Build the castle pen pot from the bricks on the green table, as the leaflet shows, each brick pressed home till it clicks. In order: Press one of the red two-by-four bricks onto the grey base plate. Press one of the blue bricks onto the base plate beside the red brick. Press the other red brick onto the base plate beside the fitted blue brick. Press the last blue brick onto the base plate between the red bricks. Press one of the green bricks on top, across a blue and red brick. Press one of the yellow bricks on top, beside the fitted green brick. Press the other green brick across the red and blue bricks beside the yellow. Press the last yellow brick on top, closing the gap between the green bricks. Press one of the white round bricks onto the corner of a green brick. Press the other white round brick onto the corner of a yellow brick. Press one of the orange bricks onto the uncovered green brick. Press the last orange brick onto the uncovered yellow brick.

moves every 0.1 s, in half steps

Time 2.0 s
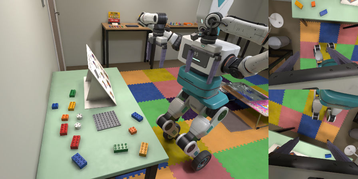C531 R541604504500600500550500414128e524550576 L586592436500600500449500586128e649539397

hold
R500496500 L500496500
R500488500e500488500 L500488500e500488500
R500476500e500474500 L500476500e500474500
R500464500e500464500 L500464500e500464500
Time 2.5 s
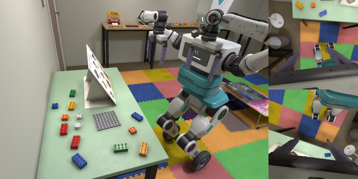C531 R541600504500600500550500414128e524548576 L586589436500600500449500586128e649536397

R500456500e500460500 L500456500e500460500
R500450500e501456498 L500450500e499456502
R500450500e501456498 L500450500e500456503
R500460500e500460500 L500458500e500460500
R500464500e500460500 L500462500e500462500
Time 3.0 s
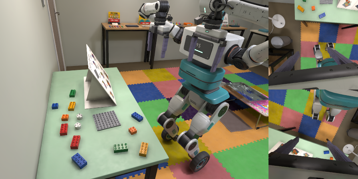C531 R541588504500600500550500414128e524536575 L586576436500600500449500586128e648525397

R500462500e500460500 L500462500e500460500
R500460500e500460500 L500462500e500460500
R500460500e500460500 L500462500e500460500
R500460500e500460500 L500460500e500460500
R500460500e500460500 L500460500e500460500
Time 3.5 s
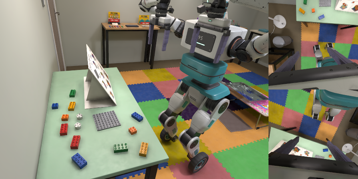C531 R541577504500600500550500414128e524525575 L586565436500600500449500586128e649514397

R500462500e500462500 L500462500e500460500
R500462500e500462500 L500462500e500460500
R500462500e500460500 L500460500e500460500
R500462500e500460500 L500460500e498460499
R500462500e500460500 L500462500e498460499
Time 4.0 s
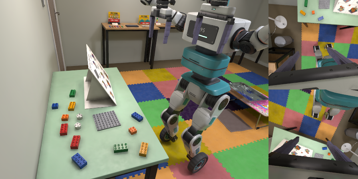C531 R541566504500600500550500414128e524514575 L586554436500600500449500586128e648503397

R500466500e499462502 L500468500e501462498
R500476500e499470502 L500478500e500468497
L500490500e500484497
hold
hold
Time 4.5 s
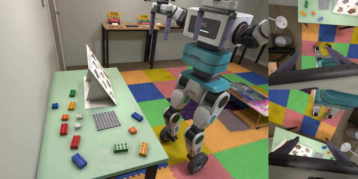C531 R541562504500600500550500414128e524508576 L586550436500600500449500586128e648496397

hold
hold
R500498500 L500498500
B506500506
B519500518
B535501533
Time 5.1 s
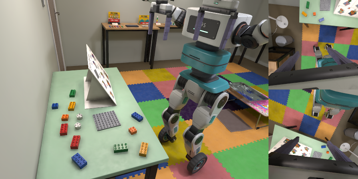C531 R537561498500600499553500416128e520508571 L585550433499600500446500584128e648496396

L495504493 B548502544
R497502494 B555503551
B556503553
L503498500 B552502550
B544501542
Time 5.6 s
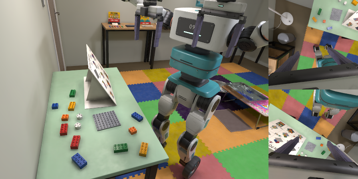C531 R519562463500600500568500427128e489508533 L578550407500600500431500573128e648497384

B532501530
B516501516
L501498504 B508501500
B514500483
R497500502 B530499468
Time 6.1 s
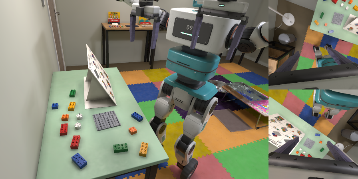C531 R513561456500600500569500428128e479508520 L572550401499600500431500572128e644496378

B545498456
R492504496 B554497448
L497500500 B557497445
B555497447
B549498453
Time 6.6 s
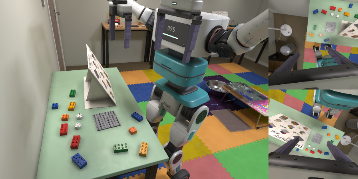C531 R484562455500600500554500416128e465508526 L531550389500600500446500584128e600496354

B538499463
B523500477
hold
R507496501 L509498502
hold
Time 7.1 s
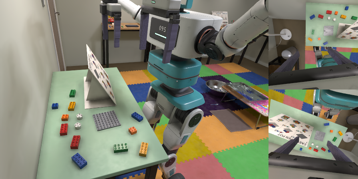C531 R476562456500600500549500413128e460508528 L520550388500600500451500587128e581496347

hold
R496502499
hold
hold
hold
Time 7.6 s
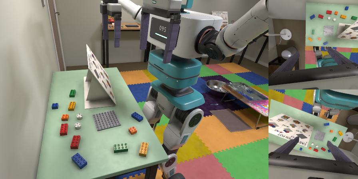C531 R476562455500600500549500413128e460508528 L520550388500600500451500587128e582496347

L498500499
hold
R495508496500504500460 L496508499500502500460
R483530483503518497460 L481532492500506500460
R470556468504538493460 L461560484500514500460
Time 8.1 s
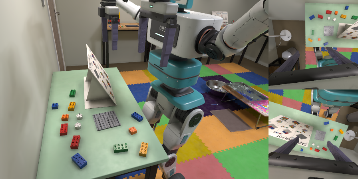C531 R474566453502600501540500408128e460509526 L517555386500600500454500589120e580498346

R457578455503562487500 L442584476500522500500
R454586449503578484460e483532470 L432598473500528500460e449534487
R454584449500584484460e485532477 L429602473500534500463e446536490
R458578450497586485464e486536486 L429602473500538503500e444540490
R458574450493588484500e485538496 L430604472500540503500e444546493
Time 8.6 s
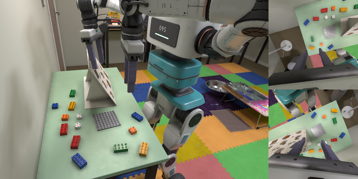C531 R462588440517598495467501406061e455518518 L499581379501600501483500598052e566507343

R456574449491588485500e489538501 L430604472499542502500e441550496
R455576448489588486500e491538505 L429604473499544502500e440554500
R452578445486586489500 L428602472500546503500e438556506
R444584442484584492500 L429602470500546503500e440558510
R440590438484576495500 L429602470500544503500e442562514
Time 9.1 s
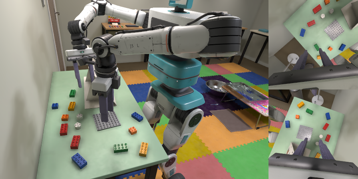C531 R448611425514595471409501458052e452528517 L480610372501600501524499597052e549522344

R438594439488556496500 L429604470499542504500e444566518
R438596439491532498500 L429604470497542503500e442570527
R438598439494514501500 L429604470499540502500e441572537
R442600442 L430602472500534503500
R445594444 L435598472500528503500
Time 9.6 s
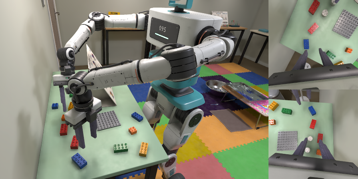C531 R432638410510593464402502478052e451546501 L462638365501600501557498582052e532542353

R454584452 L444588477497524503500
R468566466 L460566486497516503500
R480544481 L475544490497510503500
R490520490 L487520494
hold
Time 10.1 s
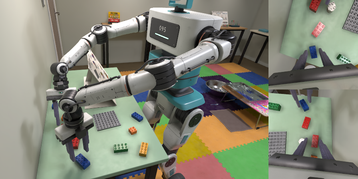C531 R426651404509593464402501478052e457560487 L454652362500600500566500575052e524557365

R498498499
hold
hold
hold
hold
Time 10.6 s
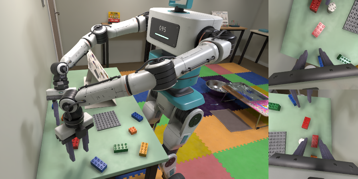C531 R425650404509593463402500478052e457560487 L454651362500600500566500575052e524557365

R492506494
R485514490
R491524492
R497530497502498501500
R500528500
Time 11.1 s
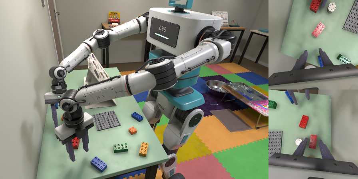C531 R423656402509593464403500477052e461565482 L454651362500600500566500575052e524557365

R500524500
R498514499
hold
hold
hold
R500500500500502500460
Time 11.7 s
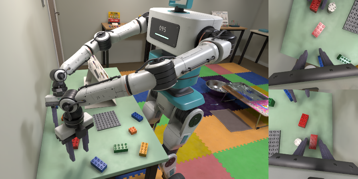C531 R423658402509593464403500477052e462567480 L454651362500600500566500575052e524557365

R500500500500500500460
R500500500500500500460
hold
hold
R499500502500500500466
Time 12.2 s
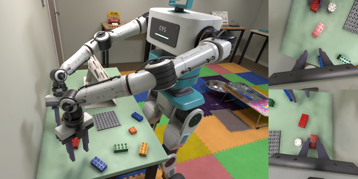C531 R423658402508593464403500478031e462567480 L454651362500600500566500575052e524557365

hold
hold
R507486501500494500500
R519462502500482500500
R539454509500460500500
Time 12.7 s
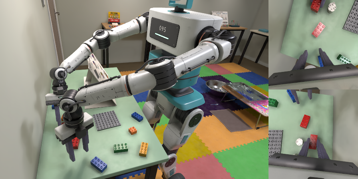C531 R425655402510593464404500472031e460564482 L454651362500600500566500575052e524557365

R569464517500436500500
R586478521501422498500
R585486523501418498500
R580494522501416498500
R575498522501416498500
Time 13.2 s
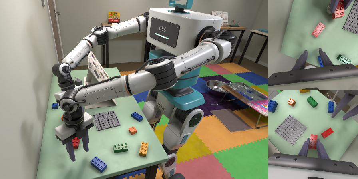C531 R446649407530593480445500417031e459561484 L454651362500600500566500575052e524557365

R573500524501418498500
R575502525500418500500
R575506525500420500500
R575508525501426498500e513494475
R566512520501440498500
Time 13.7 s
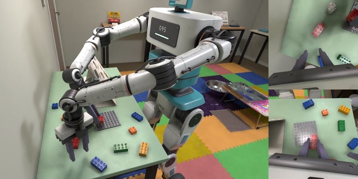C531 R466650414536593506517500402031e462561477 L454651362500600500566500575052e524557365

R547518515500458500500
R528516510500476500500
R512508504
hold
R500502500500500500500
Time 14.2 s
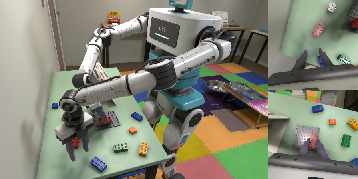C531 R473652416534593514538500407031e463561475 L454651362500600500566500575052e524557365

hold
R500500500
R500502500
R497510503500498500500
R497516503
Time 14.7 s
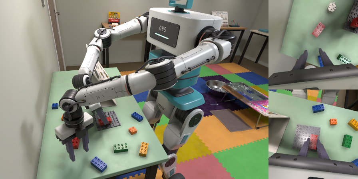C531 R473654417534593514539500408031e463562475 L454651362500600500566500575052e524557365

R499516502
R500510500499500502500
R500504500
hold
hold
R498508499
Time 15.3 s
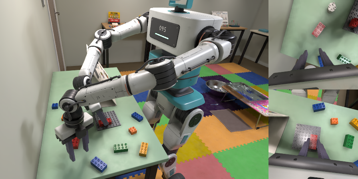C531 R473656417534593514539500408031e464563475 L454651362500600500566500575052e524557365

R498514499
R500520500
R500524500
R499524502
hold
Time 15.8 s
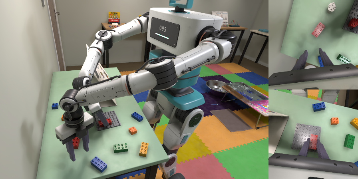C531 R473657417534593514539500408031e465564474 L454651362500600500566500575052e524557365

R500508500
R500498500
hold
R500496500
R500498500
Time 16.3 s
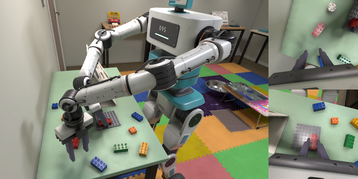C531 R473656417533593514539500408031e464564475 L454651362500600500566500575052e524557365

hold
L504500498
L526500493500496500500
L550500486500492500500e540476445
L572502481500490500500e554466433
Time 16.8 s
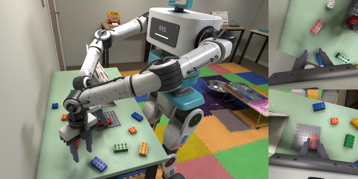C531 R473656417533593514539500408031e464564475 L459651360500600499563501577052e529554358

L579502482501488498500
L567502485503490500500
L544502490501494498500
L524502496
hold
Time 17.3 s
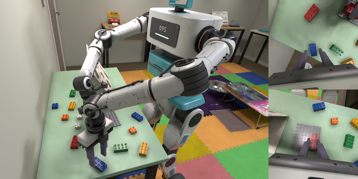C531 R473656417533593514539500408031e464564475 L474652357500600500558500582052e540549347

L501500498500500500500
hold
hold
R500500500500500500521 L498518499
L498534499
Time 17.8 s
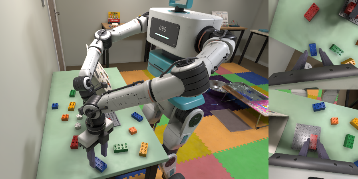C531 R473656417533593514539500408031e464564475 L474653356500600500557500582052e540550347

L500538500
L500528500
L499516502
hold
L500500500
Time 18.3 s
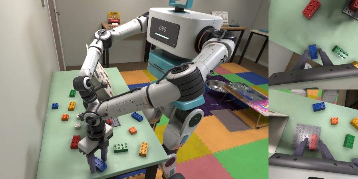C531 R473656417533593514539500408052e464564475 L474660356500600500558500582052e538554349

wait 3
L500500500500500500460
L500500500500500500460
L500500500500500500460
hold
L500500500500500500460
L500500500500500500469
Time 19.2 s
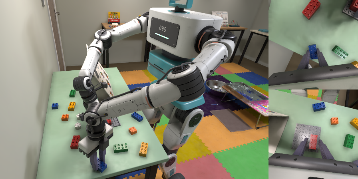C531 R473656417533593514539500408052e464564475 L474659356500600500558500582030e539554349

hold
hold
R500484500500502500500
R497454500500504500500
R477432502499522504500
R447428508500550510500
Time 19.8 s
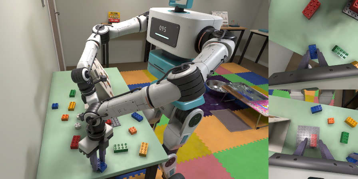C531 R469646417532594509527501404052e460558479 L474659356500600500558500582030e539554349

R426436512497572513500 L498488509
R422448514499580514500 L496466520500504500500e497474497
R423458515503582515500e477452556 L492456548500510500500e489464504
R426466515506582515500e486454543 L486462584500518500500e476472517
R427468513507582514500e492458532 L483472610500524500500e463482529
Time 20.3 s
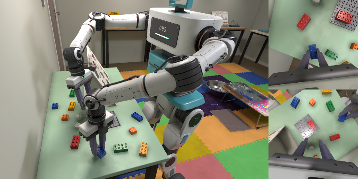C531 R449633421518598491453501412052e453545496 L472651370500600500565500576030e536548350

R428470516508582512500 L481480619500528500500e460488537
R425468519511582512500 L481486619500530500500e456494544
R424468520512582510500 L481490619501532498500e455498551
R423466522514578509500 L481492619501532498500e451500560
R421464524515572507500 L481494619502530501500
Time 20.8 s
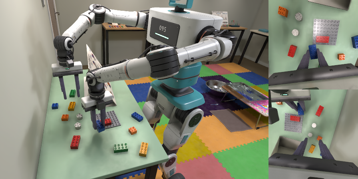C531 R428624427503600495405501468052e452536497 L467648403500600500584500554030e524547363

R428468521512560504500 L482498614500528503500
R446474515507540504500 L482498607502524501500
R467484512504522501500 L488506588500516500500
R486494504 L490514559500510500500e479512548
R497500500 L493514533e489508530
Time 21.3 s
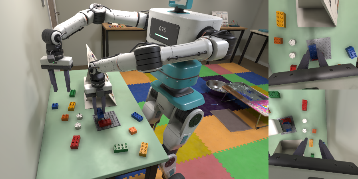C531 R418619430501600500400501494052e454535493 L464649426500600500592500539030e515550380

L497508513502502501500e496502512
hold
hold
hold
L501506496
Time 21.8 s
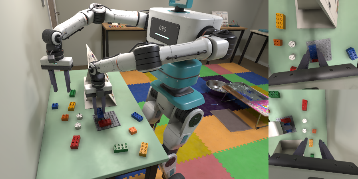C531 R418620430501600500400501494052e454535493 L463650427499600500592500538030e515551381

L502514494498498499500
L501524496
L500526497
L501522498
L500514497
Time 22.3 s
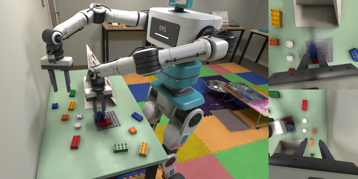C531 R418620430501600500400501494052e454535493 L464656426500600499592500539030e515554382

L501512498
L501510498
L500506500
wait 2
L500508500
L500516500
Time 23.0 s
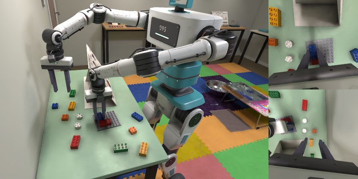C531 R418619430500600500400500494052e454535493 L464657425500600500592500539030e515555382

L500522500
L500526500
L500524500
L500520500
L500510500
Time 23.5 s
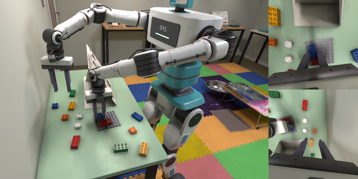C531 R418619430500600500400500494052e454535493 L464658425500600499592500539030e515556383

L500500500
L500498500
hold
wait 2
L500500500500500500521
hold
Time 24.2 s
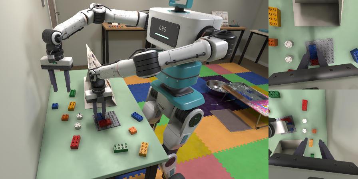C531 R418619430501600500400501494052e454535493 L464658425500600500592500539030e515556382

R500500500
hold
hold
hold
R501502496 L500494500
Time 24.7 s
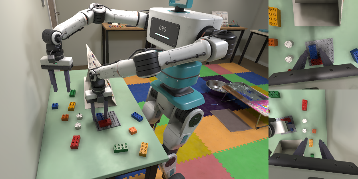C531 R418619430501600500400501494052e454535493 L464658425500600500592500539051e515556382

R512514479497500500500 L501468498
R525528456493500499500 L509442495500498500500e503452477
R538544431487500500500 L546436481500490500500
R545552413480500499500 L586446464500482500500
R550556407477500499500 L608460456500476500500
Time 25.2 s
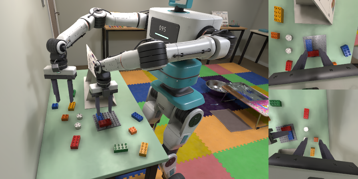C531 R425628416501600491400501494052e455541487 L473645421499600499589501546051e519544371

R550556407474500500500 L615472454501474498500
R549558408473500498500 L616480453501472496500e557458430
R549556408473500498500 L616482453500472497500e562464434
R543554416477502499500 L611484456500474497500e565474439
R538550428483500499500 L603486460500478497500
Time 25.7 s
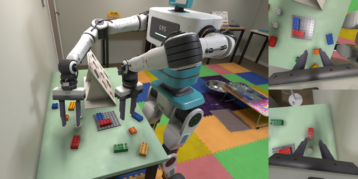C531 R438643391502595469400500494052e459553479 L504638409499600500575501566051e535534351

R527544447487500500500 L578490471500486497500
R515530469492500501500 L550492479500492497500
R506518487 L527498489
R501506496
hold
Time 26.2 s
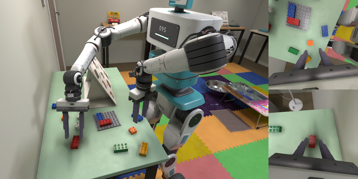C531 R442651383502593463400500494052e464560474 L516637404500600500570500572051e544532345

hold
hold
hold
R503516500
R503532500500498500500
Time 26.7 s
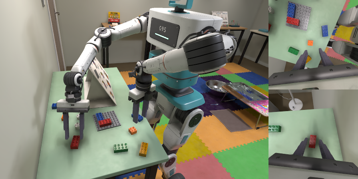C531 R443653383502593463400500494052e464561474 L516637404500600500570500572051e544532345

R503536500
R503528500
R503516500
hold
hold
hold
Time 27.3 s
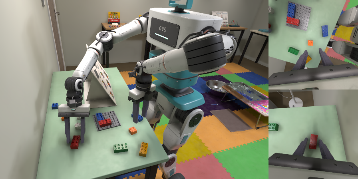C531 R443658383503593463400500493052e466565472 L516637404500600500570500572051e544532345

R497500500500500500460
R499500502500500500460
R500500500500500500460
R500498500500500500462
hold
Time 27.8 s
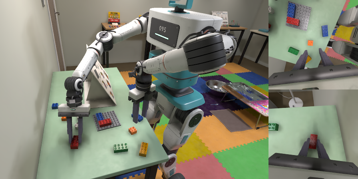C531 R443658383503593463400500493031e466565472 L516637404500600500570500572051e544532345

R500500500
R503488505500504500500
R510466516500512500500
R517456532500522500500e460426540
R531466554500534500500e462414544
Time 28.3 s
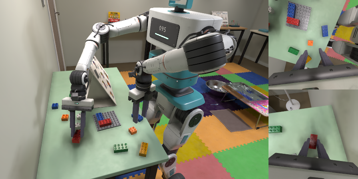C531 R446651388497593463400499506031e461556477 L516637404500600500570500572051e544532345

R539478566501544498500e472420537
R544486569500548497500e479446535
R542490568501550498500e482476537
R541492564501552498500e484508541 Le501500498
R542492568501558498500e485532547
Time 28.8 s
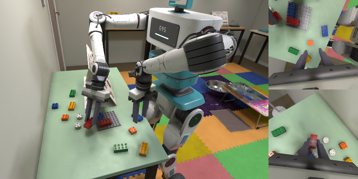C531 R457647406481593468413500550031e454544489 L516637404500600500570500571051e544532345

R551494586501570498500e488544547
R555496597500576500500
R555498597500570500500
R551504586502554501500
R537514562503536500500
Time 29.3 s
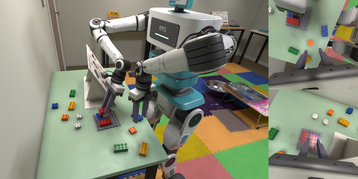C531 R471647430466593483455500589031e453554497 L516637404500600500570500572051e544532345

R522516536503520500500
R510510516501508498500
R505504504
hold
hold
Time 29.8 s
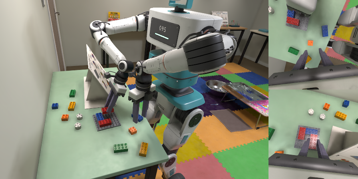C531 R473649433466593486460500592031e453557497 L516637404500600500570500572051e544532345

R499508502
R500514503
R500522503500502500500
R500524500e504508493
R498520499
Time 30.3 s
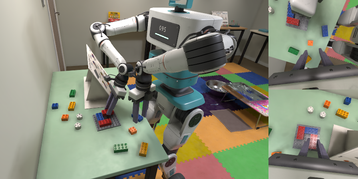C531 R473654434466593486461500592031e454559497 L516637404500600500570500572051e544532345

R498514499
R500512500
R500510500
hold
hold
R500510500
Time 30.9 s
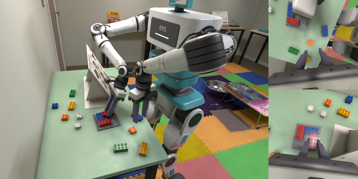C531 R473656434466593486461500592031e454561496 L516637404500600500570500572051e544532345

R500516500
R500522500
R500528500
hold
R500520500
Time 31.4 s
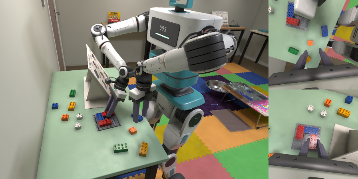C531 R473657434464592486461499592031e455562496 L516637404500600499570500572051e544532345

R500512500
R500502500
R500500500
hold
hold
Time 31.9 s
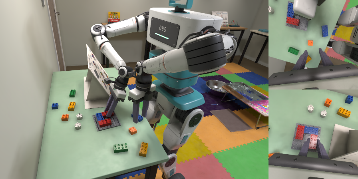C531 R473657434465593486461499592031e455561496 L516637404500600500570500572051e544532345

hold
R500500500500500497521
hold
hold
hold
hold
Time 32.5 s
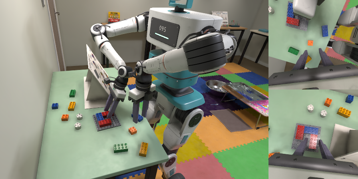C531 R473657434466593486461500592052e454561497 L516637404500600500570500572051e544532345

R500500500
R500496500
R498470499
R490444497500504500500 L499502504
R456444485503520497500e492458501 L497510526
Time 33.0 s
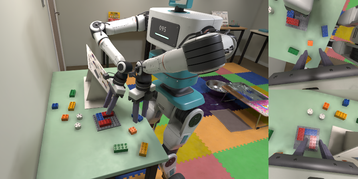C531 R471649433466593487464500593052e453558498 L516637405500600500570500572051e543532345

R418458471504536493500 L493520553
R395478464503546490500 L488532581
R389496466502554488500 L486540600e418542572
R387504477499560489500 L489542602e423544582
R387506496499564489500 L491540590
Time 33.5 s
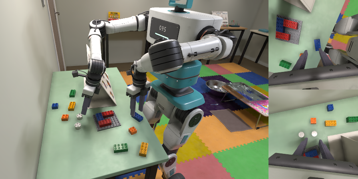C531 R442645426474597504513499599052e454555494 L513647428501600499570500572051e525541362

R391506522497568487500 L492536566
R398506546494572488500 L493528541
R411508574493572489500 L498516519
R428508594492572491500
R448508608491570492500 L500500500
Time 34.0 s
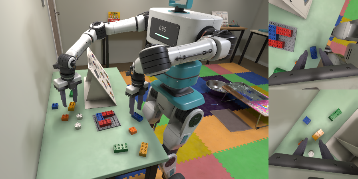C531 R418647444491599510572499569052e453558501 L513652436500600499570500572051e519548371

R463506612489566494500
R475504613489562494500
R482506614489558494500
R485508609490548497500e512492603
R486510600494538498500e516488585
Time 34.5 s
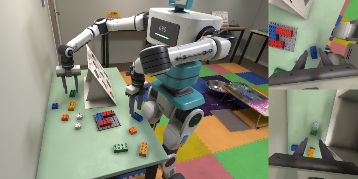C531 R413649475499600502597500523052e453558529 L512652436500600500570500572051e519548371

R490514572496528499500
R495518545498516499500
R498512522498506499500
R499504507500502500500
hold
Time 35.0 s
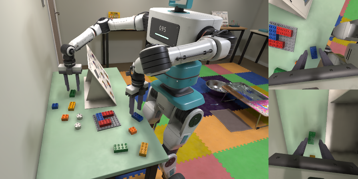C531 R412652483500600500599500512052e456558538 L512652436500600500570500572051e519548371

hold
L501518498
L504534498500498500500
L503536500
L500528500
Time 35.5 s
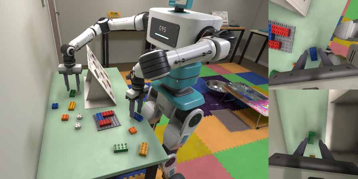C531 R412652483500600500599500512052e456558538 L513658436500600500569500572051e519552371

L500516500
hold
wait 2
L498500499500500500460
L498500499500500500460
L500500500500500500460
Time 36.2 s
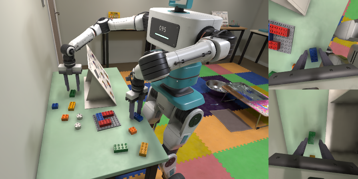C531 R412652483500600500599500512052e456558538 L513659436500600500569500572046e519554371

L500500500500500500460
L500500500500500500490
L500500500500500500490
L493486499500502500490
L478464495500508500500
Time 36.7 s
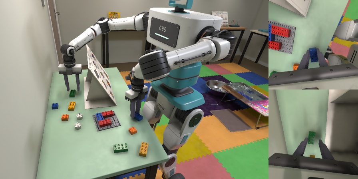C531 R412652483500600500599500512052e456558538 L512657435500600500570500571030e519553371

L449452487500520500500
L412456478500534500500e497458500
L393468472500540497500e495470506
L391480473501540498500e493486512
L407494478500534500500e492504516
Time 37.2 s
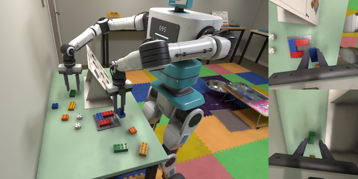C531 R412652483500600500599500512052e456558538 L487648429502600500589498546030e519545372

R500500500 L436508484499522502500
L466514491500512503500
L487510497
hold
L500500500
hold
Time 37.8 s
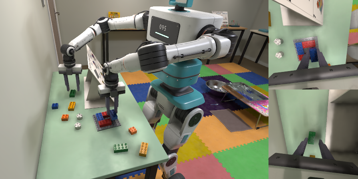C531 R412652483500600500599500512052e456557537 L480650428501600500592499539030e518547374

L501504498
L501510498499500502500
L501518498
L502524501
L500524500
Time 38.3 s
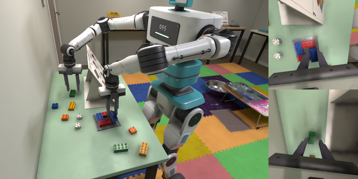C531 R412652483500600500599500512052e456557537 L481654428500600499592500539030e518549374

L497518500
L496512502
L499510502
L500508500
hold
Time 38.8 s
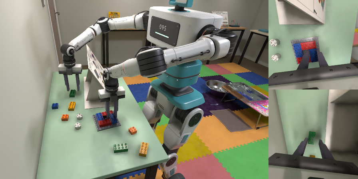C531 R412652483500600500599500512052e456557537 L480657428500600499592500539030e517552375

hold
L500504500500500500510
hold
hold
hold
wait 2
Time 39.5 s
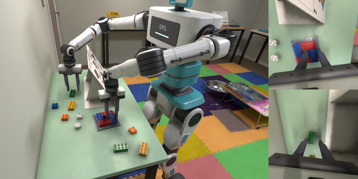C531 R412652483500600500599500512052e456557537 L480657428500600499592500539040e517552375

L500496500
L500486500
L500476500
L500472500
L500476500
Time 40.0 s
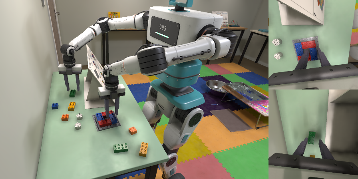C531 R412652483500600500599500512052e456557537 L480652428500600499592500539040e518550374

L500484500
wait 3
L500502500500500500472
hold
L500500500
hold
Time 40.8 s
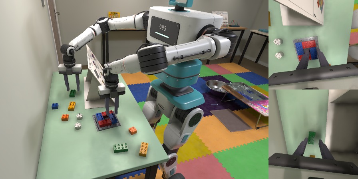C531 R412652483500600500599500512052e456557537 L480651428500600499592500539024e518549374

hold
hold
L504502493
L508504478500498500500e508492484
L510510475
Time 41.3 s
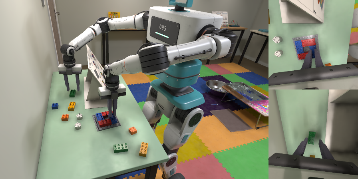C531 R412652483500600500599500512052e456557537 L481652425500600499592500540012e518548372

L506518487
L501524498
L500526500
L500530500
L500526500
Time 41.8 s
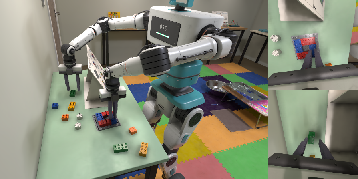C531 R412651483500600500599500512052e456557537 L482654424500600499592500540012e519549371

L500520500
L500506500500500500500
L500500500
hold
hold
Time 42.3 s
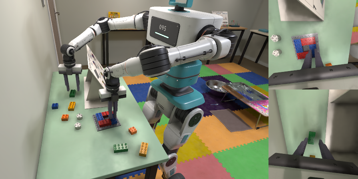C531 R412652483500600500599500512052e456557538 L482654424500600500592500540012e519549371

hold
hold
R489506504 L500492500
R481514508500498500500 L500484500
R488524506 L500482500
R496530502 L500486500
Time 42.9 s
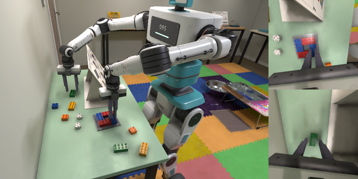C531 R409654484500600500599500513052e455559536 L482651424500600499592500540012e519548370

R500528500
R500522500
R500514500
hold
hold
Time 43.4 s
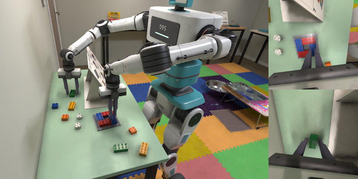C531 R409659484500600500599500513052e456561534 L482650424500600499592500540012e520547370

hold
R500500500500500500460 L500500500500500500539
R500500500500500500460
R500500500500500500460
hold
R500500500500500500460
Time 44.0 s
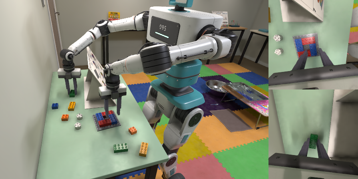C531 R409659484500600500599500513031e456561534 L482650424500600499592500540051e520547370

R500500500500500500469
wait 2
R501488496500498500500 L505488494500502500500
R503464484500492500500e497494500 L515466484500506500500e512468479
R510454456500478500500e491480485 L534462461500514500500e528460456
R522462422500462500500 L560478430500526500500e550468430
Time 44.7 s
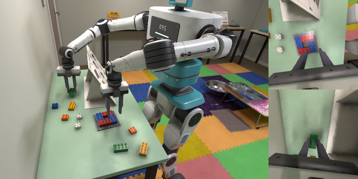C531 R410653480500600500598500521031e455559534 L485645420500600499594500535051e522542365

R528474396501448498500e487492437 L575496409501534498500e565474417
R533484387501438498500 L581508404501540498500e576478423
R540492391500432500500 L582512406498544499500
R548488394499428502500 L580512408498544499500e595506428
R559490399499424502500 L578516411501540498500e612530429
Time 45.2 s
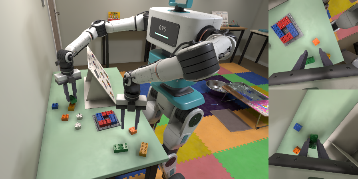C531 R420649451500600501569499572031e452558514 L506646394499600500600501498051e544538344

R569492406498422499500 L574522413501534498500e612534442
R578494417498422499500 L561522428498524499500e596530462
R586490423498422499500 L542520452498516499500e566526479
R596492439500426500500 L523518472498508499500e533516491
R604492458500432500500 L507508488
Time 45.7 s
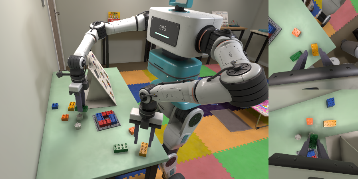C531 R442646428500600500503500600031e453558499 L520651378500600500597500477051e567545333

R605496485498440499500
R598500513498450499500
R578508525498464499500
R550520520501478498500
R525520510501490498500
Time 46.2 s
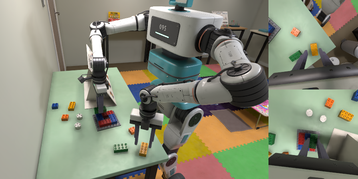C531 R465648430499600499462500593031e453558501 L520651378500600500597500477051e567545333

R510510503501496498500
hold
R499500502
hold
R499504502
R499512504
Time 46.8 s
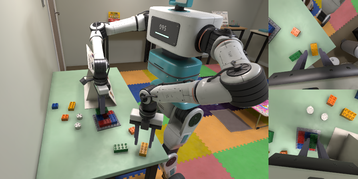C531 R466649430500600500461500592031e453559501 L520651378500600500597500477051e567545333

R499518504
R499516502
R498512499
hold
hold
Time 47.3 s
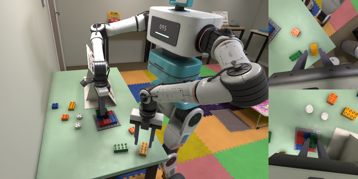C531 R466652431500600500460500592031e454561501 L520651378500600500597500477051e567545334

hold
R500500500
R501496498500502500500
hold
R501500498
R501504498
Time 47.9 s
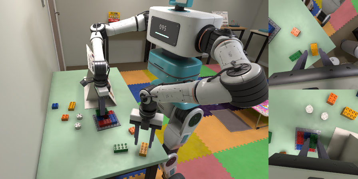C531 R466652431500600500461500592031e454560501 L520651378500600500597500477051e567545333

R500508500
hold
hold
R500500500
R500496500500498500500
hold
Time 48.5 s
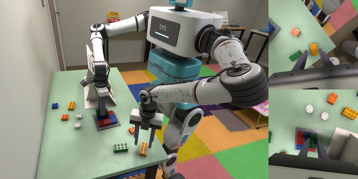C531 R466652430500600500461500592031e454560501 L520652378500600500597500477051e567545333

R497500500
R497506500
R500508500
hold
hold
R502500501
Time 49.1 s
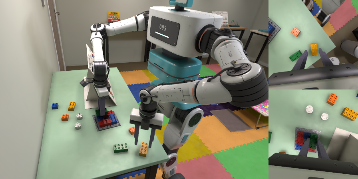C531 R466652431500600500460500592031e454561501 L520651378500600500597500477051e567545334

R502496501
hold
R501500498500502500500
R501506498
R500508500
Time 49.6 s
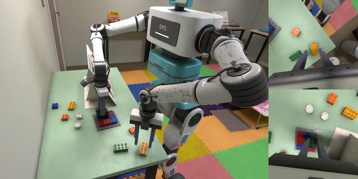C531 R466652430500600500461500592031e454561501 L520651378500600500597500477051e567545333

hold
hold
R500510500
R500518500
R500522500
R502528501
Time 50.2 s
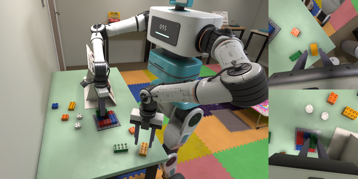C531 R466653430500600500461500592031e454561500 L521651378500600500597500477051e567545334

hold
R502522501
R502512501
R502502501
R500500500
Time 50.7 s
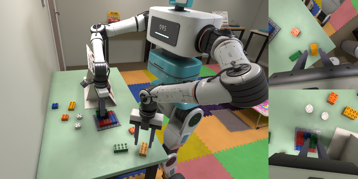C531 R466653431499600500461500592031e454561501 L520652378500600500597500477051e567545334

hold
R500500500
hold
R500500500500500500521 L501502498
L507508498
L510516498500498500500
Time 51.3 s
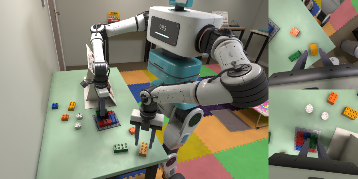C531 R466653431499600500461500592040e454561501 L521653377500600500597500477051e567545333

L507524498
L503528500e502524501
L500528500e500528503
L500522500e503526503
L500514500e506514499
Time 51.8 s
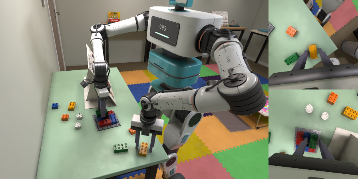C531 R466653431499600500461500592052e454561501 L522659377501600500598499478051e568551334

Le500502500
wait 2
L500500500500500500460
L500500500500500500460
L500500500500500500460
hold
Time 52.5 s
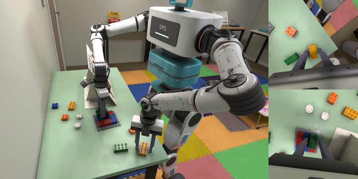C531 R466653431499600500461500592052e454561501 L522659377500600500598500478044e568551334

hold
L500500500500500500467
R500496500 L499496502
R500468500500496500500 L491478508500496500500
R491442498500490500500e491462505 L476458517500492500500
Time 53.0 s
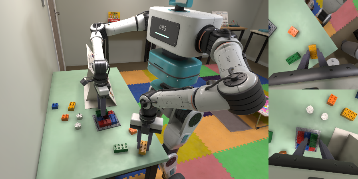C531 R466648430499600500459500591052e454560501 L520656378500600500598500480030e567551334

R455446486500466500500 L448454535500486500500
R417470479501442498500 L422460555500478500500
R399496495501426498500 L408470565498470499500
R397512522500416500500 L406478568500468500500
R402518544500412500500 L406482571500466503500
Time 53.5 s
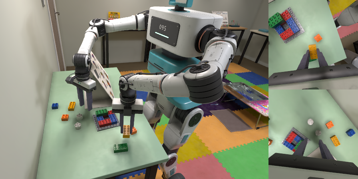C531 R442644431500600500414500551052e452555501 L499647394501600499600499504030e547550342

R406520552500414500500 L406484568500464503500e413504563
R410522556500422500500 L404486567500466500500
R415524554500432500500 L404486567500468500500
R436526541500450500500 L413492566500472503500
R461524525499470502500 L422498558500478503500
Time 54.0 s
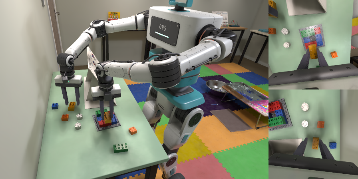C531 R422651445501600500400501493052e452557508 L474644413501600500594499534030e526553361

R483514512499486502500 L442506540500486503500
R493504505 L463510524500492503500
L483510512
hold
hold
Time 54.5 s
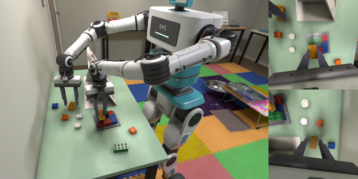C531 R420652446500600500401500490052e452558508 L467646418500600500592500539030e521556371

hold
hold
L500506497
L500512497498498499500
L501520498
L500524500
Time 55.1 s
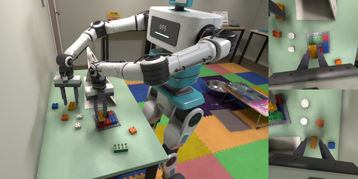C531 R420652446500600500401500490052e452558508 L467648417501600499592500540030e520557371

L500522500
L499514502
L499510502
L499510502
hold
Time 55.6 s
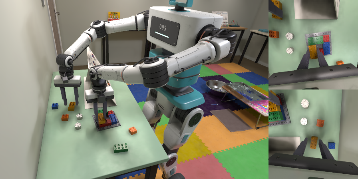C531 R420652446500600500401500490052e452558508 L467652418501600499592500539030e520560372

L500506500499500502500
R500502500
hold
hold
L502500501
L502496501
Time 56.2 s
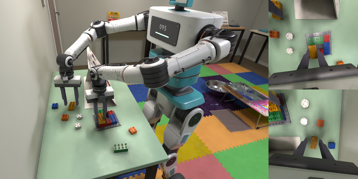C531 R420652446500600500401500490052e452558508 L467652418500600499592500539030e521559372

hold
L500500500
L500504500
L500506500
L500506500
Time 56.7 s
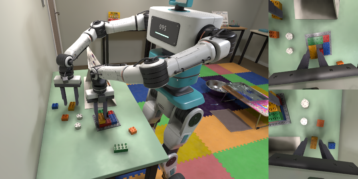C531 R420652446500600500401500490052e452558508 L467652418500600499592501539030e520560372

hold
hold
L500510500
L500516500
L500522500
L501526498
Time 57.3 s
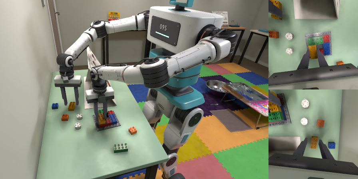C531 R420652446500600500401500490052e452558508 L467653418500600498592501539031e520560373

L501526498
L501520498
L501512498
L503502500
L503500500
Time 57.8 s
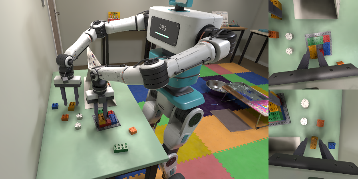C531 R420652446500600500401500490052e452558508 L467653418500600499592501539030e521560372

hold
L500500500
hold
L500500500500500500521
hold
hold
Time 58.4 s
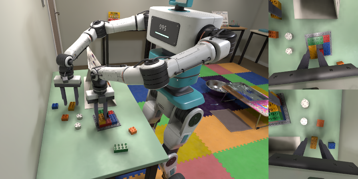C531 R420652446500600500401500490052e452558508 L467653418500600499592501539036e521560372

hold
hold
hold
L500494500
L500468497500496500500
L506444489500488500500
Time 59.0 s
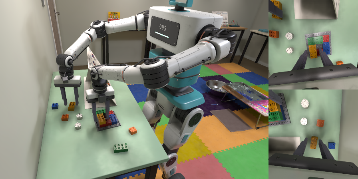C531 R420652446500600500401500490052e452558508 L467650417500600499591501540051e521559371

L530450457500462500500
L552474424501434498500
L560496414501420498500e560490423
L557508420500416500500e563496433
L554516425500414500500e564502441
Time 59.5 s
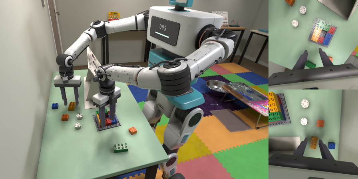C531 R420652445500600500401500490052e452558508 L479644400500600499554501584051e534554353

L552520426501414498500e562506450
L554522425501418498500
L552522426500428500500
L541524440500448500500
L527524460498468499500
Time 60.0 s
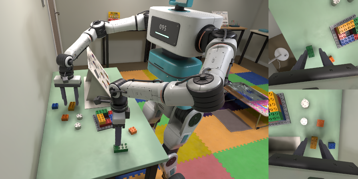C531 R420652446500600500401500490052e452558508 L492650381500600500488500599051e551557341

L512516482498486499500
L504506495500496500500
hold
hold
L504506498500500500500
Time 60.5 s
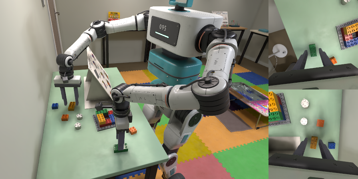C531 R420652446500600500401500490052e452558508 L494652378500600500481500598051e553558340

L507512498500498500500
L507522498
L503528500
L502528501
L500522500
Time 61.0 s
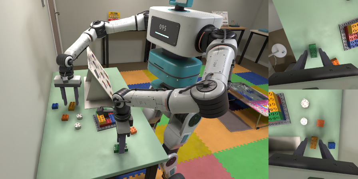C531 R420652446500600500401500490052e452558508 L495657378500600500480500598051e554561341

L500514500
hold
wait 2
L500500500500500500460
L500500500500500500460
L500500500500500500460
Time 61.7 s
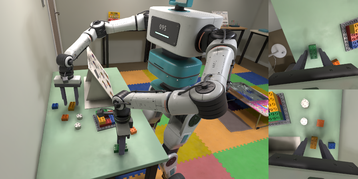C531 R420652446500600500401500490052e452558508 L495659378500600500480500598042e554562341

L500500500500500500460
L500500500500500500490
L500500500500500500490
L498486506500498500490
L493462515
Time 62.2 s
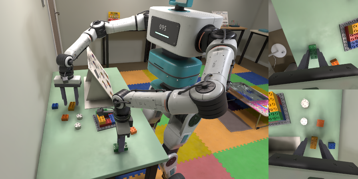C531 R420652446500600500401500490052e452558508 L495657379500600500479500598030e553561341

L484448541500494500500
L471450577500488500500
L461458602498484499500e426494543
L459466611498484499500e419496555
L458474608500484500500e425502560
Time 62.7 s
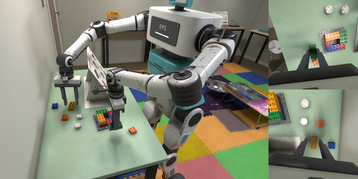C531 R420652446500600500401500490052e452558508 L486645402500600499468501595030e539559350

L461482602502486501500e433506564
L469494583502488501500
L479506558
L488512534502496501500
hold
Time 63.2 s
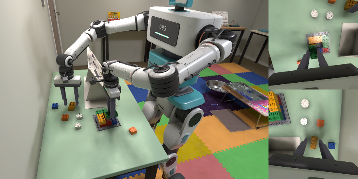C531 R420652446500600500401500490052e452558508 L480645419500600499460501592030e527561363

hold
hold
hold
L500506500
L500514500498502499500
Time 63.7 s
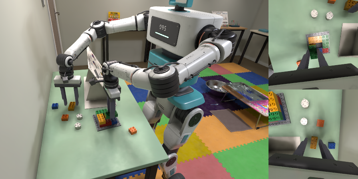C531 R420652446500600500401500490052e452558508 L480646419500600500460500592030e527562363

L500522500
L498524499
L498520499
L498516499
L498512499
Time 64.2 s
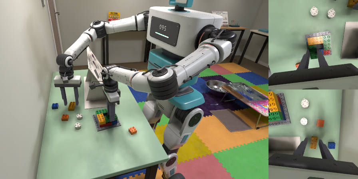C531 R420652446500600500401500490052e452558508 L480651419500600499461501592030e527565364

L498510499
hold
L501502498500500500500
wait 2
L500510500
L501516498
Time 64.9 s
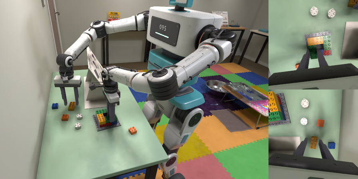C531 R420652446500600500401500490052e452558508 L480652419500600499461501592030e527565365

L501522498
L501526498
L501524498
hold
L501512498
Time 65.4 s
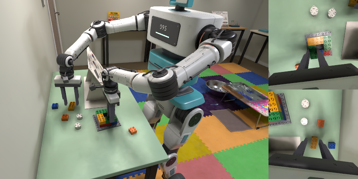C531 R420652446500600500401500490052e452558508 L480653419500600499461501592030e527566365

L501502498
L501500498
hold
hold
hold
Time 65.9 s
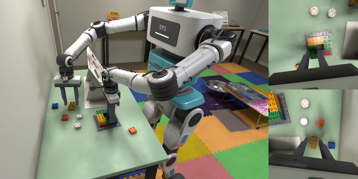C531 R420652446500600500401500490052e452558508 L480653419500600499461501592030e527566365

R494506501 L500500500500500500521
R490512502
R493522502
R497528500
R500528500
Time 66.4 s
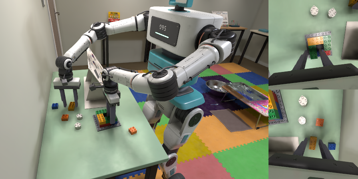C531 R419656446500600500401500490052e453561507 L480653419500600499461501592051e527566365

R500524500
R500514500
hold
hold
R500500500500498500460
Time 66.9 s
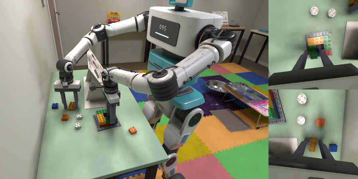C531 R419659446500600500401500490052e453562506 L480653419500600499461501592051e527566365

R500500500500498500460
R500500500500500500460
hold
R500500500500500500460
R500500500500500500490
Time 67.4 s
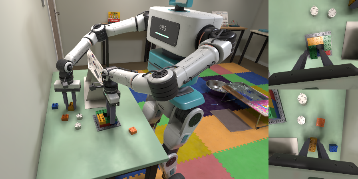C531 R419659446500600500401500489031e453562506 L480653419500600499461501592051e527566365

R500494500500500500490 L500494500
R500468500500500500490 L497466497500504500500e498478493
R500436500500498500500 L487438487500512500500e493458489
R500402500500494500500 L459438456501536498500
R504382498500492500500 L429454426501562498500
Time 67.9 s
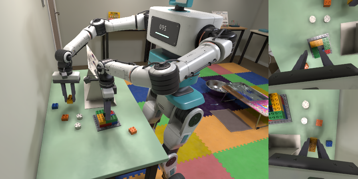C531 R419643446499600500401499486031e452556510 L473642412500600500480500598051e527559362

R515378491501492498500 L417470412500578500500
R533388485501490498500 L416482413500584500500
R562418471501490498500 L417490415500582500500
R592454457501488498500 L421492417499576502500
R607498451501488498500 L435496431499556502500
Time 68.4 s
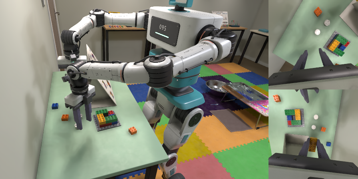C531 R435621438499600500403499476031e450543512 L451637389501600500549499587051e522556367

R610530450500488500500 L454498452499532502500
R610550450498488499500e505520453 L475500477499514502500
R607554451498488499500e508522449
R608554454498488499500e511528445 L498502499
R608554459500488497500e516534443 L500500500499500502500
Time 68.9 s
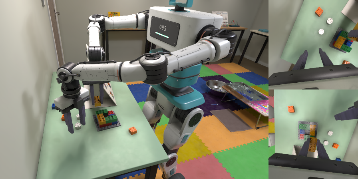C531 R464635425500600500406500466031e452549499 L447637385501600500557500582051e519556373

R600548481498490499500e514530457
R587542507500494500500e509526479
R558538521498496499500e503520500
R525534526498496499500
R506520518
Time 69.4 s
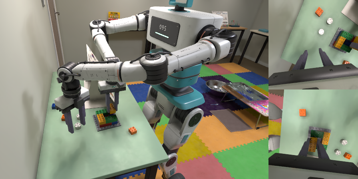C531 R481645427500600499408500461031e454555494 L447637385500600500558500582051e519556372

hold
hold
R500500500
hold
R499506502
R499512502501502498500
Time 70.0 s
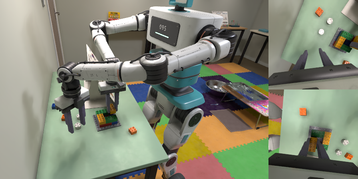C531 R481646428500600500408500461031e454556495 L447637385500600500557500582051e519556372

R499520502
R500524500
R498522499
R498516496
R500512497
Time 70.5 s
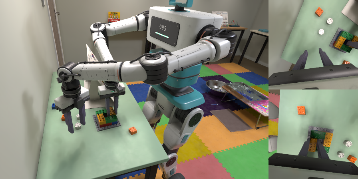C531 R480652427501600500408501461031e455559494 L447637385500600500557500582051e519556372

R500510500
hold
hold
R500504500500500500510
hold
hold
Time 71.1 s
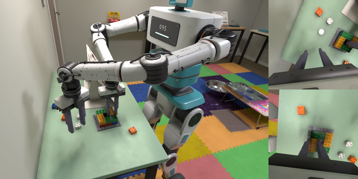C531 R480652428501600500408501461039e455559494 L447637385500600500558500582051e519556372

hold
R500498500
R500488500
R500478500
R500472500
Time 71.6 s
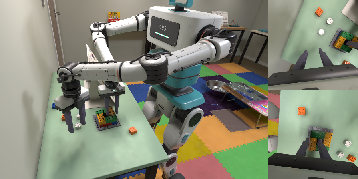C531 R480650428501600500408501461041e455558494 L447637385500600500558500582051e519556372

R500472500
R500484500
hold
hold
R500500500500500500472
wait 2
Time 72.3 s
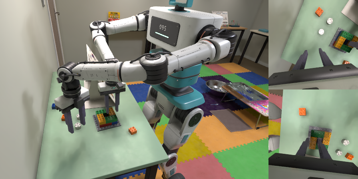C531 R480647428501600500408501461041e454556494 L447637385500600500558500582051e519556372

hold
hold
hold
R498500506
R492502519
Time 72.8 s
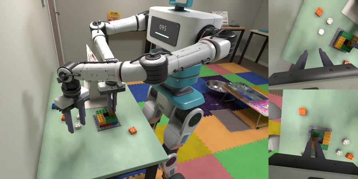C531 R480647429501600500408501461013e454556495 L447637385500600500558500582051e519556372

R488508524
R493518515
R499524504
R500526500
R500532500
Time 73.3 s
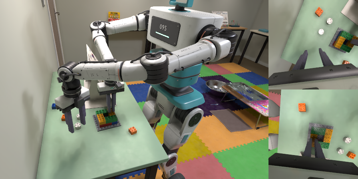C531 R479649431500600500408500461012e454557498 L447637385500600500558500582051e519556372

R502528501
R502522501
R502510501
R502502501
R502500501
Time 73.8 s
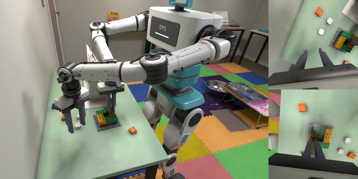C531 R479649431500600500408500461013e454557498 L447637385500600500557500582051e519556372

hold
hold
hold
R500468500502500501539
R500432500
R498400499500500500500
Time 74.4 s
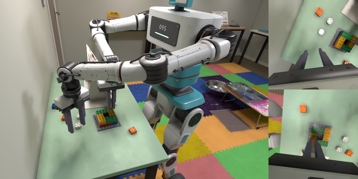C531 R479642431500600500408500461013e453554498 L447637385500600500557500582051e519556372

R496384499
R484378500e493430515
R466386503500502500500
R431420508500510500500
R399462513503518500500
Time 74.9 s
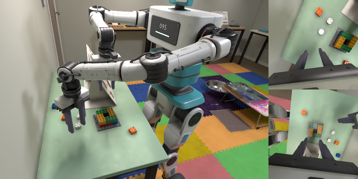C531 R471613432500600500407500464052e451538505 L447637385500600500558500582051e519555373

R383504513501530498500
R383538513500540500500
R385556520502548501500
R389562525500552503500 L497502503
R393564534500552503500 L494508523502500504500
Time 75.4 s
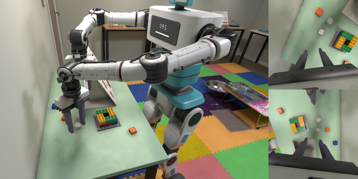C531 R440621437501600500400501502052e450543511 L447637385500600500557500582051e519555373

R396564545500548503500 L488514552506500508500
R404558551500542503500 L480520579511500514500e502514501
R417552554500536503500e502522517 L472526601515502523500e504518498
R439540546499524502500e500514513 L471528608518502525500
R462526534499514502500 L471528608520500526500
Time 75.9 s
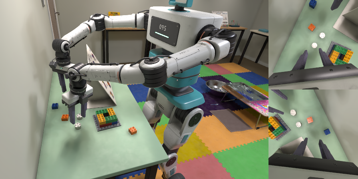C531 R416635450501600500407501537052e451550514 L441643407485598511558500581051e520560374

R482514519 L473530599517500524500
L477528585513500519500
L483526561510500513500
L490522538506500508500
L495512516
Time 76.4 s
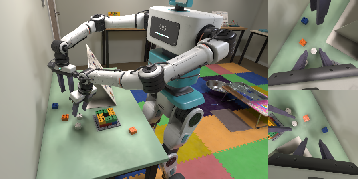C531 R414637453500600500408500539052e451551515 L436650427470593521558500581051e520568379

L499504504
R500500500
hold
L498504499
L498518499500498500500
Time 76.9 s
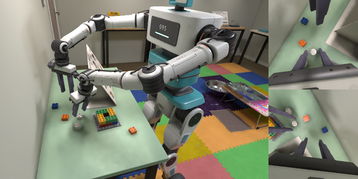C531 R414637453500600500408500539052e451551515 L435652428470593521558500582051e520569379

L498530499
L500534497
L500528497
L498516499
hold
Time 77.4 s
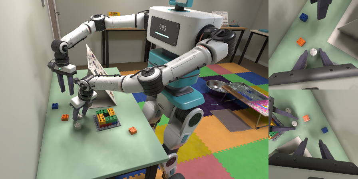C531 R414637453500600500408500539052e451551515 L435658427470593521557500582051e520573382

hold
hold
L501500498500498500460
L501500498500498500460
L500500500500500500460
L500500500500500500460
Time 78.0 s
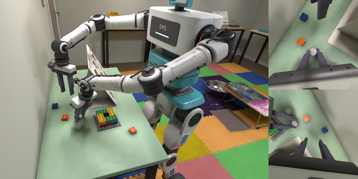C531 R414637453500600500408500539052e451551515 L435658427470593521557500582030e521573382

L500500500500500500490
L500500500500500500490
L504486501500504500490e498486490
L509462502500510500500
L532442502500526500500
L568436509501548498500
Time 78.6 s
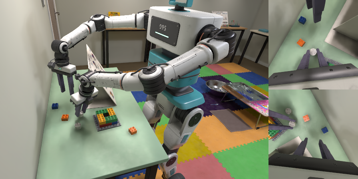C531 R414637453500600500408500539052e451551515 L439651428471593524564500577030e521568376

L592442508500560497500
L599458508500560497500e532478438
L586480508501548498500e527486455
L560502505501530498500
L533510504501516498500
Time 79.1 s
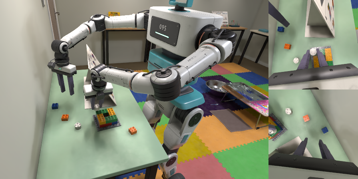C531 R414637453500600500408500539052e451551515 L460642429485593534591500541030e529564362

hold
L503502500
hold
L500500500
L500504500
L503512497499498502500
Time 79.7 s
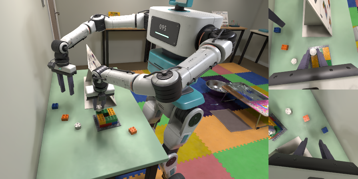C531 R414637453500600500408500539052e451551515 L462643430486593534592500538030e530565361

L503516497
L501516498
L500512497
L500506500
hold
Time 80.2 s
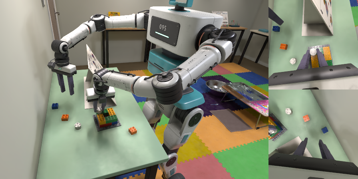C531 R414637453500600500408500539052e451551515 L462646429485593534592501539030e530566361

hold
L500510500
L501516498
L501522498
L501522498
L501522498
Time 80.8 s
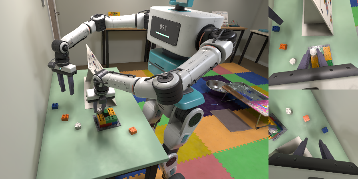C531 R414637453500600500408500539052e451550515 L462647429485593535592500539030e530567362

hold
L501512498
L501502498
L501500498
hold
hold
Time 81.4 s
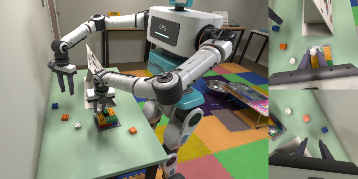C531 R414637453500600500408500539052e451551515 L462647429485593534592500539030e530567361

hold
L500500500498500499522
hold
hold
hold
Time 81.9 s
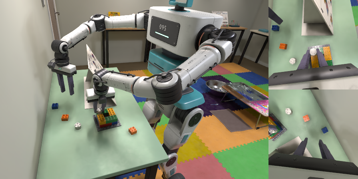C531 R414637453500600500408500539052e451551515 L463647429486593533592500539040e530567362

hold
hold
R501502496 L500496500
R514508473 L500472500
R531514446 L508450496
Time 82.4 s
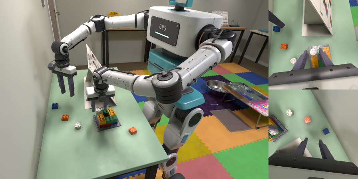C531 R416638449500600500408500539052e451551514 L463643429485593533592500539052e530566361

R547522420 L542458480493496496500
R557526402 L578480461485494493500
R560528394 L600504450480492489500
R560530394 L605522447477490487500e531478466
R555532401 L607532448476490485500
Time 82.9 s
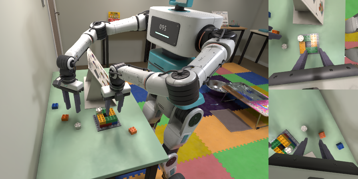C531 R431646422501600501408500539052e455556492 L485642417491598516589501546052e538559351

R549532411 L604534448476490485500
R538530435 L598536453477490487500
R523526459 L585534459482492488500
R510516482 L561530470489496491500
L538526482494498495500
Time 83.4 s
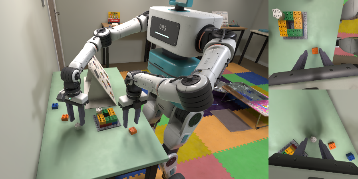C531 R439652409500600501408500539052e463562476 L507650406499600501585500552052e545560345

L519516492
hold
hold
hold
R498516499
R498532499
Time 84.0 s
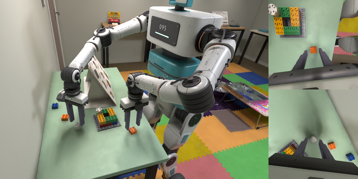C531 R438653409500600500408500539052e463562476 L509652406500600500585500552052e546561345

R501536498e509524492
R500526500e505522494
R500514500e504512498
R500504500
hold
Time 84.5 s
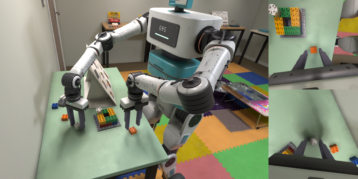C531 R438659409500600500408500539052e465567474 L508652406500600500585500552052e546561345

hold
R500500500500500500460
R500500500500500500460
R500500500500500500460
hold
R500500500500500500469
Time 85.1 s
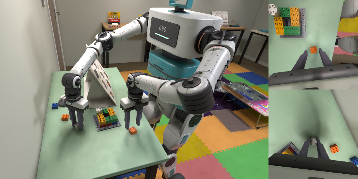C531 R438659409500600500408500539031e465567474 L508652406500600500585500552052e546561345

hold
R502494501500498500500
R513472503500488500500
R530446504500474500500
R562434509500448500500
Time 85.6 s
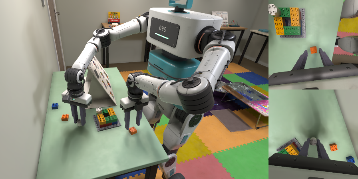C531 R443651410500600500403500525031e462563478 L508652406500600500585500552052e546561345

R590436514501426498500
R603444517501420498500
R600456517501424498500
R578478515501446498500
R552498509501468498500
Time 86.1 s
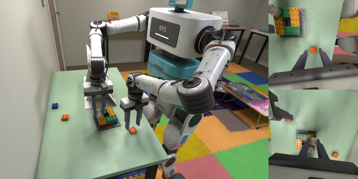C531 R467640413499600500407499464031e456554486 L509652406500600500585500552052e546561345

R526504503501486498500
R510502500501496498500
hold
hold
R500512500
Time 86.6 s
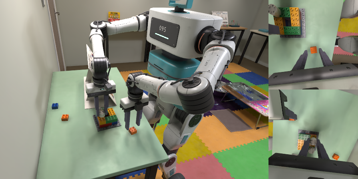C531 R469641414500600500408500461031e457554485 L508652406500600500585500552052e546561345

R499524502500502500500
R499526502
R500522500
R500520500
R500516500
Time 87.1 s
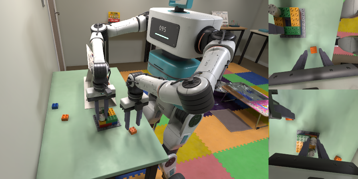C531 R469647414500600500408500462031e457558485 L508652406500600500585500552052e546561345

R500508500
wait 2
R500510500
R500518500
R500522500
R500522500
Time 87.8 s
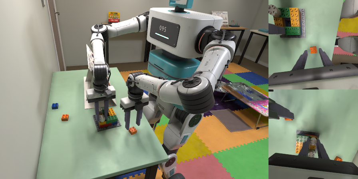C531 R469648414500600500408500462031e458559484 L509652406500600500585500552052e546561345

R500524500
R500522500
R500512500
R500504500
R500502500
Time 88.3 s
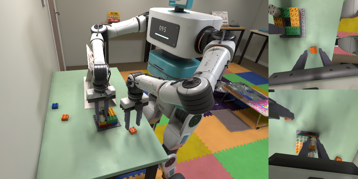C531 R469648414500600500408500462031e458559484 L509652406500600500585500552052e546561345

hold
hold
hold
R502500501501500498522 L501518498
L504536498500498500500
L504538498
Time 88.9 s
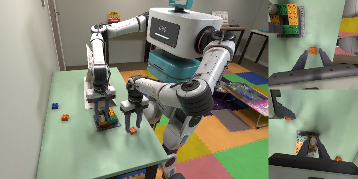C531 R469648414500600501408500462047e458559484 L509657406500600500585500553052e546563345

L500528500
L500516500
hold
hold
L500500500
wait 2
L500500500500500500460
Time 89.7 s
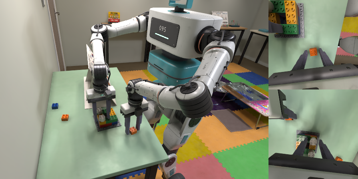C531 R469648414500600501408501462053e458559484 L509659405500600500585500553052e546566346

L500500500500500500460
L500500500500500500460
hold
L500500500500500500469
hold
R497486500
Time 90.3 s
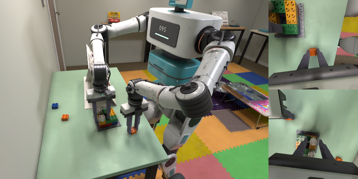C531 R469648414500600501408501462053e458559484 L509659406500600500585500553030e546566346

R497458500
R472448506500504500500 L495486503
R429466514500510500500 L485462509500504500500
R397492519500516500500 L462442521498508499500
R387512521500520500500 L433432538498512499500
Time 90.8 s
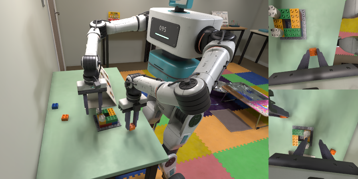C531 R456640416500600501405500468053e455554489 L505652408500600499586500550030e543562347

R384524522500520500500 L415434547500516500500
R386530523499520502500 L412444547500516500500
R393532521499520502500 L426464540500512500500e445476548
R400534519499516502500 L448488529500508500500e463492539
R419532514500512503500 L468502517e481502523
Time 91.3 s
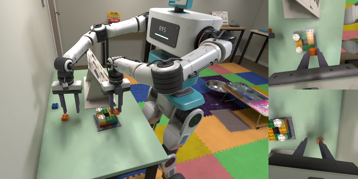C531 R426648423501600500401501486053e457560488 L485640419501600499592499540030e527557360

R446528510500508503500 L489504507502502501500
R472520503
R487510500
L500500500
hold
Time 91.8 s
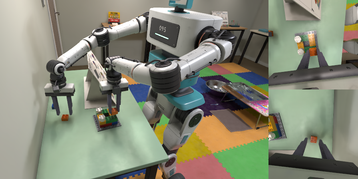C531 R418652424500600500401500489053e460563482 L484640420500600500592500539030e527557361

hold
L500512500
L500524500499498502500
L501526498
L501524498
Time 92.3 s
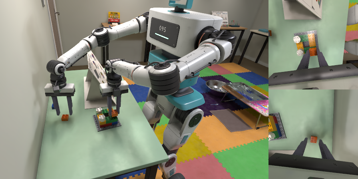C531 R418652424500600500401500489053e459563483 L484644420500600499592500539030e527559362

L500520500
L497516500
L500508500
hold
hold
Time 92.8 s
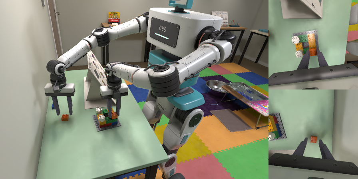C531 R418652424500600500401500489053e459563483 L484647420500600499592501539030e527561362

L501510498
L501516498
L501522498
L501522498
L501524498500500500500
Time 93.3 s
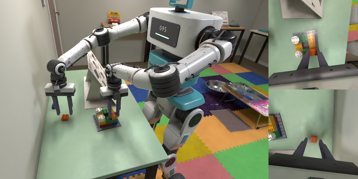C531 R418652424500600500401500489053e459563483 L484648420499600499592501539031e527561362

L501522498
L501512498
L501502498
L501500498
R500498500
hold
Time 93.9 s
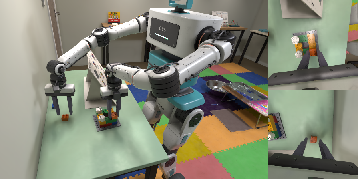C531 R418652424500600500401500489053e459563483 L484648420499600499592501539030e527561362

hold
R497516500 L500500500501500498521
R494532501
R497536500
R500528500 L500500500500500500500
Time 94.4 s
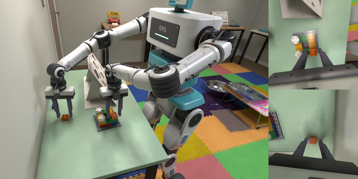C531 R417657424500600500401500489053e462566480 L484648420500600500592500539052e527561362

R500516500
R500506500
hold
hold
R498500499500500500460
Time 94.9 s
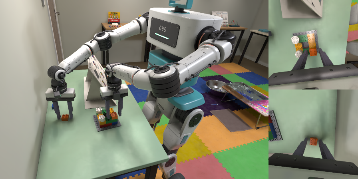C531 R417659424500600500401500489053e463567479 L484648420500600500592500539051e527561362

R498500499500500500460
R500500500500500500460
hold
R500500500500500500460
R500500500500500500469
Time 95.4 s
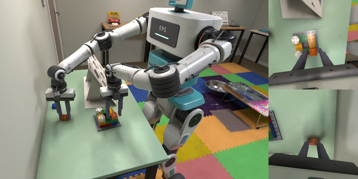C531 R417659424500600500401500489031e463567478 L484648420500600500592500539051e527561362

R500496500 L500496500
R503474500500498500500 L500470500
R509450502500496500500 L507446495
R532438505500494500500 L530448473e522462464
R555438509500492500500 L553464451
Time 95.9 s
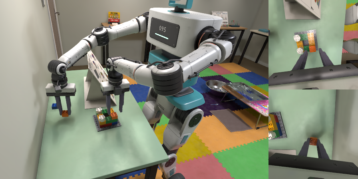C531 R420650425499600500401499487031e457561486 L486639417500600500592500539051e529556358

R575444512501488498500 L572478434
R594456517501486498500e479464555 L582488425
R607470520500484497500e484470549 L583498423
R614482521500484497500 L581502426
R616490520503484497500 L566504438
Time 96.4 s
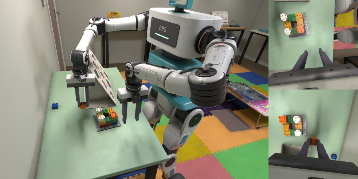C531 R446640429499600499403499474031e452552502 L507637398499600500592501539051e552552339

R617492518501482498500 L547502455
R611496519501484498500 L529502474
R601500518501488498500
R581506515501492498500
R556514510500494497500
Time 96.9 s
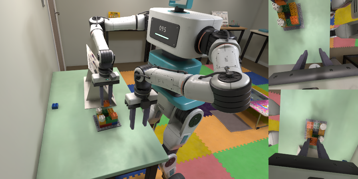C531 R473639434499600500408499462031e452552503 L514637391500600500592500539051e561551336

R532514505
R514508501 L500500500
hold
hold
hold
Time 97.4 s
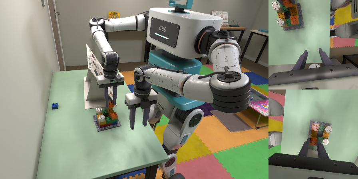C531 R478641434500600500408500461031e452553502 L514637391500600500592500539051e561551336

R499510502
R497522503503502500500
R497526503
R500522500500500500500
R501518498
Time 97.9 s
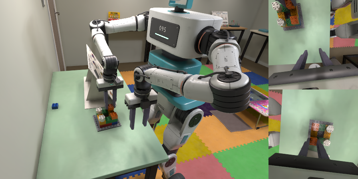C531 R477646435500600501408500461031e452556501 L514637391500600500592500539051e561551336

R500516500
R500510500
hold
hold
R500510500
R500516500
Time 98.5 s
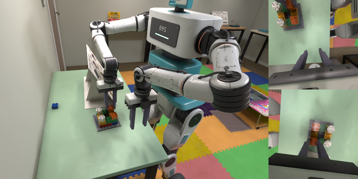C531 R477648435500600501408500461031e453557501 L514637391500600500592500539051e561551336

R500522500
R500522500
R500524500
R500522500
R500512500
R500502500
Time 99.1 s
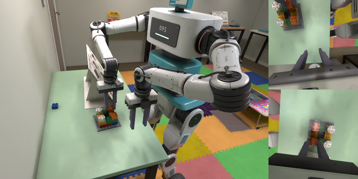C531 R477648434500600501408500461031e453558501 L514637391500600500592500539051e561551336

R500500500
hold
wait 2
R500500500500500500521
hold
hold
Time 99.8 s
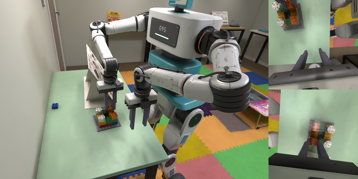C531 R477648434500600501408500461034e453558501 L514637391500600500592500539051e561551336

hold
hold
hold
R500494500
R500470500e496478502
R499442502e493462505
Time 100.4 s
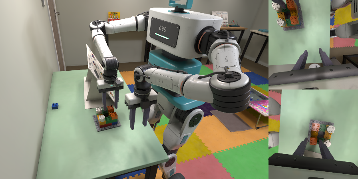C531 R477646434500600501408500461052e452556501 L514637391500600500592500539051e561551336

R494414511
R488396521
R485394524 L500500500
R487404523
R490428518
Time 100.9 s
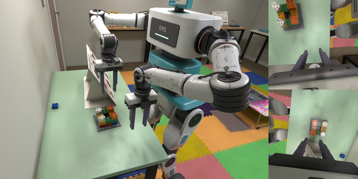C531 R475620439500600500408500461052e451542510 L514637391500600500592500539051e561551336

R493452512
R498478506
R499494502
hold
hold
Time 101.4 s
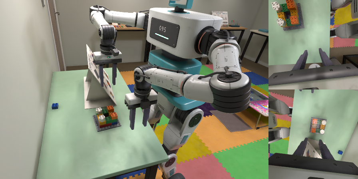C531 R474613441500600501408500461052e451539512 L514637391500600500592500539051e561551336

hold
hold
hold
hold
hold
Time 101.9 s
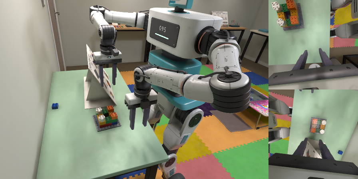C531 R474613441500600501408500461052e451539512 L514637391500600500592500539051e561551336

done
